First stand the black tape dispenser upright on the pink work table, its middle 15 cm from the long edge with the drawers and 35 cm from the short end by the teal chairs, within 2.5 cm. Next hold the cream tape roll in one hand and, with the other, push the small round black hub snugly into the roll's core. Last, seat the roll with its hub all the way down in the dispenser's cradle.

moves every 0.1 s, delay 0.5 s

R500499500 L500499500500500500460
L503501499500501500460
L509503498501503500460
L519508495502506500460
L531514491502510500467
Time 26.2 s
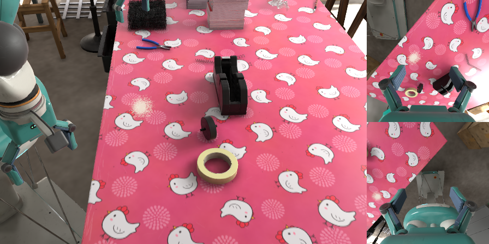C543 R439620348500600500434500425096e368562358 L460626505500600500566500575096e398542479

L540518488503512499500
L545521487504514499500
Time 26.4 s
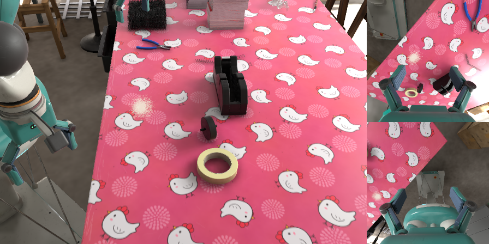C543 R439620348500600500434500425096e368562358 L461627505500600500566500575083e398542480

L547521487504515499500
L547521487504515499500
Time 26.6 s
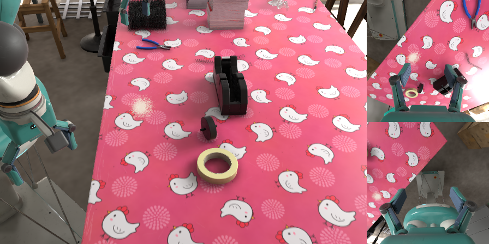C543 R439620348500600500434500425096e368562358 L464629504500600502569499572063e401543481

L548521486504515499500
L548522486504515499500
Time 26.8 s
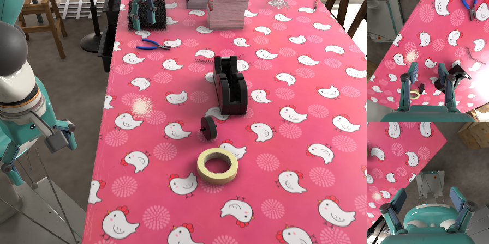C543 R439620348500600500434500425096e368562358 L473633502500600504576498565044e409546482

L547522487504515499500
L547521487504515499500
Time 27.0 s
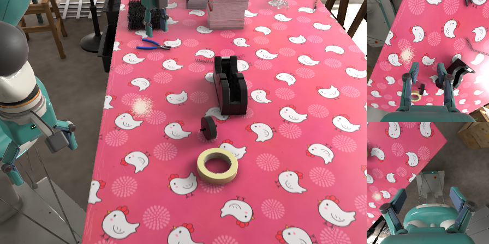C543 R439620348500600500434500425096e368562358 L483638499501600507582496556044e418551483

L547520487504515499500
L545520487504514499500
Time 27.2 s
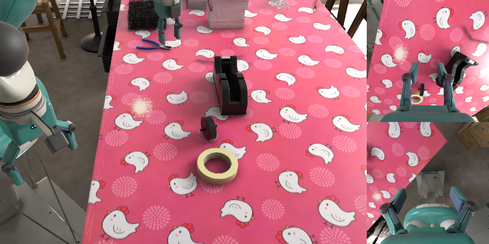C543 R439620348500600500434500425096e368562358 L496644495502599510590494544044e427557482

L540518489503512498500
L532514492502510498500
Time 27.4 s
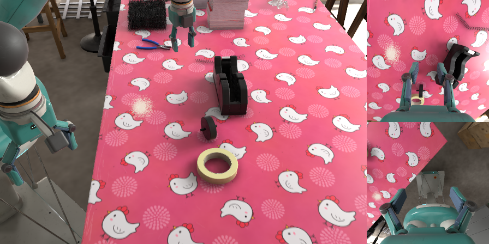C543 R439620348500600500434500425096e368562358 L507649492503599513594493533044e435564480

L523509495502508499500
L514505497502505499500
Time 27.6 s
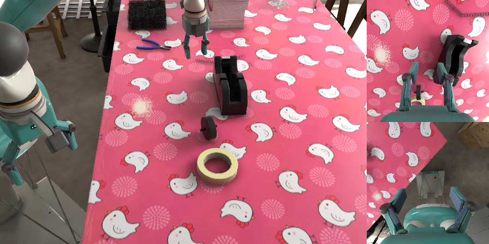C543 R439620348500600500434500425096e368562358 L517653489505599515597492522044e444572478

L508502499
L503500500500501499500
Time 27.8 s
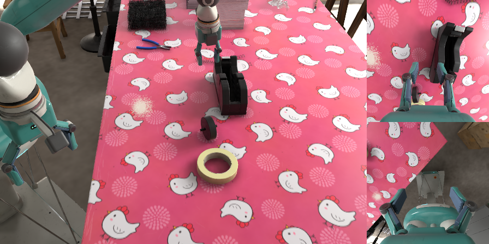C543 R439620348500600500434500425096e368562358 L525658487507598517599491514044e450581475

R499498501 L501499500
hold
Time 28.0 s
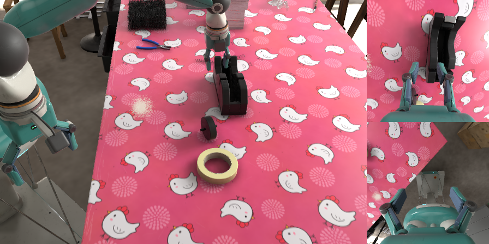C543 R439620348500600500434500425096e368562358 L529659486508598517599490509044e454588473

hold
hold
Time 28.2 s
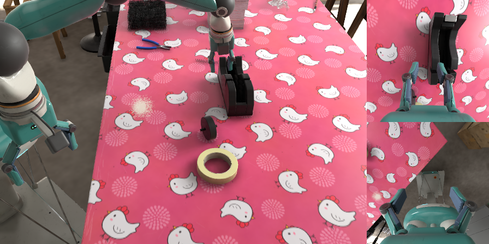C543 R439620348500600500434500425096e368562358 L531660485509598518599490507044e455590472

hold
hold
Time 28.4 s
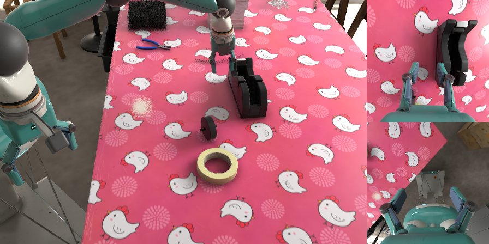C543 R439620348500600500434500425096e368562358 L531660485509598518599489507044e455590472

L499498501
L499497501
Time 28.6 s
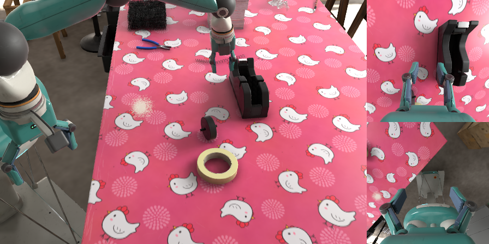C543 R439620348500600500434500425096e368562358 L531660485509598518599489507044e455590472

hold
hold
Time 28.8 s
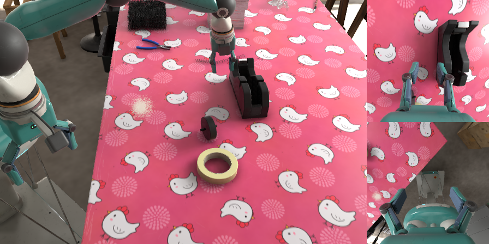C543 R439620348500600500434500425096e368562358 L531660485509598518599489507044e455590472

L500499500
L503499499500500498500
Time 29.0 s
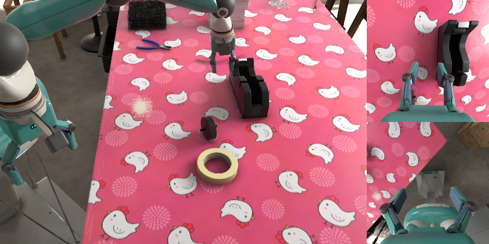C543 R439620348500600500434500425096e368562358 L531660485509598518599489507044e455590472

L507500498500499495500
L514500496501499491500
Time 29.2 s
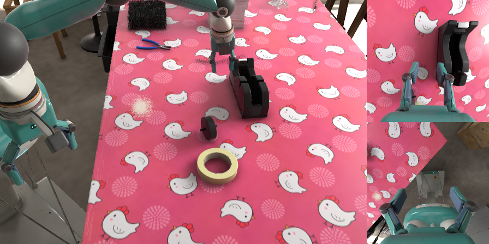C543 R439620348500600500434500425096e368562358 L531660485509598518599489507044e455590472

L520500493501498488500
L520500492501498487500
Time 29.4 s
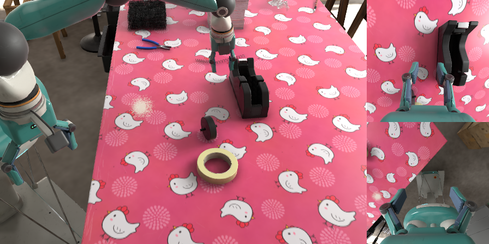C543 R439620348500600500434500425096e368562358 L532660485510598518599489507044e455590472

L518500494501499488500
L512499497501499492500
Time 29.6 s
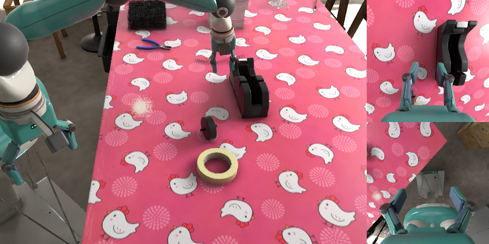C543 R439620348500600500434500425096e368562358 L533660485512598518599486507044e455590472

L507499498500499495500
hold
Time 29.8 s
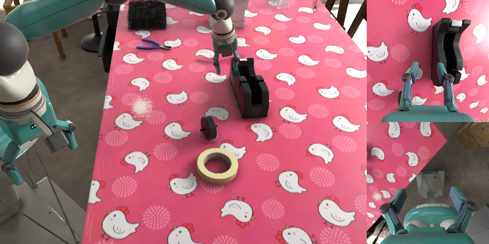C543 R439620348500600500434500425096e368562358 L538661483523595520596475509044e455589471

L501498500500500499500
hold
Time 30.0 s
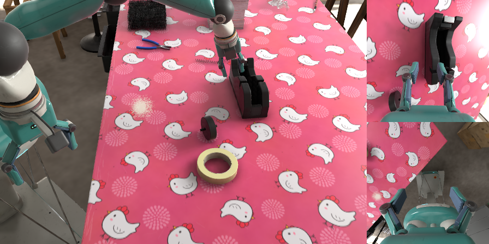C543 R439620348500600500434500425096e368562358 L542661482530593521594467509044e455588470

hold
L501503501
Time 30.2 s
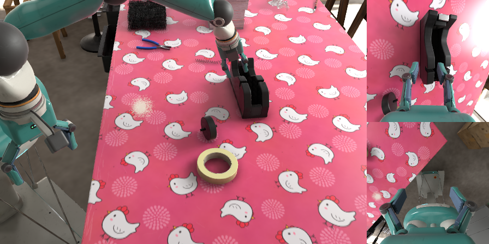C543 R439620348500600500434500425096e368562358 L543661481533592521593465510044e455588470

L504509502
L507515504
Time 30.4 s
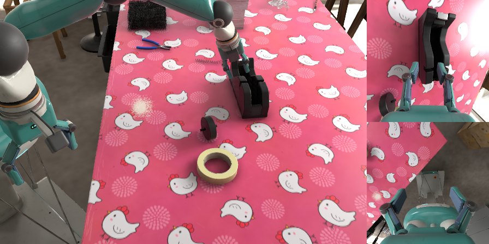C543 R439620348500600500434500425096e368562358 L543661481533592521593464510044e455588470

L508519504
L508519504
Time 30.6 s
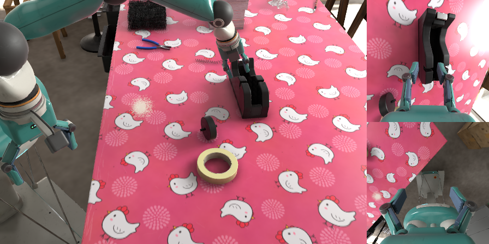C543 R439620348500600500434500425096e368562358 L544661481533592521593464510044e455588470

L506516504
L504512504
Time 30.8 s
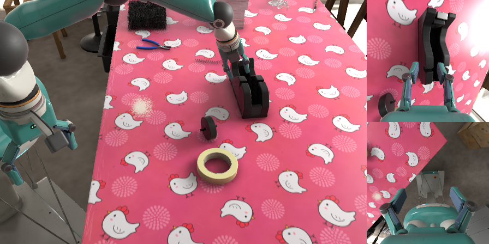C543 R439620348500600500434500425096e368562358 L545664482533592521593464510044e456590470

L503507503
L501503501
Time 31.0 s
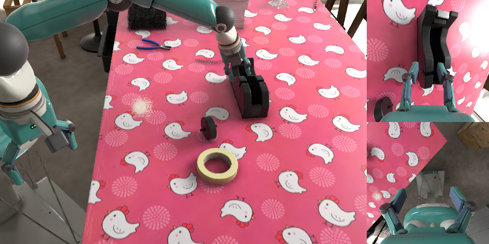C543 R439620348500600500434500425096e368562358 L547668483533592521593465510044e457595470

hold
L500499500500500500460
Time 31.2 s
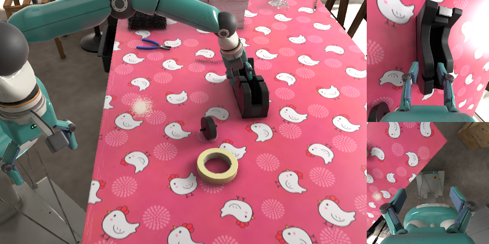C543 R439620348500600500434500425096e368562358 L548672483533592521593465510044e459600469

L500498500500500500460
L500499500500500500460
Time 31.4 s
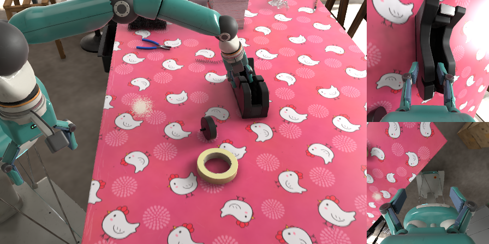C543 R439620348500600500434500425096e368562358 L548674484533592521593465510044e459602469

L500498501500500499460
L501498501500500499465
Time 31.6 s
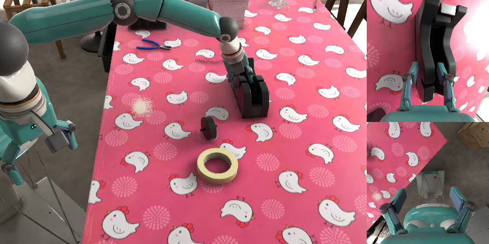C543 R439620348500600500434500425096e368562358 L548674484533592521593464510044e459603469

hold
hold
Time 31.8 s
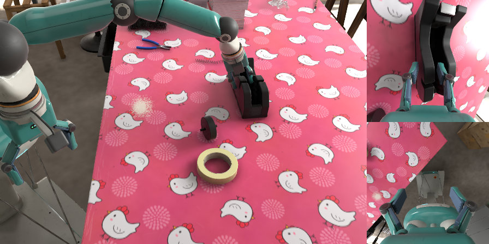C543 R439620348500600500434500425096e368562358 L549674484533592521593465510042e459603469

hold
hold
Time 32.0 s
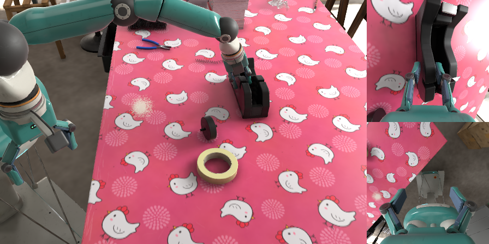C543 R439620348500600500434500425096e368562358 L548674484533592521593465510034e459603469

L502493501
L502485501
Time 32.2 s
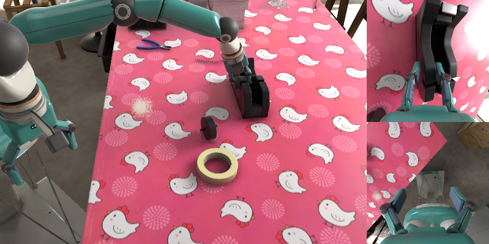C543 R439620348500600500434500425096e368562358 L548674484531593521594466510033e460603469

L503473501
L503462501
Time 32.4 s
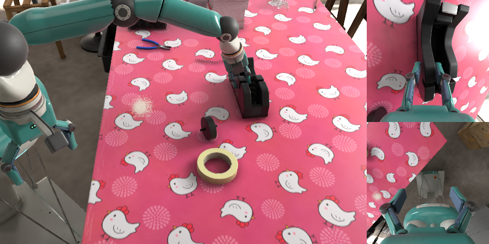C543 R439620348500600500434500425096e368562358 L548674484531593521594466510033e460604469

L501455501
L499453500
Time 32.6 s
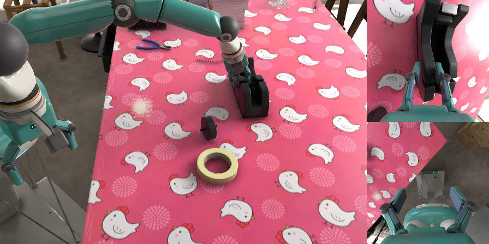C543 R439620348500600500434500425096e368562358 L547673483530593521594467510030e460603469

L499455499
L497458497
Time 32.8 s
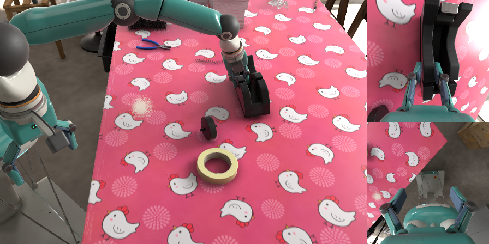C543 R440620348500600500434500425096e368562358 L548669484530593521594467510024e459602469

L490461490501501498500
L482464482501503499500
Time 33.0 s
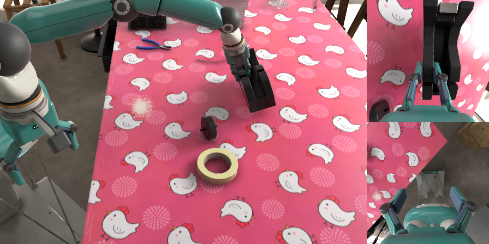C543 R439620348500600500434500425096e368562358 L548660484531593521594466510023e458598469

L472473472501505500500
L466483466501506501500
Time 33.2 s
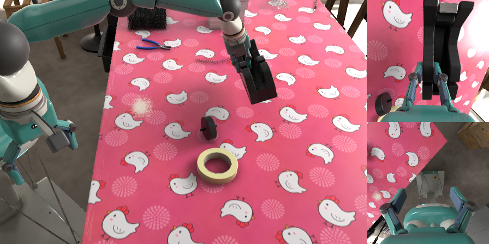C543 R440620348500600500434500425096e368562358 L547652483531593520594466510023e457594469

L462488462500506501500
L462488461500506501500
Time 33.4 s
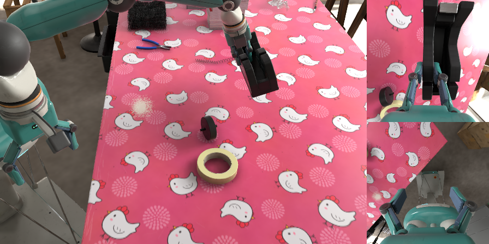C543 R440620348500600500434500425096e368562358 L546647482531593521594466510023e455589468

L462488462500506501500
L462489462501506502500
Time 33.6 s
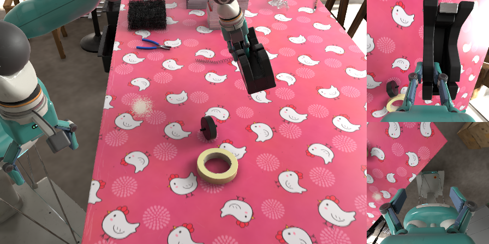C543 R440620348500600500434500425096e368562358 L538642474530593520595468505023e451580468

L462489462501506502500
L462489461500506501500
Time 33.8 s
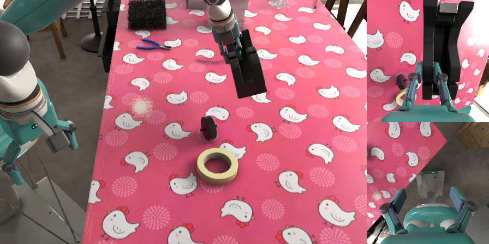C543 R440620348500600500434500425096e368562358 L532642467529594519595470501023e445571466

L462489461500506501500
L462489462500506502500
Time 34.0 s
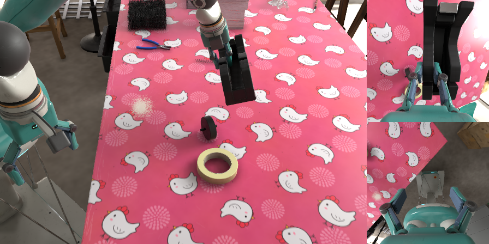C543 R439620348500600500434500425096e368562358 L522640457528595517596473496023e441565465

L462489462500506502500
L462490462501506502500
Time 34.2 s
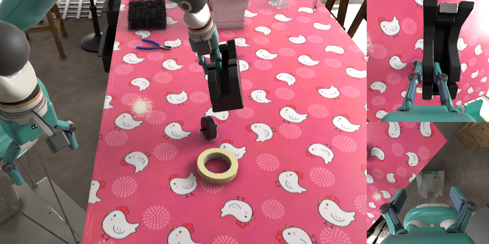C543 R440620348500600500434500425096e368562358 L516640450526595517596475492023e437561463

L462492461501507502500
L462496461500507502500
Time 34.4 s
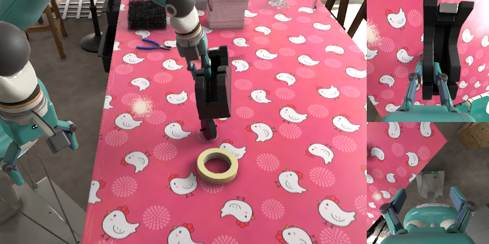C543 R439620348500600500434500425096e368562358 L508639441525596516596477487023e433557462

L464505463500506501500
L466514465500505501500
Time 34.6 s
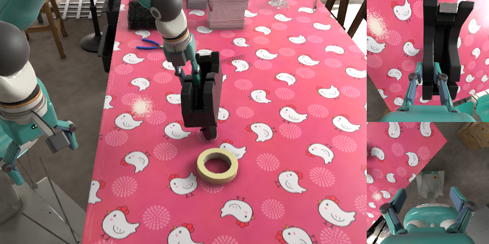C543 R440620348500600500434500425096e368562358 L498637431522596515596480482023e430554460

L470525469500505502500
L474532474500504501500
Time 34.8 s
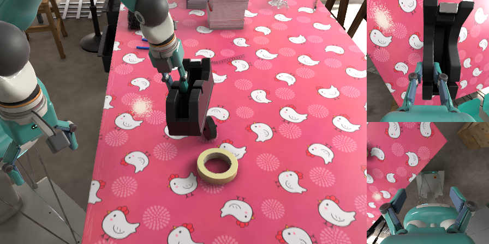C543 R439620348500600500434500425096e368562358 L492637424521597515596482478023e427553457

L478536479500503500500
L482536483500503500500
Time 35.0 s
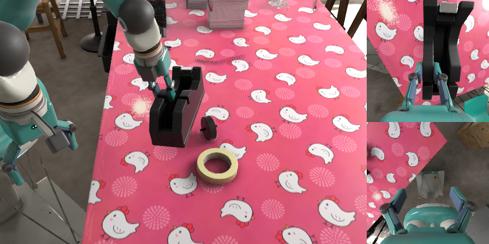C543 R439620348500600500434500425096e368562358 L482640414520597513595485472023e426552454

L486530487500502500500
L489521490500501500500
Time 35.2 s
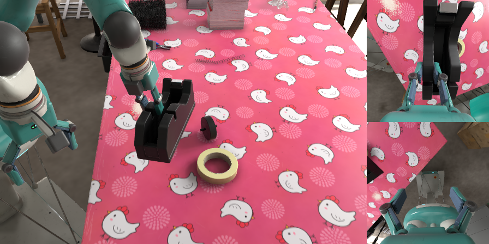C543 R439620348500600500434500425096e368562358 L478645409518598513594487469023e427553450

L492511493500501499500
L494504496
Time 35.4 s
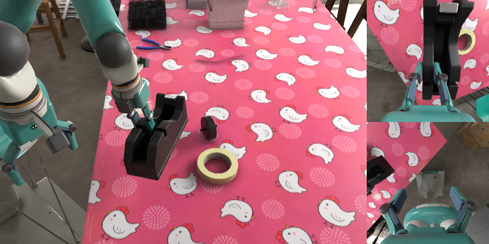C543 R439620348500600500434500425096e368562358 L473655404517598513594488467023e429555445

L497499499
L499496500
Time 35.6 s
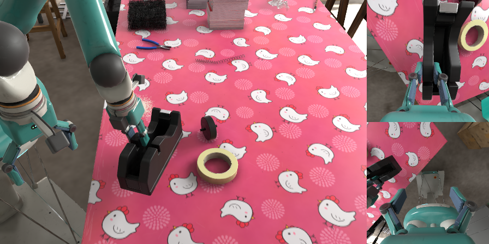C543 R439620348500600500434500425096e368562358 L470664400516598513593489465023e432559440

hold
L499494500
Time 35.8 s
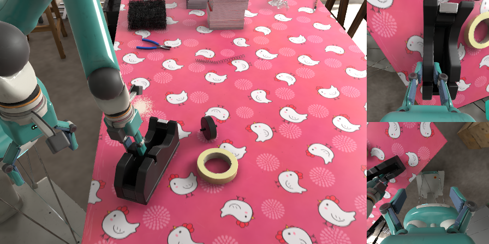C543 R439620348500600500434500425096e368562358 L468668399516598513593490465023e434561438

hold
hold
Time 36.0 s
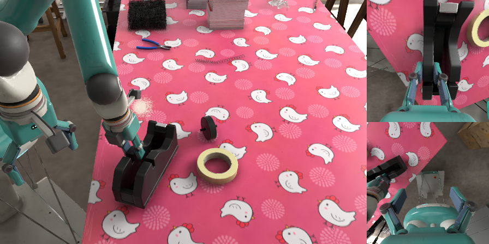C543 R439620348500600500434500425096e368562358 L468668399516598513593490465023e434561437

L499494500499501497500
hold
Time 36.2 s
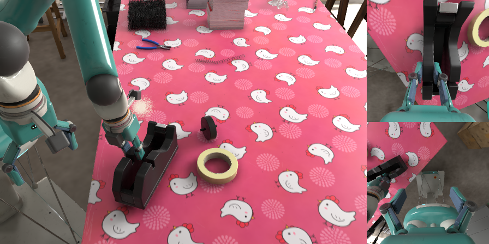C543 R439620348500600500434500425096e368562358 L468669399516598513593490465023e434561437

L498496500501500499500
L498500500502499501500
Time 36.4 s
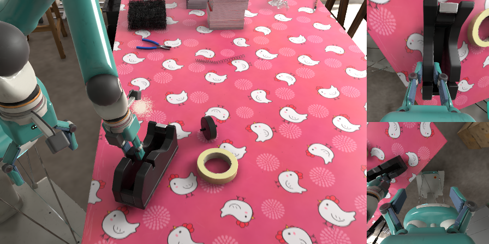C543 R439620348500600500434500425096e368562358 L468669399516598513593490465023e434561437

L499503499502500502500
L499502499503500502500
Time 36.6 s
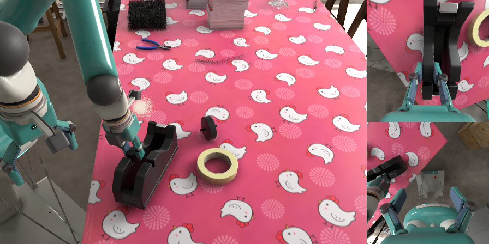C543 R439620348500600500434500425096e368562358 L468669399516598512593489464023e434561437

L499501499503500501500
L499503499502500502516
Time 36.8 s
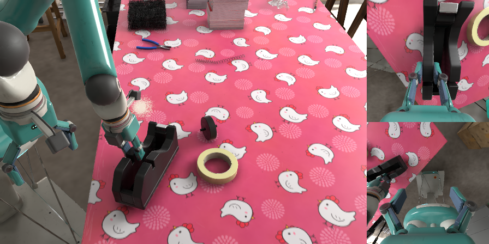C543 R439620348500600500434500425096e368562358 L468669399516598513593489464023e434561437

L499502501
hold
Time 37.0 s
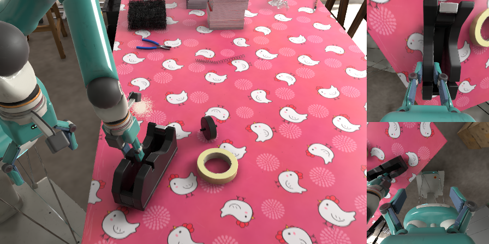C543 R439620348500600500434500425096e368562358 L468671398512598515593494464023e435563435

hold
hold
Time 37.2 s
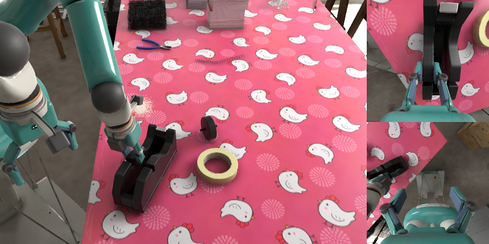C543 R439620348500600500434500425096e368562358 L468672398511598517593496464024e436565434

hold
L499492500
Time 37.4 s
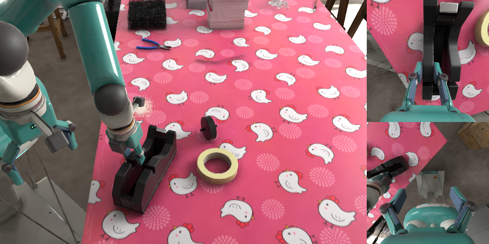C543 R439620348500600500434500425096e368562358 L468673398509598518593498464032e437566433

L500482500
L500468500
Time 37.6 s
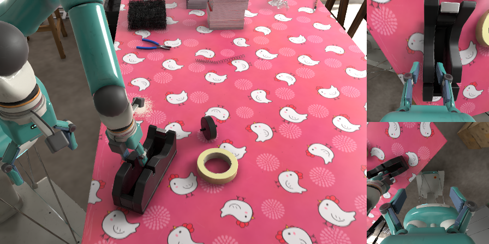C543 R439620348500600500434500425096e368562358 L468673398510598518593497464040e437566433

L503459502500501501506
L518466507498504502500
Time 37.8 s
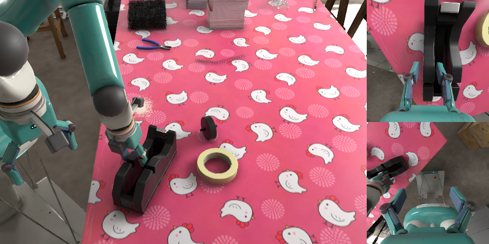C543 R439620348500600500434500425096e368562358 L468673398510598518593497464040e437566433

L536479511496507503500
L548494514496510504500
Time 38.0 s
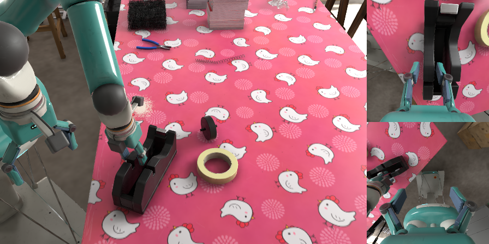C543 R439620348500600500434500425096e368562358 L468668398510598518593497464040e436564434

R500499500 L552503516496511504500
L553509516495511504500
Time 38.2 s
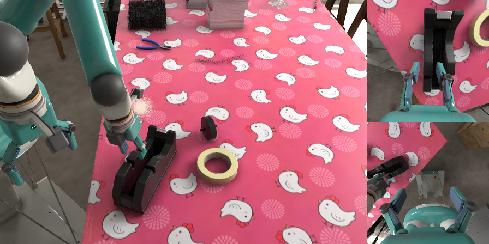C543 R439620348500600500434500425096e368562358 L469659398509598517593498463044e433560437

L552512516495511503500
L548518515495511503500
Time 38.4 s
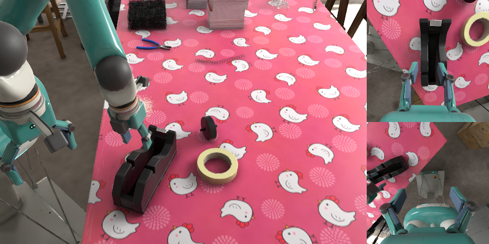C543 R439620348500600500434500425096e368562358 L476656400508599514591498459046e434560440

L543524513496510502500
L533526510497507501500
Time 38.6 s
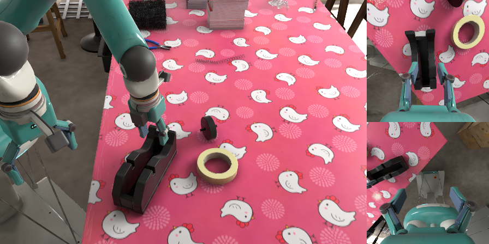C543 R439620348500600500434500425096e368562358 L490658405505599509586500450046e439564442

L522525507498505501500
L512519503
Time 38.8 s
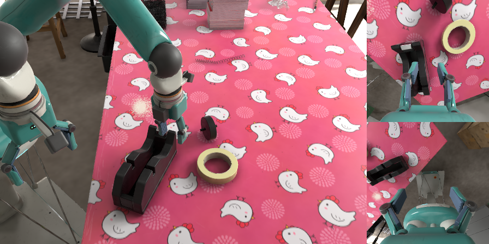C543 R439620348500600500434500425096e368562357 L501661408503600505582501443046e444571443

L506512502499501500500
L503504501
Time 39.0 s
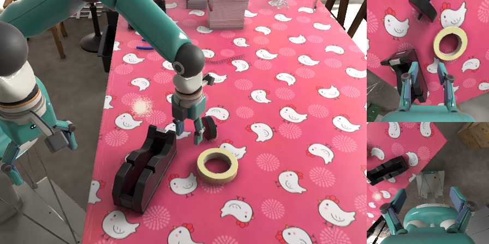C543 R439620348500600500434500425096e368562357 L508665410501600502579501438046e450580443

L501501501
hold
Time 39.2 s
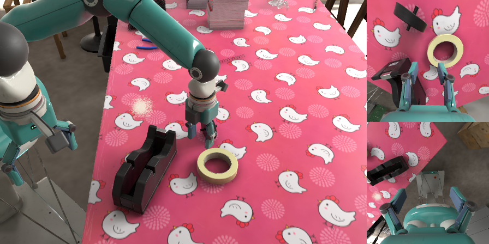C543 R439620348500600500434500425096e368562358 L514671412500600501576501435046e454587442

hold
hold
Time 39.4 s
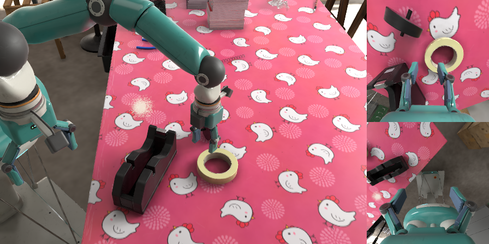C543 R439620348500600500434500425096e368562358 L515674412500600500576500435046e455590442

L499503501
L499509501
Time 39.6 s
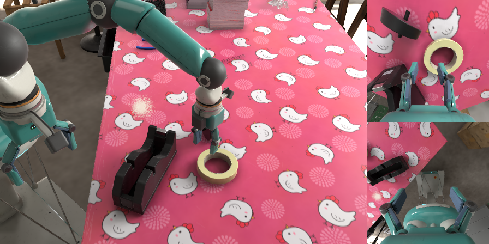C543 R439620348500600500434500425096e368562358 L516675412500600500576500435046e455591442

L499516501
L499520501500501500500
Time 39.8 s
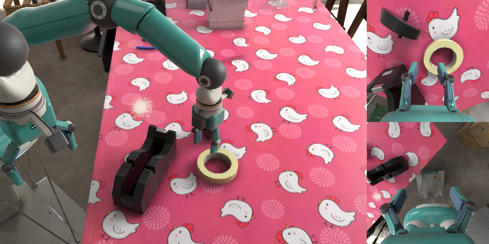C543 R439620348500600500434500425096e368562358 L516675412500600500576500435046e455591442

L499520501
L499517501
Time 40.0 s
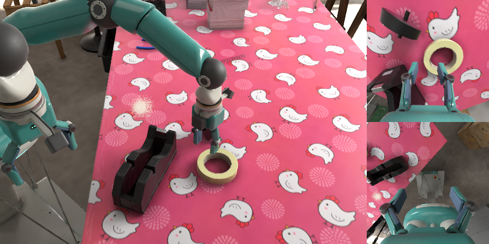C543 R439620348500600500434500425096e368562358 L515676413500600500576500435046e455591442

L499513501
L500508500
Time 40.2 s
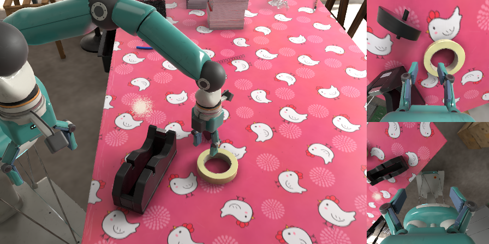C543 R439620348500600500434500425096e368562358 L515679413500600500576500435046e456592442

hold
hold
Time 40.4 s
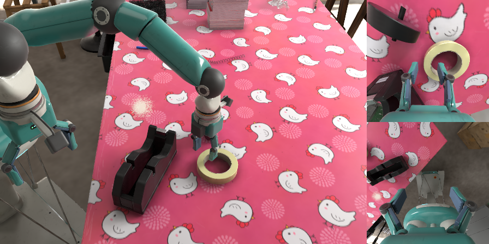C543 R439620348500600500434500425096e368562358 L515685413500600500575500434046e457595442

L499498501500500500460
L499498501500500500460
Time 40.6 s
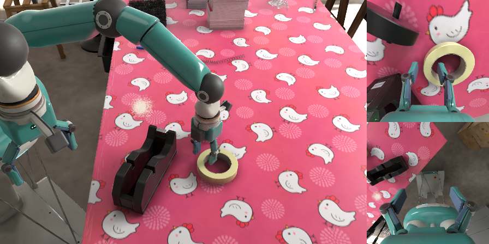C543 R439620348500600500434500425096e368562358 L515688413500600500575500434046e457597442

L500499501500500500460
L500499500
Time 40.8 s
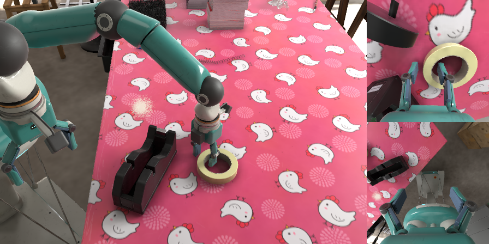C543 R439620348500600500434500425096e368562358 L515688413500600500575500434046e458598441

L499499500500500500460
hold
hold
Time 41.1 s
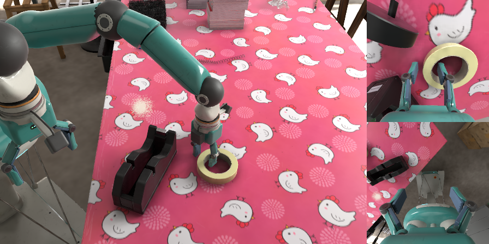C543 R439620348500600500434500425096e368562358 L515688413500600500575500434046e457598441

hold
hold
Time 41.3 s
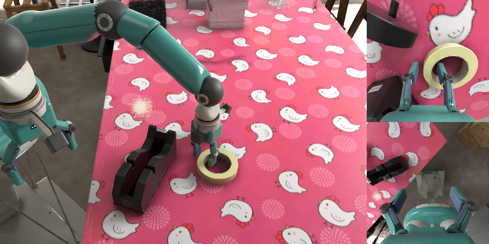C543 R439620348500600500434500425096e368562358 L515688413500600500575500434028e458598441

hold
R501500501501500498460 L500494501
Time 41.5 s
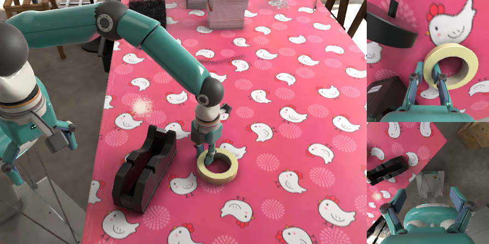C543 R439620348500600500434500425096e368562358 L515688413500600500575500434020e458598441

R504501502503499496460 L499488500
R509502504506498492460 L498480499
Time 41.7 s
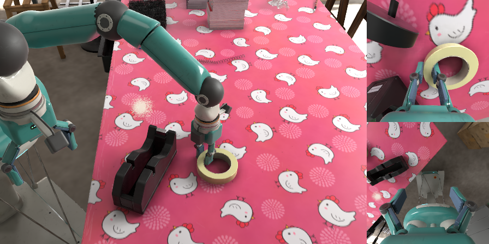C543 R439620348500600500434500425096e368562358 L515688413500600500575500434019e458598441

R513503506509498489500 L495473497498500500500
R515504506511497487464 L490468493495501500500
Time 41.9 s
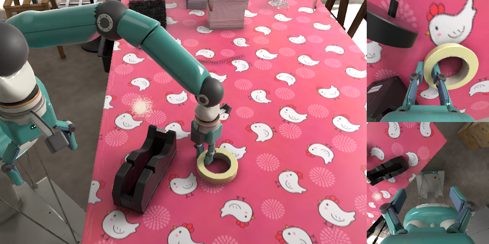C543 R439620348500600500434500425096e368562358 L515688413500600500575500434019e458598441

R517505507511497485500 L483466488493502500500
R517505507512497485500 L478467484491503501500
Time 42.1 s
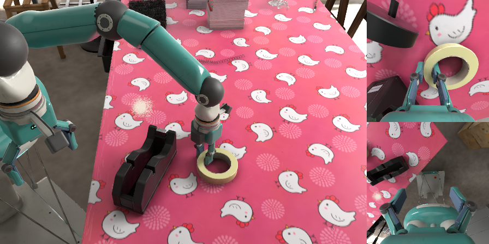C543 R440621348502600501435502424096e367561357 L515687413500600500575500434019e457596442

R517505507512497485500 L475468482490504502500
R518505507512497484500 L474469481489504502500
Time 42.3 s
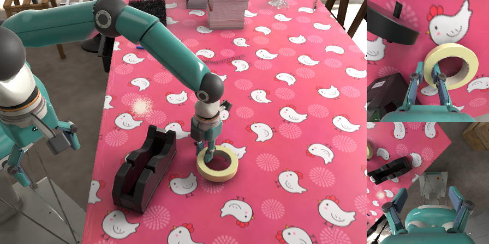C543 R443622349510599509437513424076e366561355 L514681412500600499575500434019e456593442

R518505507512497484500 L474469480488503502500
R517505507512497485500 L473469480488503502500
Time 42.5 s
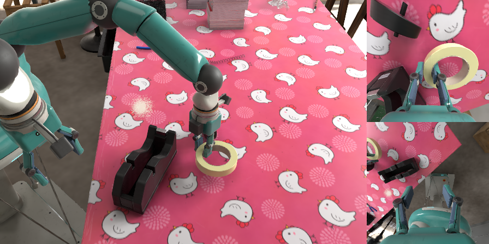C543 R447623351520596518441526424052e364561353 L511674410500600494574496433019e453585444

R517505507512497485500 L473470480489504501500
R518505507512496485500 L473472481489504501500
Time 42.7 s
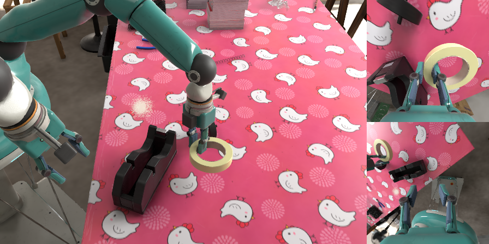C543 R451625352530592527446539426052e363561351 L506667406498599487572492431019e450579446

R517505507512496485500 L474474481489504502500
R517504506511497485500 L476479483490503502500
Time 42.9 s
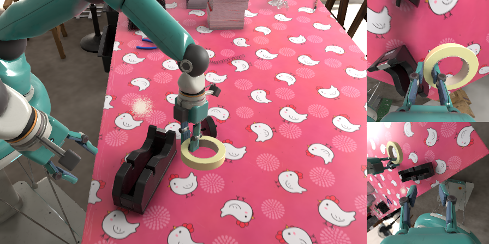C543 R454626354537586534451549428052e363562348 L502663402497598481571488431019e446573448

R516504506511498486500 L479484484491503501500
R513503505510498488500 L483490488492502501500
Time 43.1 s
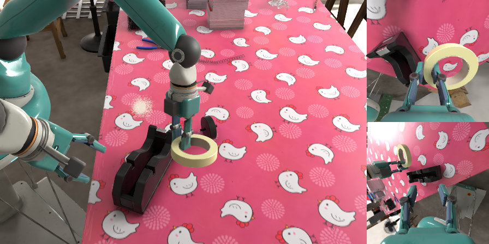C543 R458627355546578542459560432052e363564346 L496656398496596472569483430019e443567449

R510502504507498490500 L487495491494502501500
R507500503505499493500 L491498495496501501500
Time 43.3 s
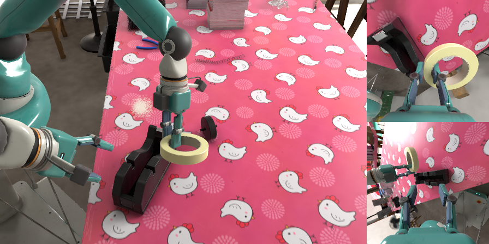C543 R463629357554566552471573438052e365567344 L489649392494593463567476430019e439563451

R504500503503499496500 L495499497
L497499499499500500500
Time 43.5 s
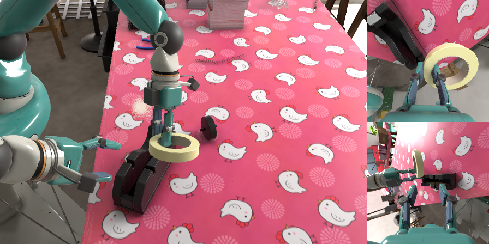C543 R466630358558559557477578442052e367571342 L485647389493591458566473430019e437561452

R500499501501500499500 L498499500499501500500
L499498500
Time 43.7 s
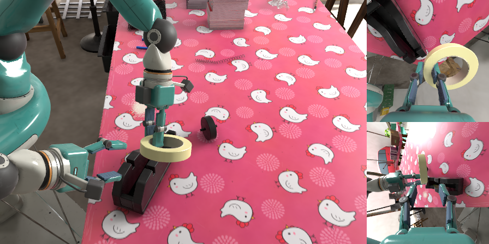C543 R469631359562548562487585448052e369574340 L481645386491588453565469430019e436560452

hold
hold
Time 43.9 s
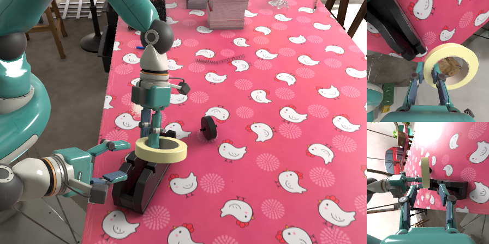C543 R470631359563545563489586450052e370576340 L480645386491587452565469431019e436559453

hold
hold
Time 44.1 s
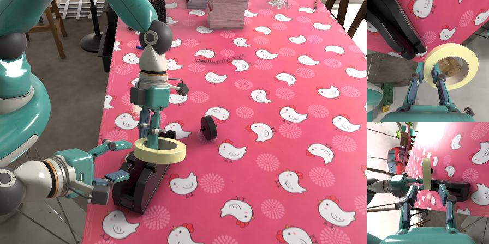C543 R470631359563543564490587451052e370576340 L480645385490587451564468431019e436559453

hold
R499497501
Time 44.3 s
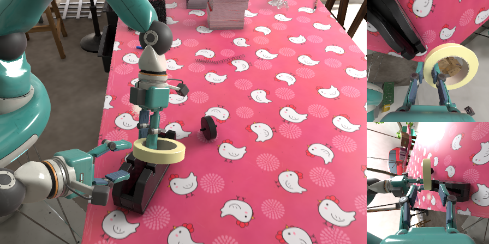C543 R470631359564543564490587451052e370576340 L480645385490587451564468430019e436559453

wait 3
R502499504499500501500
R505501507499501502500
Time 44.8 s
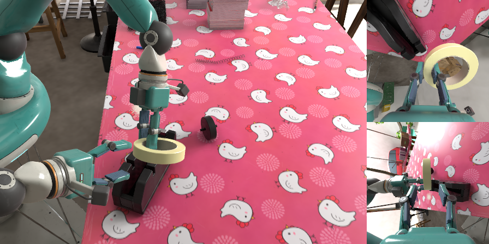C543 R470631359564543564490587451052e370576340 L480645385490587451564468430019e436560453

R509503511499501502500
R512505513499501502500
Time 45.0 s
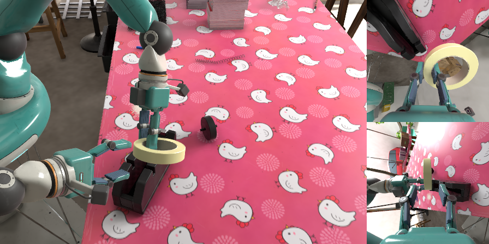C543 R470631360564543564490587451052e370576340 L480645385490587451564468430019e436559453

R512506513499501501500
R511506512
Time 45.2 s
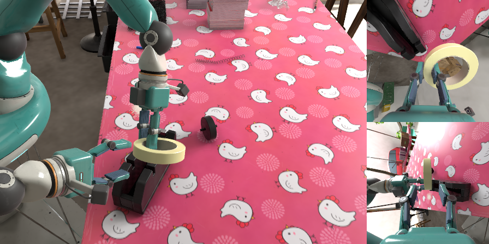C543 R470631360563544564490586451052e370576340 L480645385490587451564468430019e436559453

R508504508
R504503506
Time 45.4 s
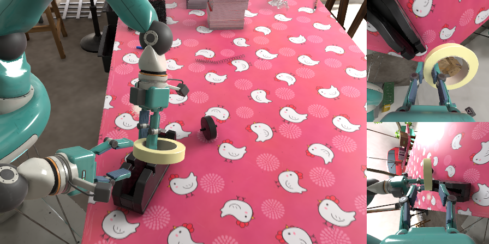C543 R472632362563545563488586451052e372576342 L480645385490587451564468430019e436559453

R502500503
hold
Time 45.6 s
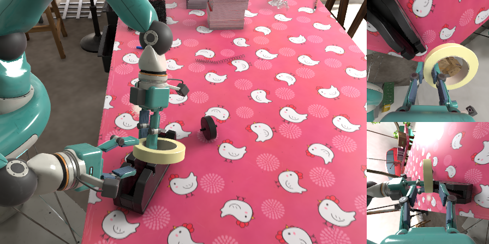C543 R475634365563546562487585450052e374578344 L480645385490587451564468430019e436559453

hold
R499499501500500500460
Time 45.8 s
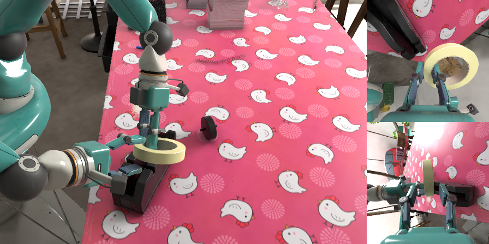C543 R477635367563547562487585450052e376579345 L480645385490587451564468430019e436559453

R499499501500500500460
R499498500500500500460
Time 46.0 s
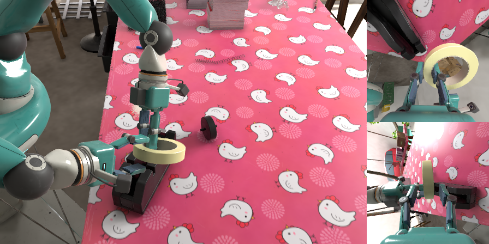C543 R478636368563546562487585450052e376580345 L480645385490587451564468430019e436559453

R499498500
R499498500500500500460
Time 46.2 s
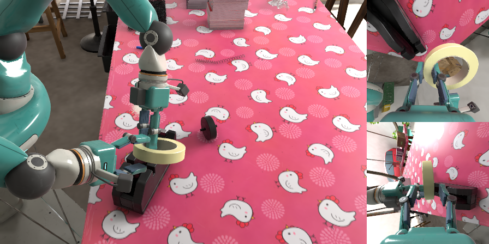C543 R478636368563546562487585450052e376580345 L480645385490587451564468430019e436559453

R499499501500500500470
R500498501
R500498501
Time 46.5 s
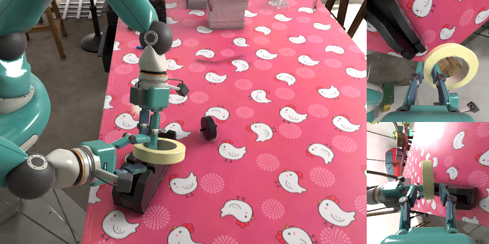C543 R478636368563546562487585450043e376580345 L480645385490587451564468430019e436559453

hold
hold
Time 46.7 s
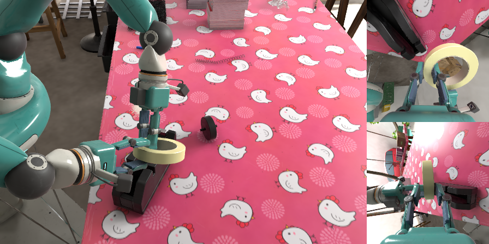C543 R478636368563547562486585450025e376580345 L480645385490587451564468430019e436559453

L499499500500499499520
hold
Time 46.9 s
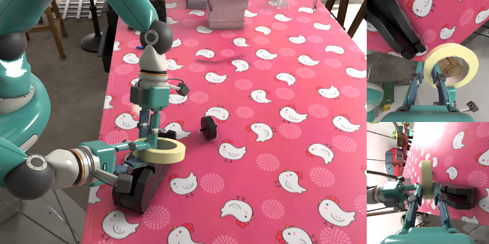C543 R478636368563547562487585449024e376580345 L480645385490587451564468430019e436560453

hold
hold
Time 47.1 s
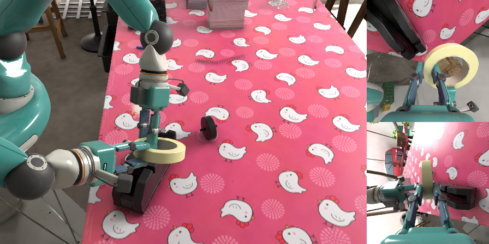C543 R478636368563547562487585449024e376580345 L480645385490586451564468430019e436560453

L500499501
hold
L500496502
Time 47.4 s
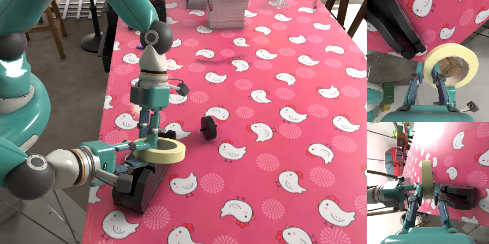C543 R478636368563547562487585449024e376580345 L480645385490586451565468431019e435559453

L500491505
L502483511
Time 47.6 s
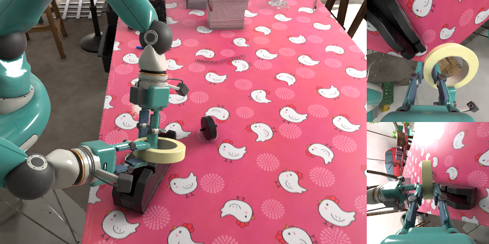C543 R478636368563547562486585450024e376580345 L480645385490587451565468431037e435559453

L505474519501501499500
L510480526505502497488
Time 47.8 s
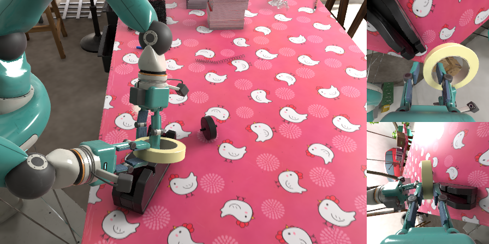C543 R478636368563547562486585450024e376580345 L480645385491587451565468431040e435559453

L516500532510504494500
L521517534513505492500
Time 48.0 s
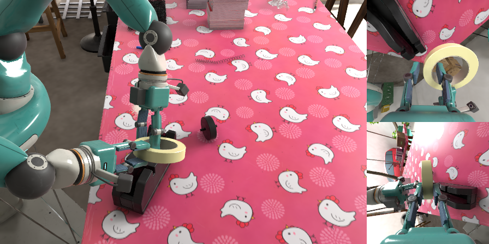C543 R478636368563547562486585450024e376580345 L480644386491587451565468431040e435559453

L523525533514506491500
L522526532515506490500
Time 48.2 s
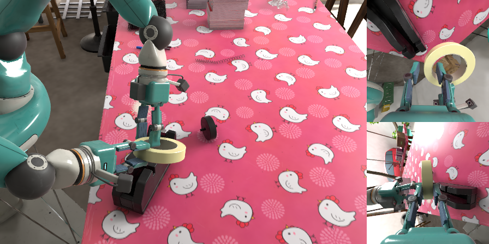C543 R478636368563547562486585450024e376580345 L481639390491587451564468430040e433557456

L522526533515505490500
L522526533515505490500
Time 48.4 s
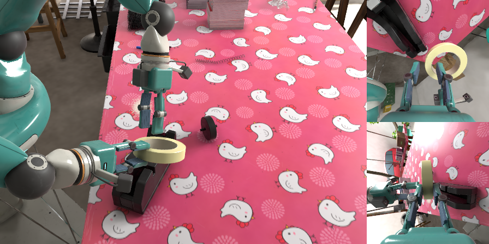C543 R478636368563547562486585450024e376580345 L483637395493589456562469428038e432557457

L522526532515506490500
L521526531514506491500
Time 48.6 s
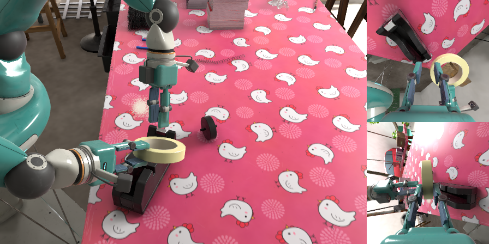C543 R478636368563547562486585450024e376580345 L488642402497594465557473423028e435558457

L520524530514505491500
L518520527512504491500
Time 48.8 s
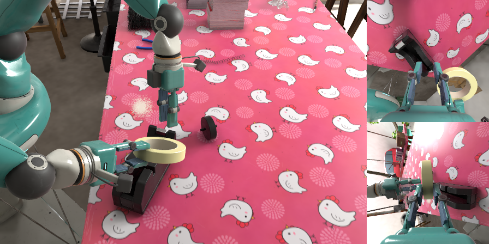C543 R478636368563547562486585450024e376580345 L493648410502597476552478417028e437560457

L514516520509504493500
L510511514507503495500
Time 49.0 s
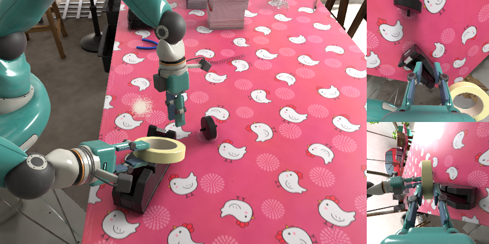C543 R478636368563547562486585450024e376580345 L499656419510599489546486412028e439563457

L506507509505501497500
L503503506
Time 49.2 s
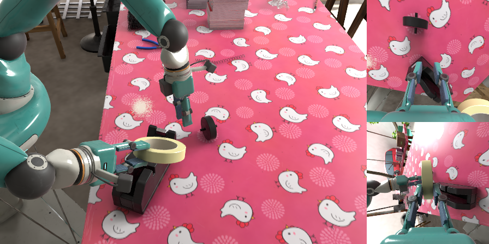C543 R478636368563547562486585450024e376580345 L503660424514599496542491410028e441565456

L501500503501500499500
hold
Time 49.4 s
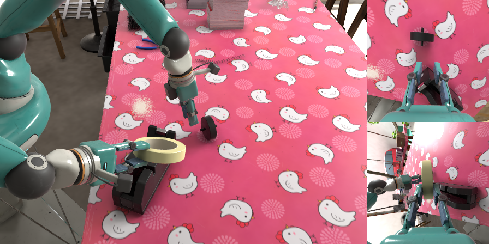C543 R478636368563547562486585450024e376580345 L507665430521598505538497408028e443567456

hold
hold
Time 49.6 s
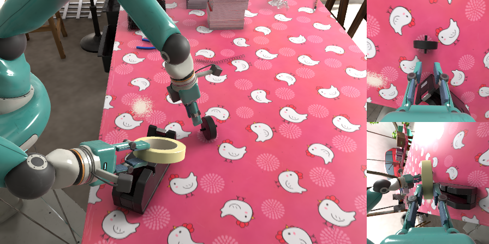C543 R478636368563547562486585450024e376580345 L508667432523597508537499407028e444569456

L500504501500501500500
L502510503
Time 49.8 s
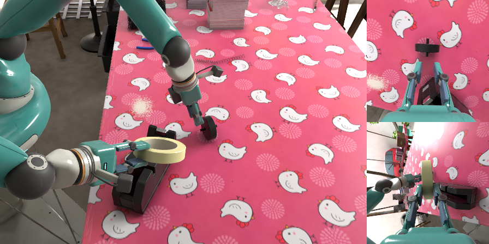C543 R478636368563547562486585450024e376580345 L509668433524597510537500407028e444569456

L504517504
L506521505
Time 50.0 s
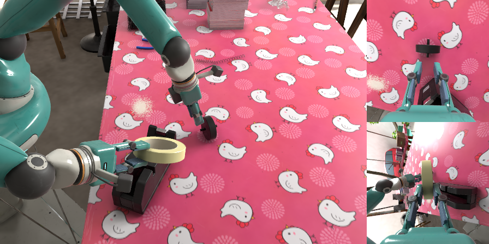C543 R478636368563547562486585450024e376580345 L509668433524597510537500407028e444569456

L505521504
L504518503
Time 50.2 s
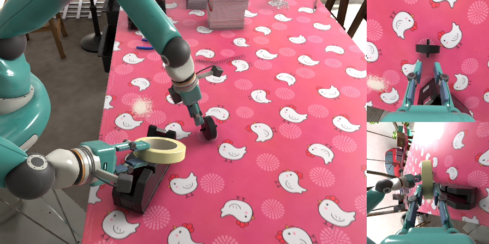C543 R478636368563547562486585450024e376580345 L509668433524597510537500407028e445569456

L503513502
L502509501
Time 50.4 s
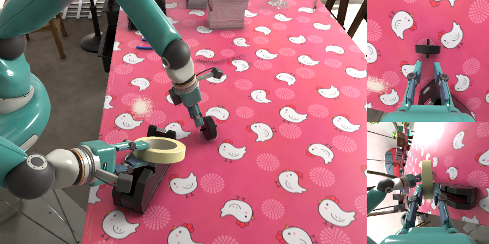C543 R478636368563547562486585450024e376580345 L510672433524597510536500407028e446572456

L501503501
hold
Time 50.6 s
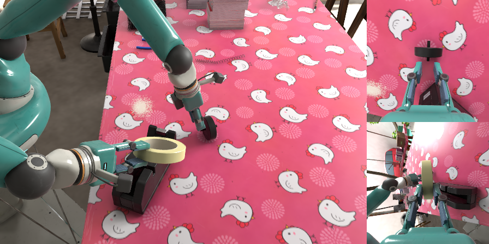C543 R478636368563547562486585450024e376580345 L511677434524597510536500407028e449575456

hold
L499499500500501500472
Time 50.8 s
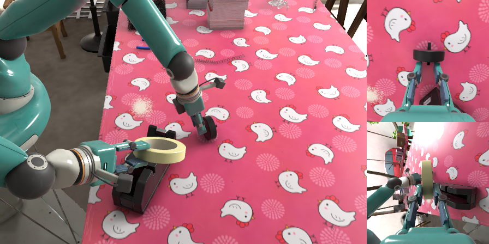C543 R478636368563547562486585450024e376580345 L512680435524597510536500407028e450577455

hold
hold
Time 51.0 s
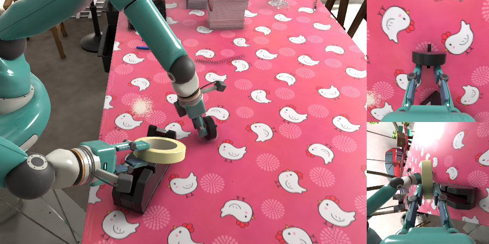C543 R478636368563547562486585450024e376580345 L512682435524597510537500407028e451578455

hold
hold
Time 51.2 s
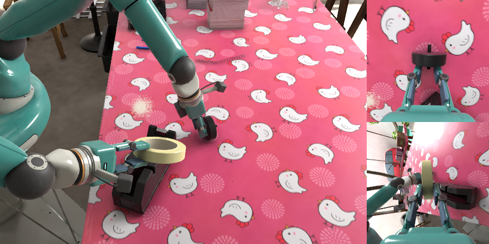C543 R478636368563547562486585450024e376580345 L513682435524597510537500407028e451578455

hold
hold
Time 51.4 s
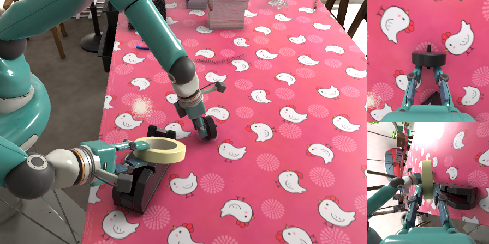C543 R478636368563547562486585450024e376580345 L512682435524597509536500407022e451578455

hold
L500492501
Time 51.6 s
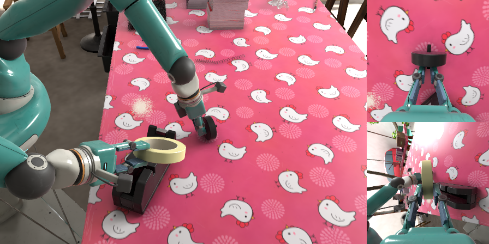C543 R478636368563547562486585450024e376580345 L512682435524597509536500407007e451578455

L500483501
L499470500
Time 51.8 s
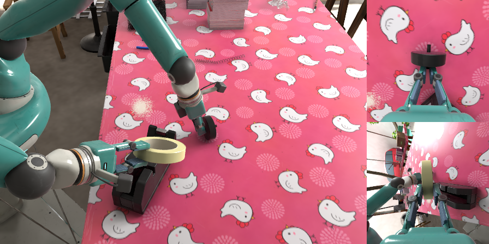C543 R478636368563547562486585450024e376580345 L512682435524597509536500407006e451578455

L498461499
R498498500499499498500 L493456497499501500500
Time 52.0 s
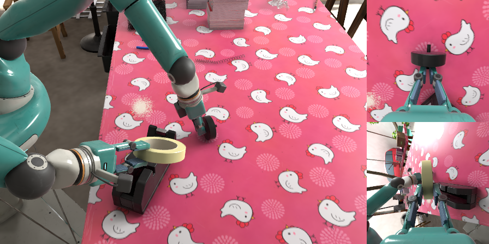C543 R478636368563547562486585450024e376580345 L512682435524597509536500407006e451578455

R497497500498497496500 L487457492499503501500
R495495499496495492500 L474463484498507502500
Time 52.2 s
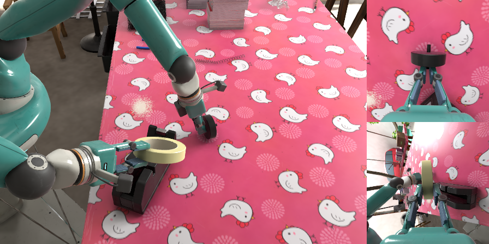C543 R478636368563547562486585450024e376580345 L513678435524597509536500407006e450576456

R493494498494493489500 L463471477496511503500
R492494498493491487500 L458475474495512503500
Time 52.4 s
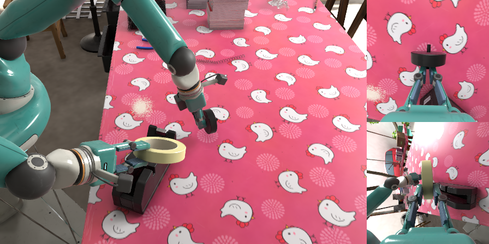C543 R478636368563547562486585450024e376580345 L512671435524597509536500407006e447572456

R491494499493490485500 L457476473495512503500
R491494498493489485500 L457476472496512503500
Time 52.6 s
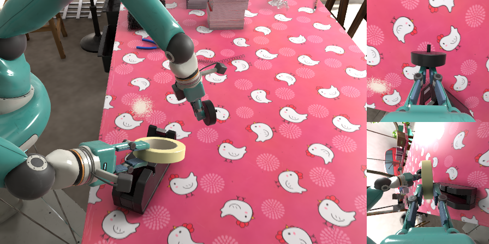C543 R477635368563545563492585447024e376580345 L508660432524597507532499405006e442566457

R491494498492490485500 L456476472496512503500
R492494498492490485500 L456477472495512503500
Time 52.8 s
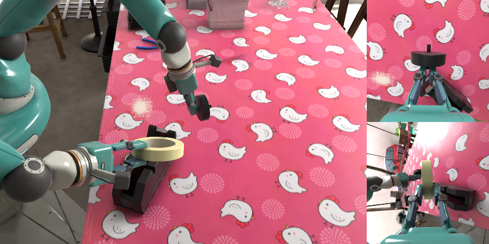C543 R476635367563544564499583444024e375579344 L502655428523597503526497404006e437560458

R491494499493490485500 L456477473495512504500
R491494499493490485500 L456476473495513504500
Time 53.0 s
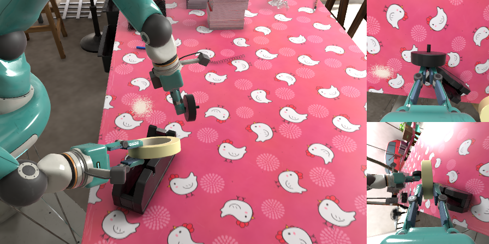C543 R474634367563540567513579440024e374579342 L493650422521598498517494402006e431555459

R491494498493490485500 L456476472495513503500
R491494498492490485500 L456478472495512503500
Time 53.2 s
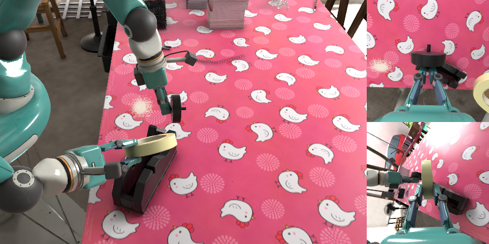C543 R472633366562536570530572437024e373579341 L481644414519598492506491401006e425551460

R491495498492490485500 L456479472495512504500
R491495498493489486500 L456483472495513504500
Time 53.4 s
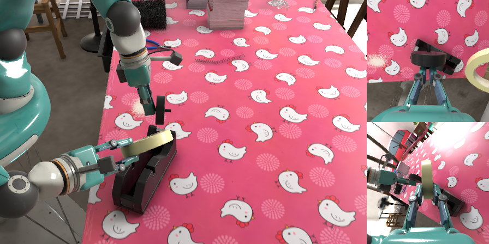C543 R471632366560534572539566436024e373580340 L474640410516598489500488401006e420548461

R491494498493489486500 L460488471495512503500
R492494498492490485500 L480493473496509503500
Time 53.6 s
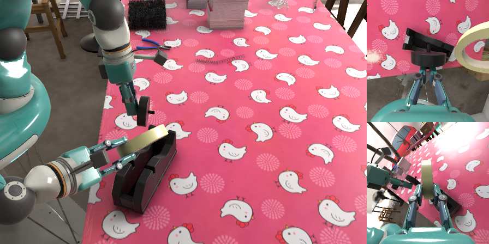C543 R469631365559531575551557436024e372580339 L465635403513598484490485402006e415545462

R492494498492491485500 L501497476497506502500
R492495499493490486500 L511499483
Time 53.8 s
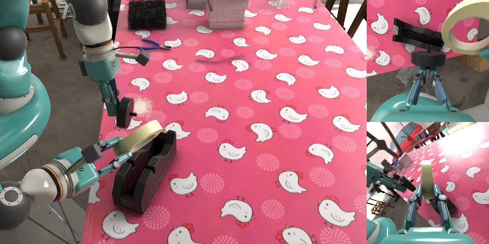C543 R466630365555529578565544438024e372581338 L453630396508597478480480404006e412544463

R492495499494490486500 L511499492
R492495499494492488500 L506498497500500500500
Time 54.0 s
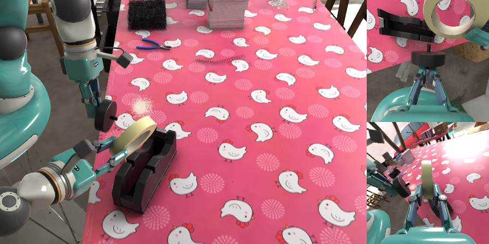C543 R465629364552528581572537441024e372582337 L446628391505597476473478406006e410543463

R493495500495494491500 L502498499
R496496500497496494500
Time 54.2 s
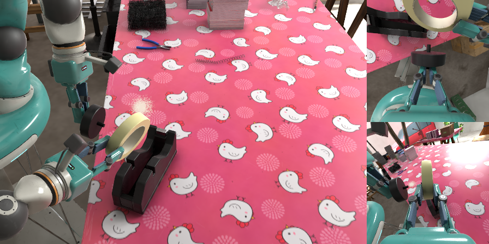C543 R463628364549527583581521445024e372582337 L447628385502596473469475408006e412544459

R498498500498497496500
R498499500
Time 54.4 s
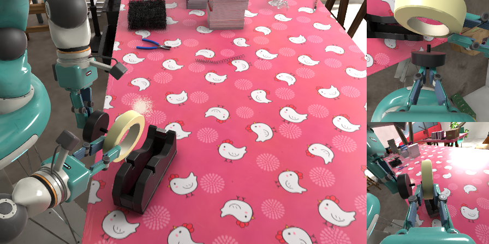C543 R461627363545526585587510451024e372583336 L449628384502596473469475408006e413544457

hold
R499498500
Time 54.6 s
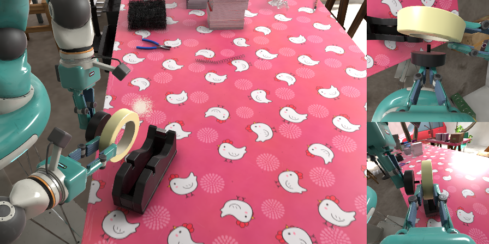C543 R460626363544526586588504454024e372583336 L449627383502596473469475408006e414545456

hold
hold
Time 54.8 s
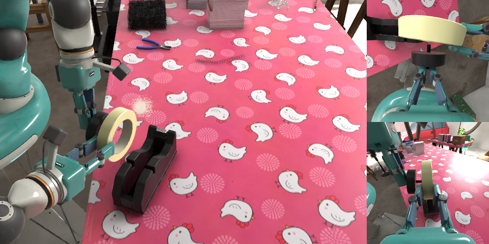C543 R460626363542526587590500456024e372583336 L449627383502596473469475408006e414545456

L501499499500498500500
L504499498501497501500
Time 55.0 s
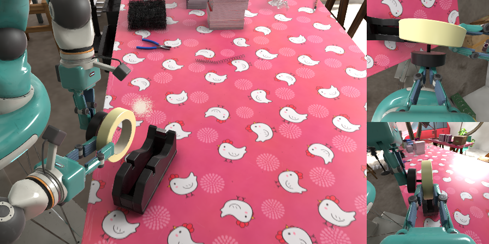C543 R460626363542526587590500456024e372583336 L449627383502596473469475408006e414545456

L507499496501498501500
L510499495500498501500
L509497495500499500500
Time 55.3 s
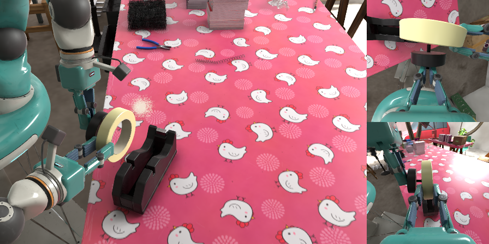C543 R460626363542526587590500456024e372583336 L449628383502596473469475408006e414545456

L507496495
L505496496500501499500
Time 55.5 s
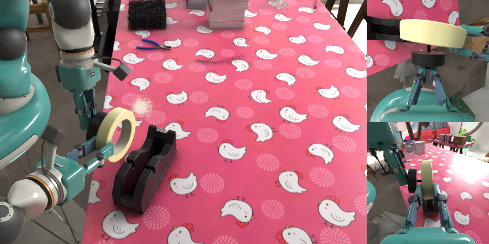C543 R459626363543526587590500456024e372583336 L450628383502597474471475407006e414545456

L504498498499501498500
L505499499498501497500
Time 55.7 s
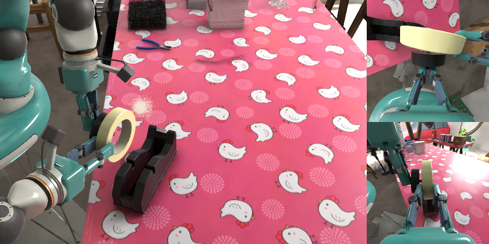C543 R460626363543526587590501456024e372583336 L453628381501597474473475407006e416546454

L504499499498502496500
L504500499498503495500
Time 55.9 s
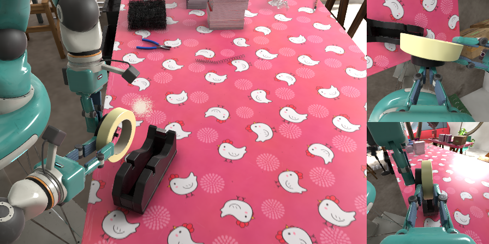C543 R460626363543526587590501456024e372583336 L454627380502597474473476407006e417546453

L504500500498503495500
L504501500497503495500
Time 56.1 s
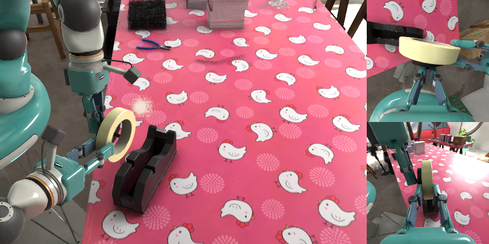C543 R460626363543526587590501456024e372583336 L455627380503596474471476407006e417546452

R500498501500500499500 L504501500497503495500
L504501501498502496500
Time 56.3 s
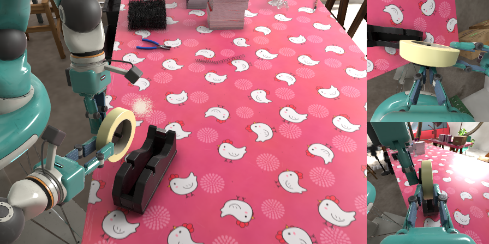C543 R460626363543526587590501456024e372583336 L456627379505596472469475408006e417546453

L503500501499502497500
hold
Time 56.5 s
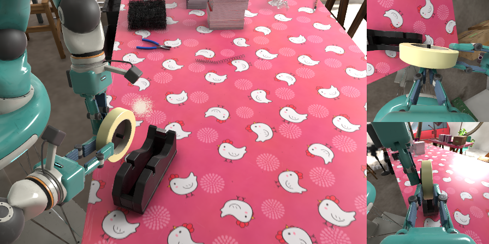C543 R460626363543526587590501456024e372583336 L457628379508595471467475409006e417546453

hold
hold
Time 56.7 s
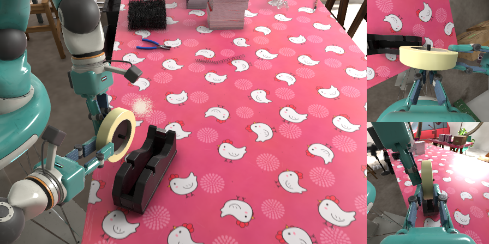C543 R460626363543526587590500456024e372583336 L458628379511594468463474411006e417546454

L500499500500500500516
hold
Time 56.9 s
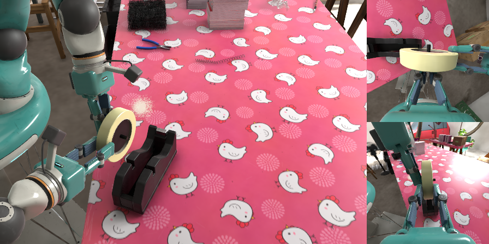C543 R460626363543526587590500456024e372583336 L459629379512594468462474411006e416546454

hold
L499499501
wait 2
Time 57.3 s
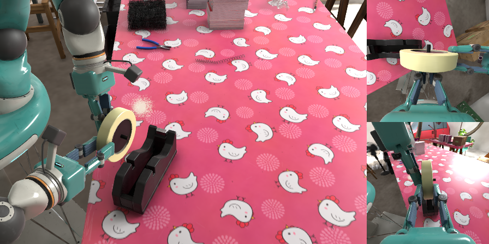C543 R460626363543526587590500456024e372583336 L459629379512594468461474411006e416546454

L497497502
L494493504
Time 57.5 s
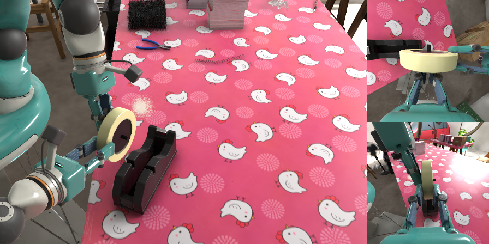C543 R460626363543526587590500456024e372583336 L459629379512594468461474411013e417546454

L491488511
L491483521
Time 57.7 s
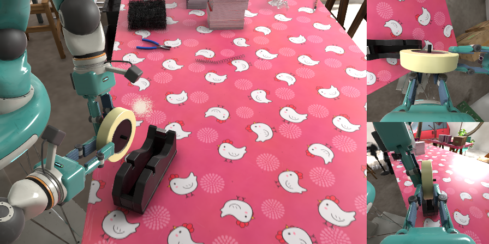C543 R460626363543526587590500456024e372583336 L459629379512594468461474411022e416546454

R500499502499500500500 L497485526
R501501505497500501500 L508492525
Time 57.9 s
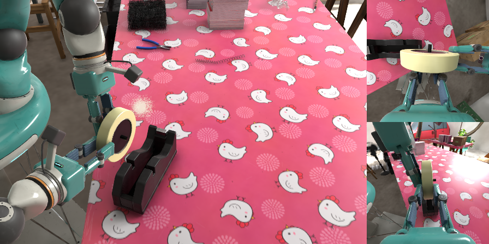C543 R460626363543526587590500456024e372583336 L459629379512594468461474411022e416546455

R504505508494499503500 L513498519
R507509513490499505500 L511499512
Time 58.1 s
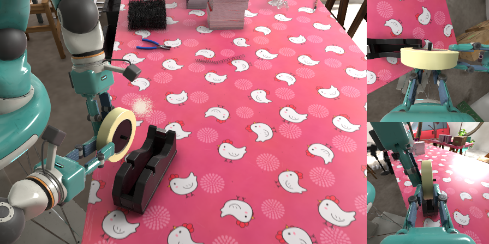C543 R460626363543526587590500456024e372584336 L458627380512594468461474411022e414545457

R509512517486499505500 L506498506
R510513520484499506500 L502498503
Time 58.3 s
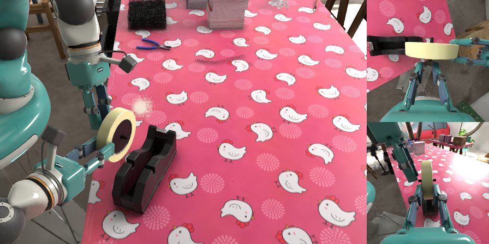C543 R460626363543526587590500456024e372583336 L456623387513594467461474411022e411544462

R510514520484499507500 L500499502
R511514520484499507500
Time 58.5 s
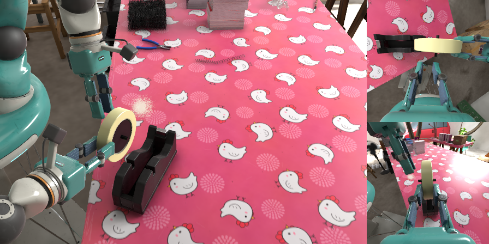C543 R461628365541531586590500456024e373583337 L459623391512594467461474411022e411544464

R509512517486499505500
R507509514489499504500
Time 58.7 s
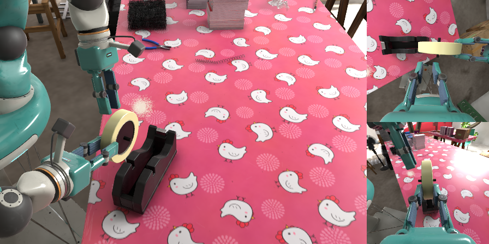C543 R463631368539541582590499457024e375582340 L461623393512594467461474411022e411544465

R505506509492500503500
R503503506495500502500
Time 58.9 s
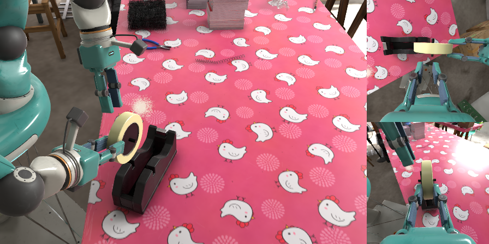C543 R465634373536553577591499458024e377581345 L461623393512594468461474411022e411544465

R501501504
R500499502499500500500
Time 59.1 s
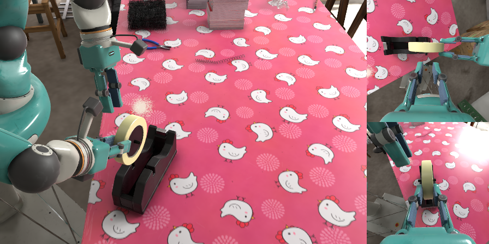C543 R467637376533561572591498459024e380581350 L461623393512594468461474411022e411544465

hold
hold
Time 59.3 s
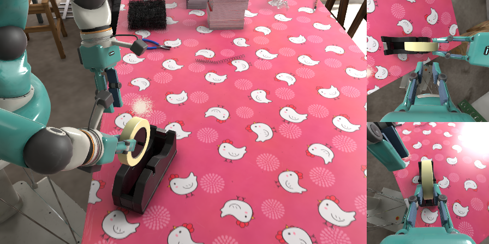C543 R468639379531568567592498460024e381582352 L461623393512594468461474411022e411544465

hold
R499504500500499501500
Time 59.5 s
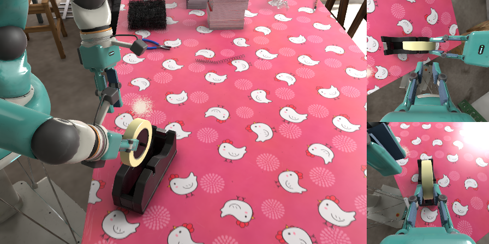C543 R469640380530570565592498460024e382582353 L461623393512594468461474411022e411544465

R499510499
R500517498501499501500
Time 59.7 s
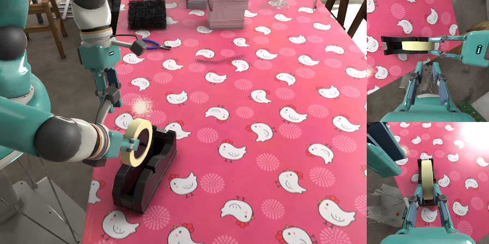C543 R469640380530571564592497460024e382582354 L461623393512594468461474411022e411544465

R500520498501499501500
R499522499
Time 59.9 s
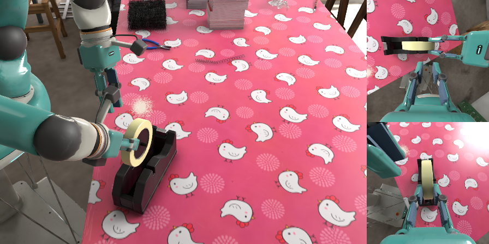C543 R469640380530570564592497460024e382582354 L461623393512594468461474411022e411544465

R499522500
R499522501
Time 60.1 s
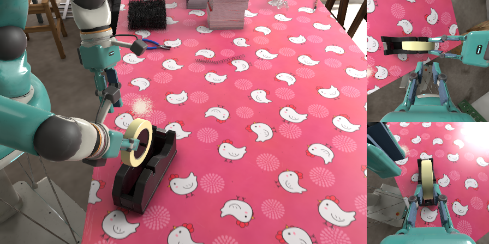C543 R469642380529571564592498461024e383583353 L461623393512594468461474411022e411544465

R500520501
R500516500
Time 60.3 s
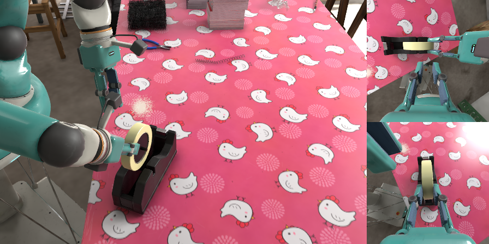C543 R469646379528571565592499461024e384587353 L461623393512594468461474411022e411544465

R499512500
R499510500
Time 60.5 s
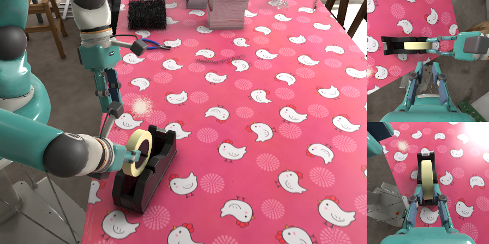C543 R469652379527571565592499462024e385589352 L461623393512594468461474411022e411544465

R500509501
R500508500
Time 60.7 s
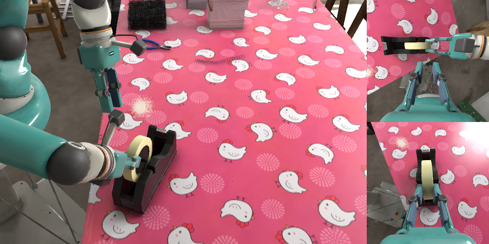C543 R469657379527571565592499462024e386591352 L461623393512594468461474411022e411544465

R499506500
hold
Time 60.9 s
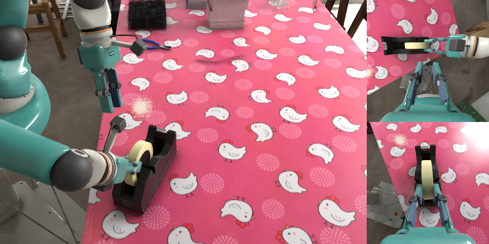C543 R469660379528571565592499462024e386593352 L461623393512594468461474411022e411544465

R499501501
hold
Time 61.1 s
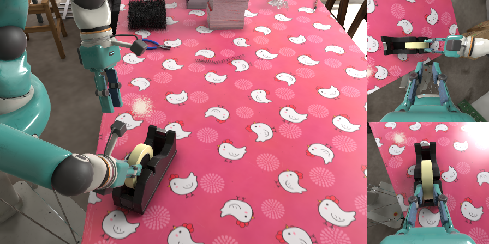C543 R469662379528571565592499462024e387594352 L461623393512594468461474411022e411544465

hold
R500499500500500500500
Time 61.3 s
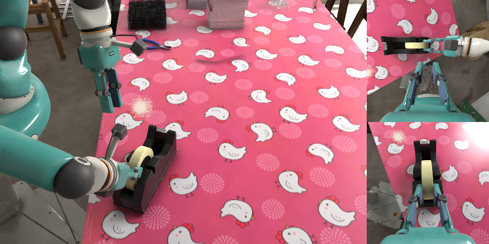C543 R469664379528570565592499462024e387595351 L461623393512594468461474411022e411544465

hold
hold
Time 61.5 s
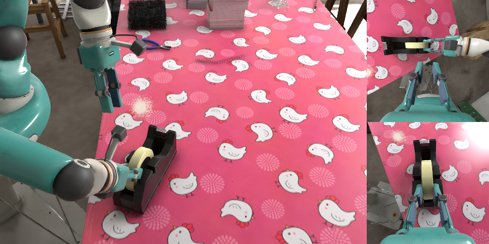C543 R469664379528570566592499461024e387595351 L461623393512594468461474411022e411544465

hold
R499499501500500500522
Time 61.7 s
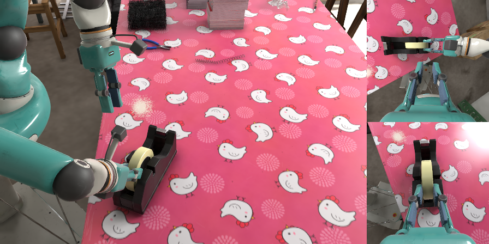C543 R469664379528570566592499462024e387595351 L461623393512594468461474411022e411544465

hold
hold
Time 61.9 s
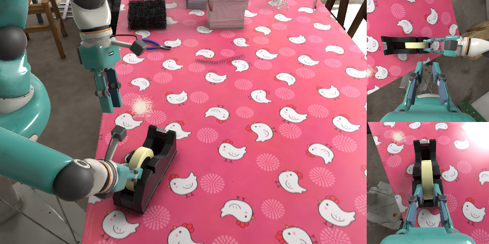C543 R469664379528570566592499462024e387595351 L461623393512594468461474411022e411544465

hold
hold
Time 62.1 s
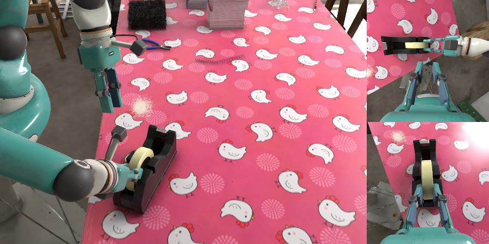C543 R469664379528570566592499462024e387595351 L461623393512594468461474411022e411544465

R500498500
hold
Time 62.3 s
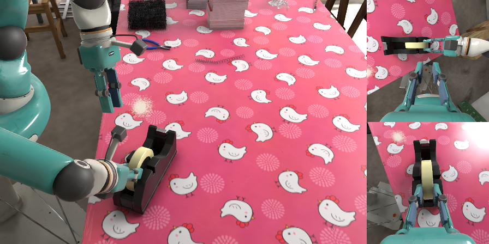C543 R469664379528570566592499462024e387595351 L461623393512594468461474411022e411544465

R498497498
R497495495499500501500
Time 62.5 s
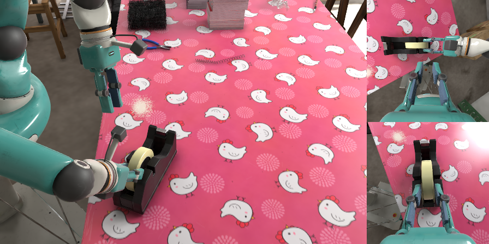C543 R469664379528570566592499462046e387595351 L461623393512594468461474411022e411544465

R494488489
R492480483
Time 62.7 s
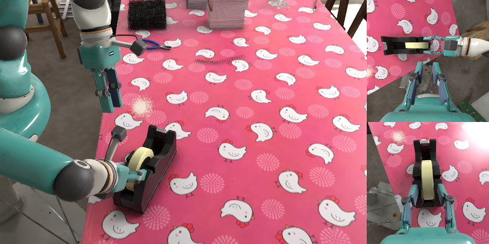C543 R469664379528570566592499462046e387595351 L461623393512594468461474411022e411544465

R490475479
R489473477
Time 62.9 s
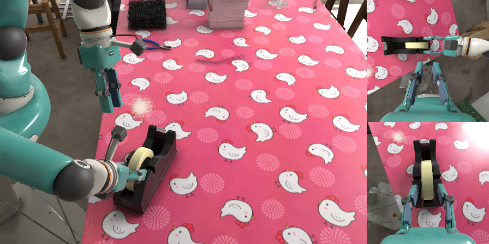C543 R469664379528570566592499462046e387595351 L461623393512594468461474411022e411544465

R490475479
R492480482
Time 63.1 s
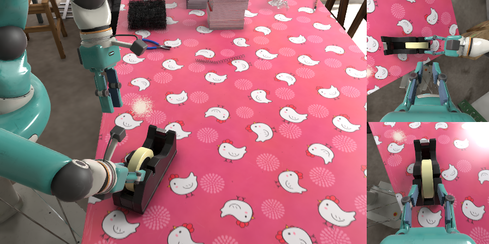C543 R468662376527571565592500462046e386593350 L461623393512594468461474411022e411544465

R494485488
R496490493
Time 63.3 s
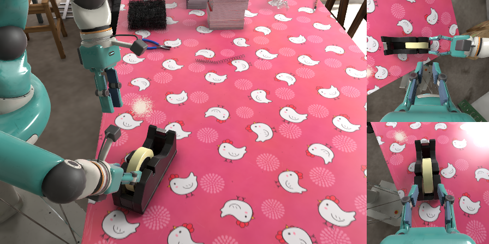C543 R465655370528571565592499461046e383590348 L461623393512594468461474411022e411544465

R498494497
hold
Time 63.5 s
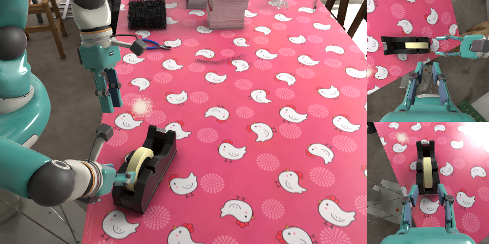C543 R463651367528571565592499461046e381587346 L461623393512594468461474411022e411544465

hold
hold
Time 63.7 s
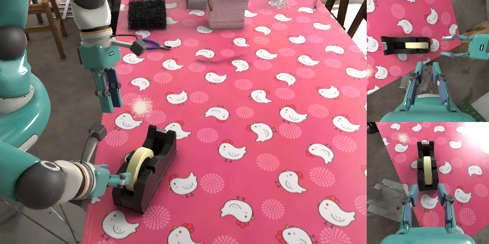C543 R462648363528571565592500461046e380586344 L461623393512594468461474411022e411544465

hold
hold
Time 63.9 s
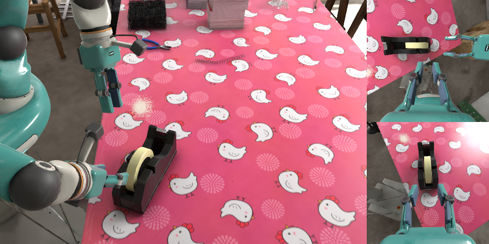C543 R462647363528571565592500461046e379586344 L461623393512594468461474411022e411544465

hold
hold
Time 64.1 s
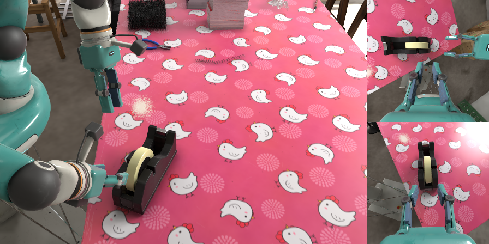C543 R462647363527571565592500462046e379586344 L461623393512594468461474411022e411544465

hold
hold
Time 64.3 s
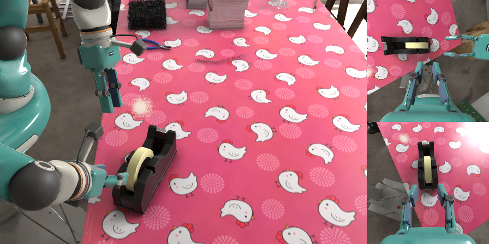C543 R462647363527571565592500462046e379586344 L461623393512594468461474411022e411544465

hold
hold
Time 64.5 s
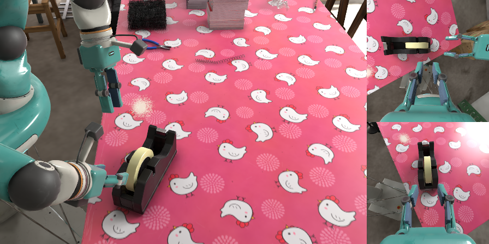C543 R462647363527571565592500462046e379586344 L461623393512594468461474411022e411544465

hold
hold
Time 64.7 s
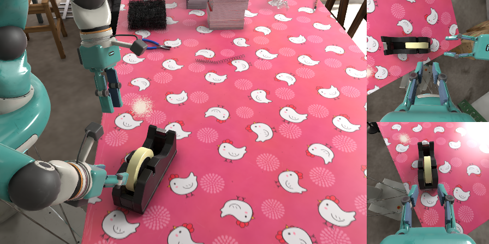C543 R462647363527571565592500462046e379586344 L461623393512594468461474411022e411544465

hold
hold
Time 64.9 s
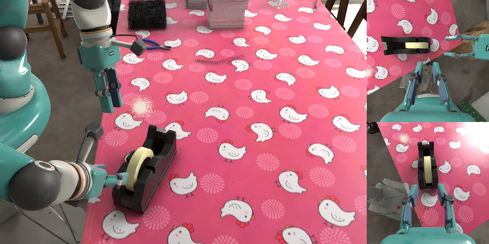C543 R462647363527571565592500462046e379586344 L461623393512594468461474411022e411544465

hold
hold
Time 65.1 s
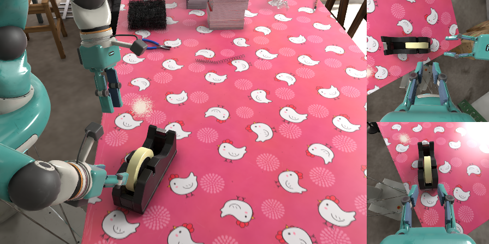C543 R462647363527571565592500462046e379586344 L461623393512594468461474411022e411544465

hold
hold
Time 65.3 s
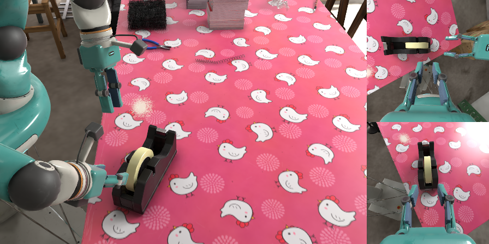C543 R462647363527571565592500462046e379586344 L461623393512594468461474411022e411544465

hold
hold
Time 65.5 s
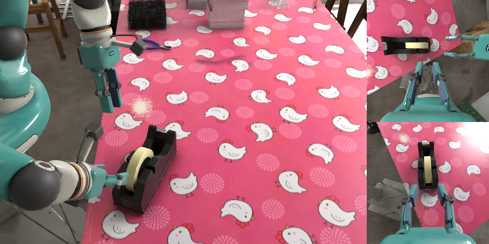C543 R462647363527571565592500462046e379586344 L461623393512594468461474411022e411544465

done
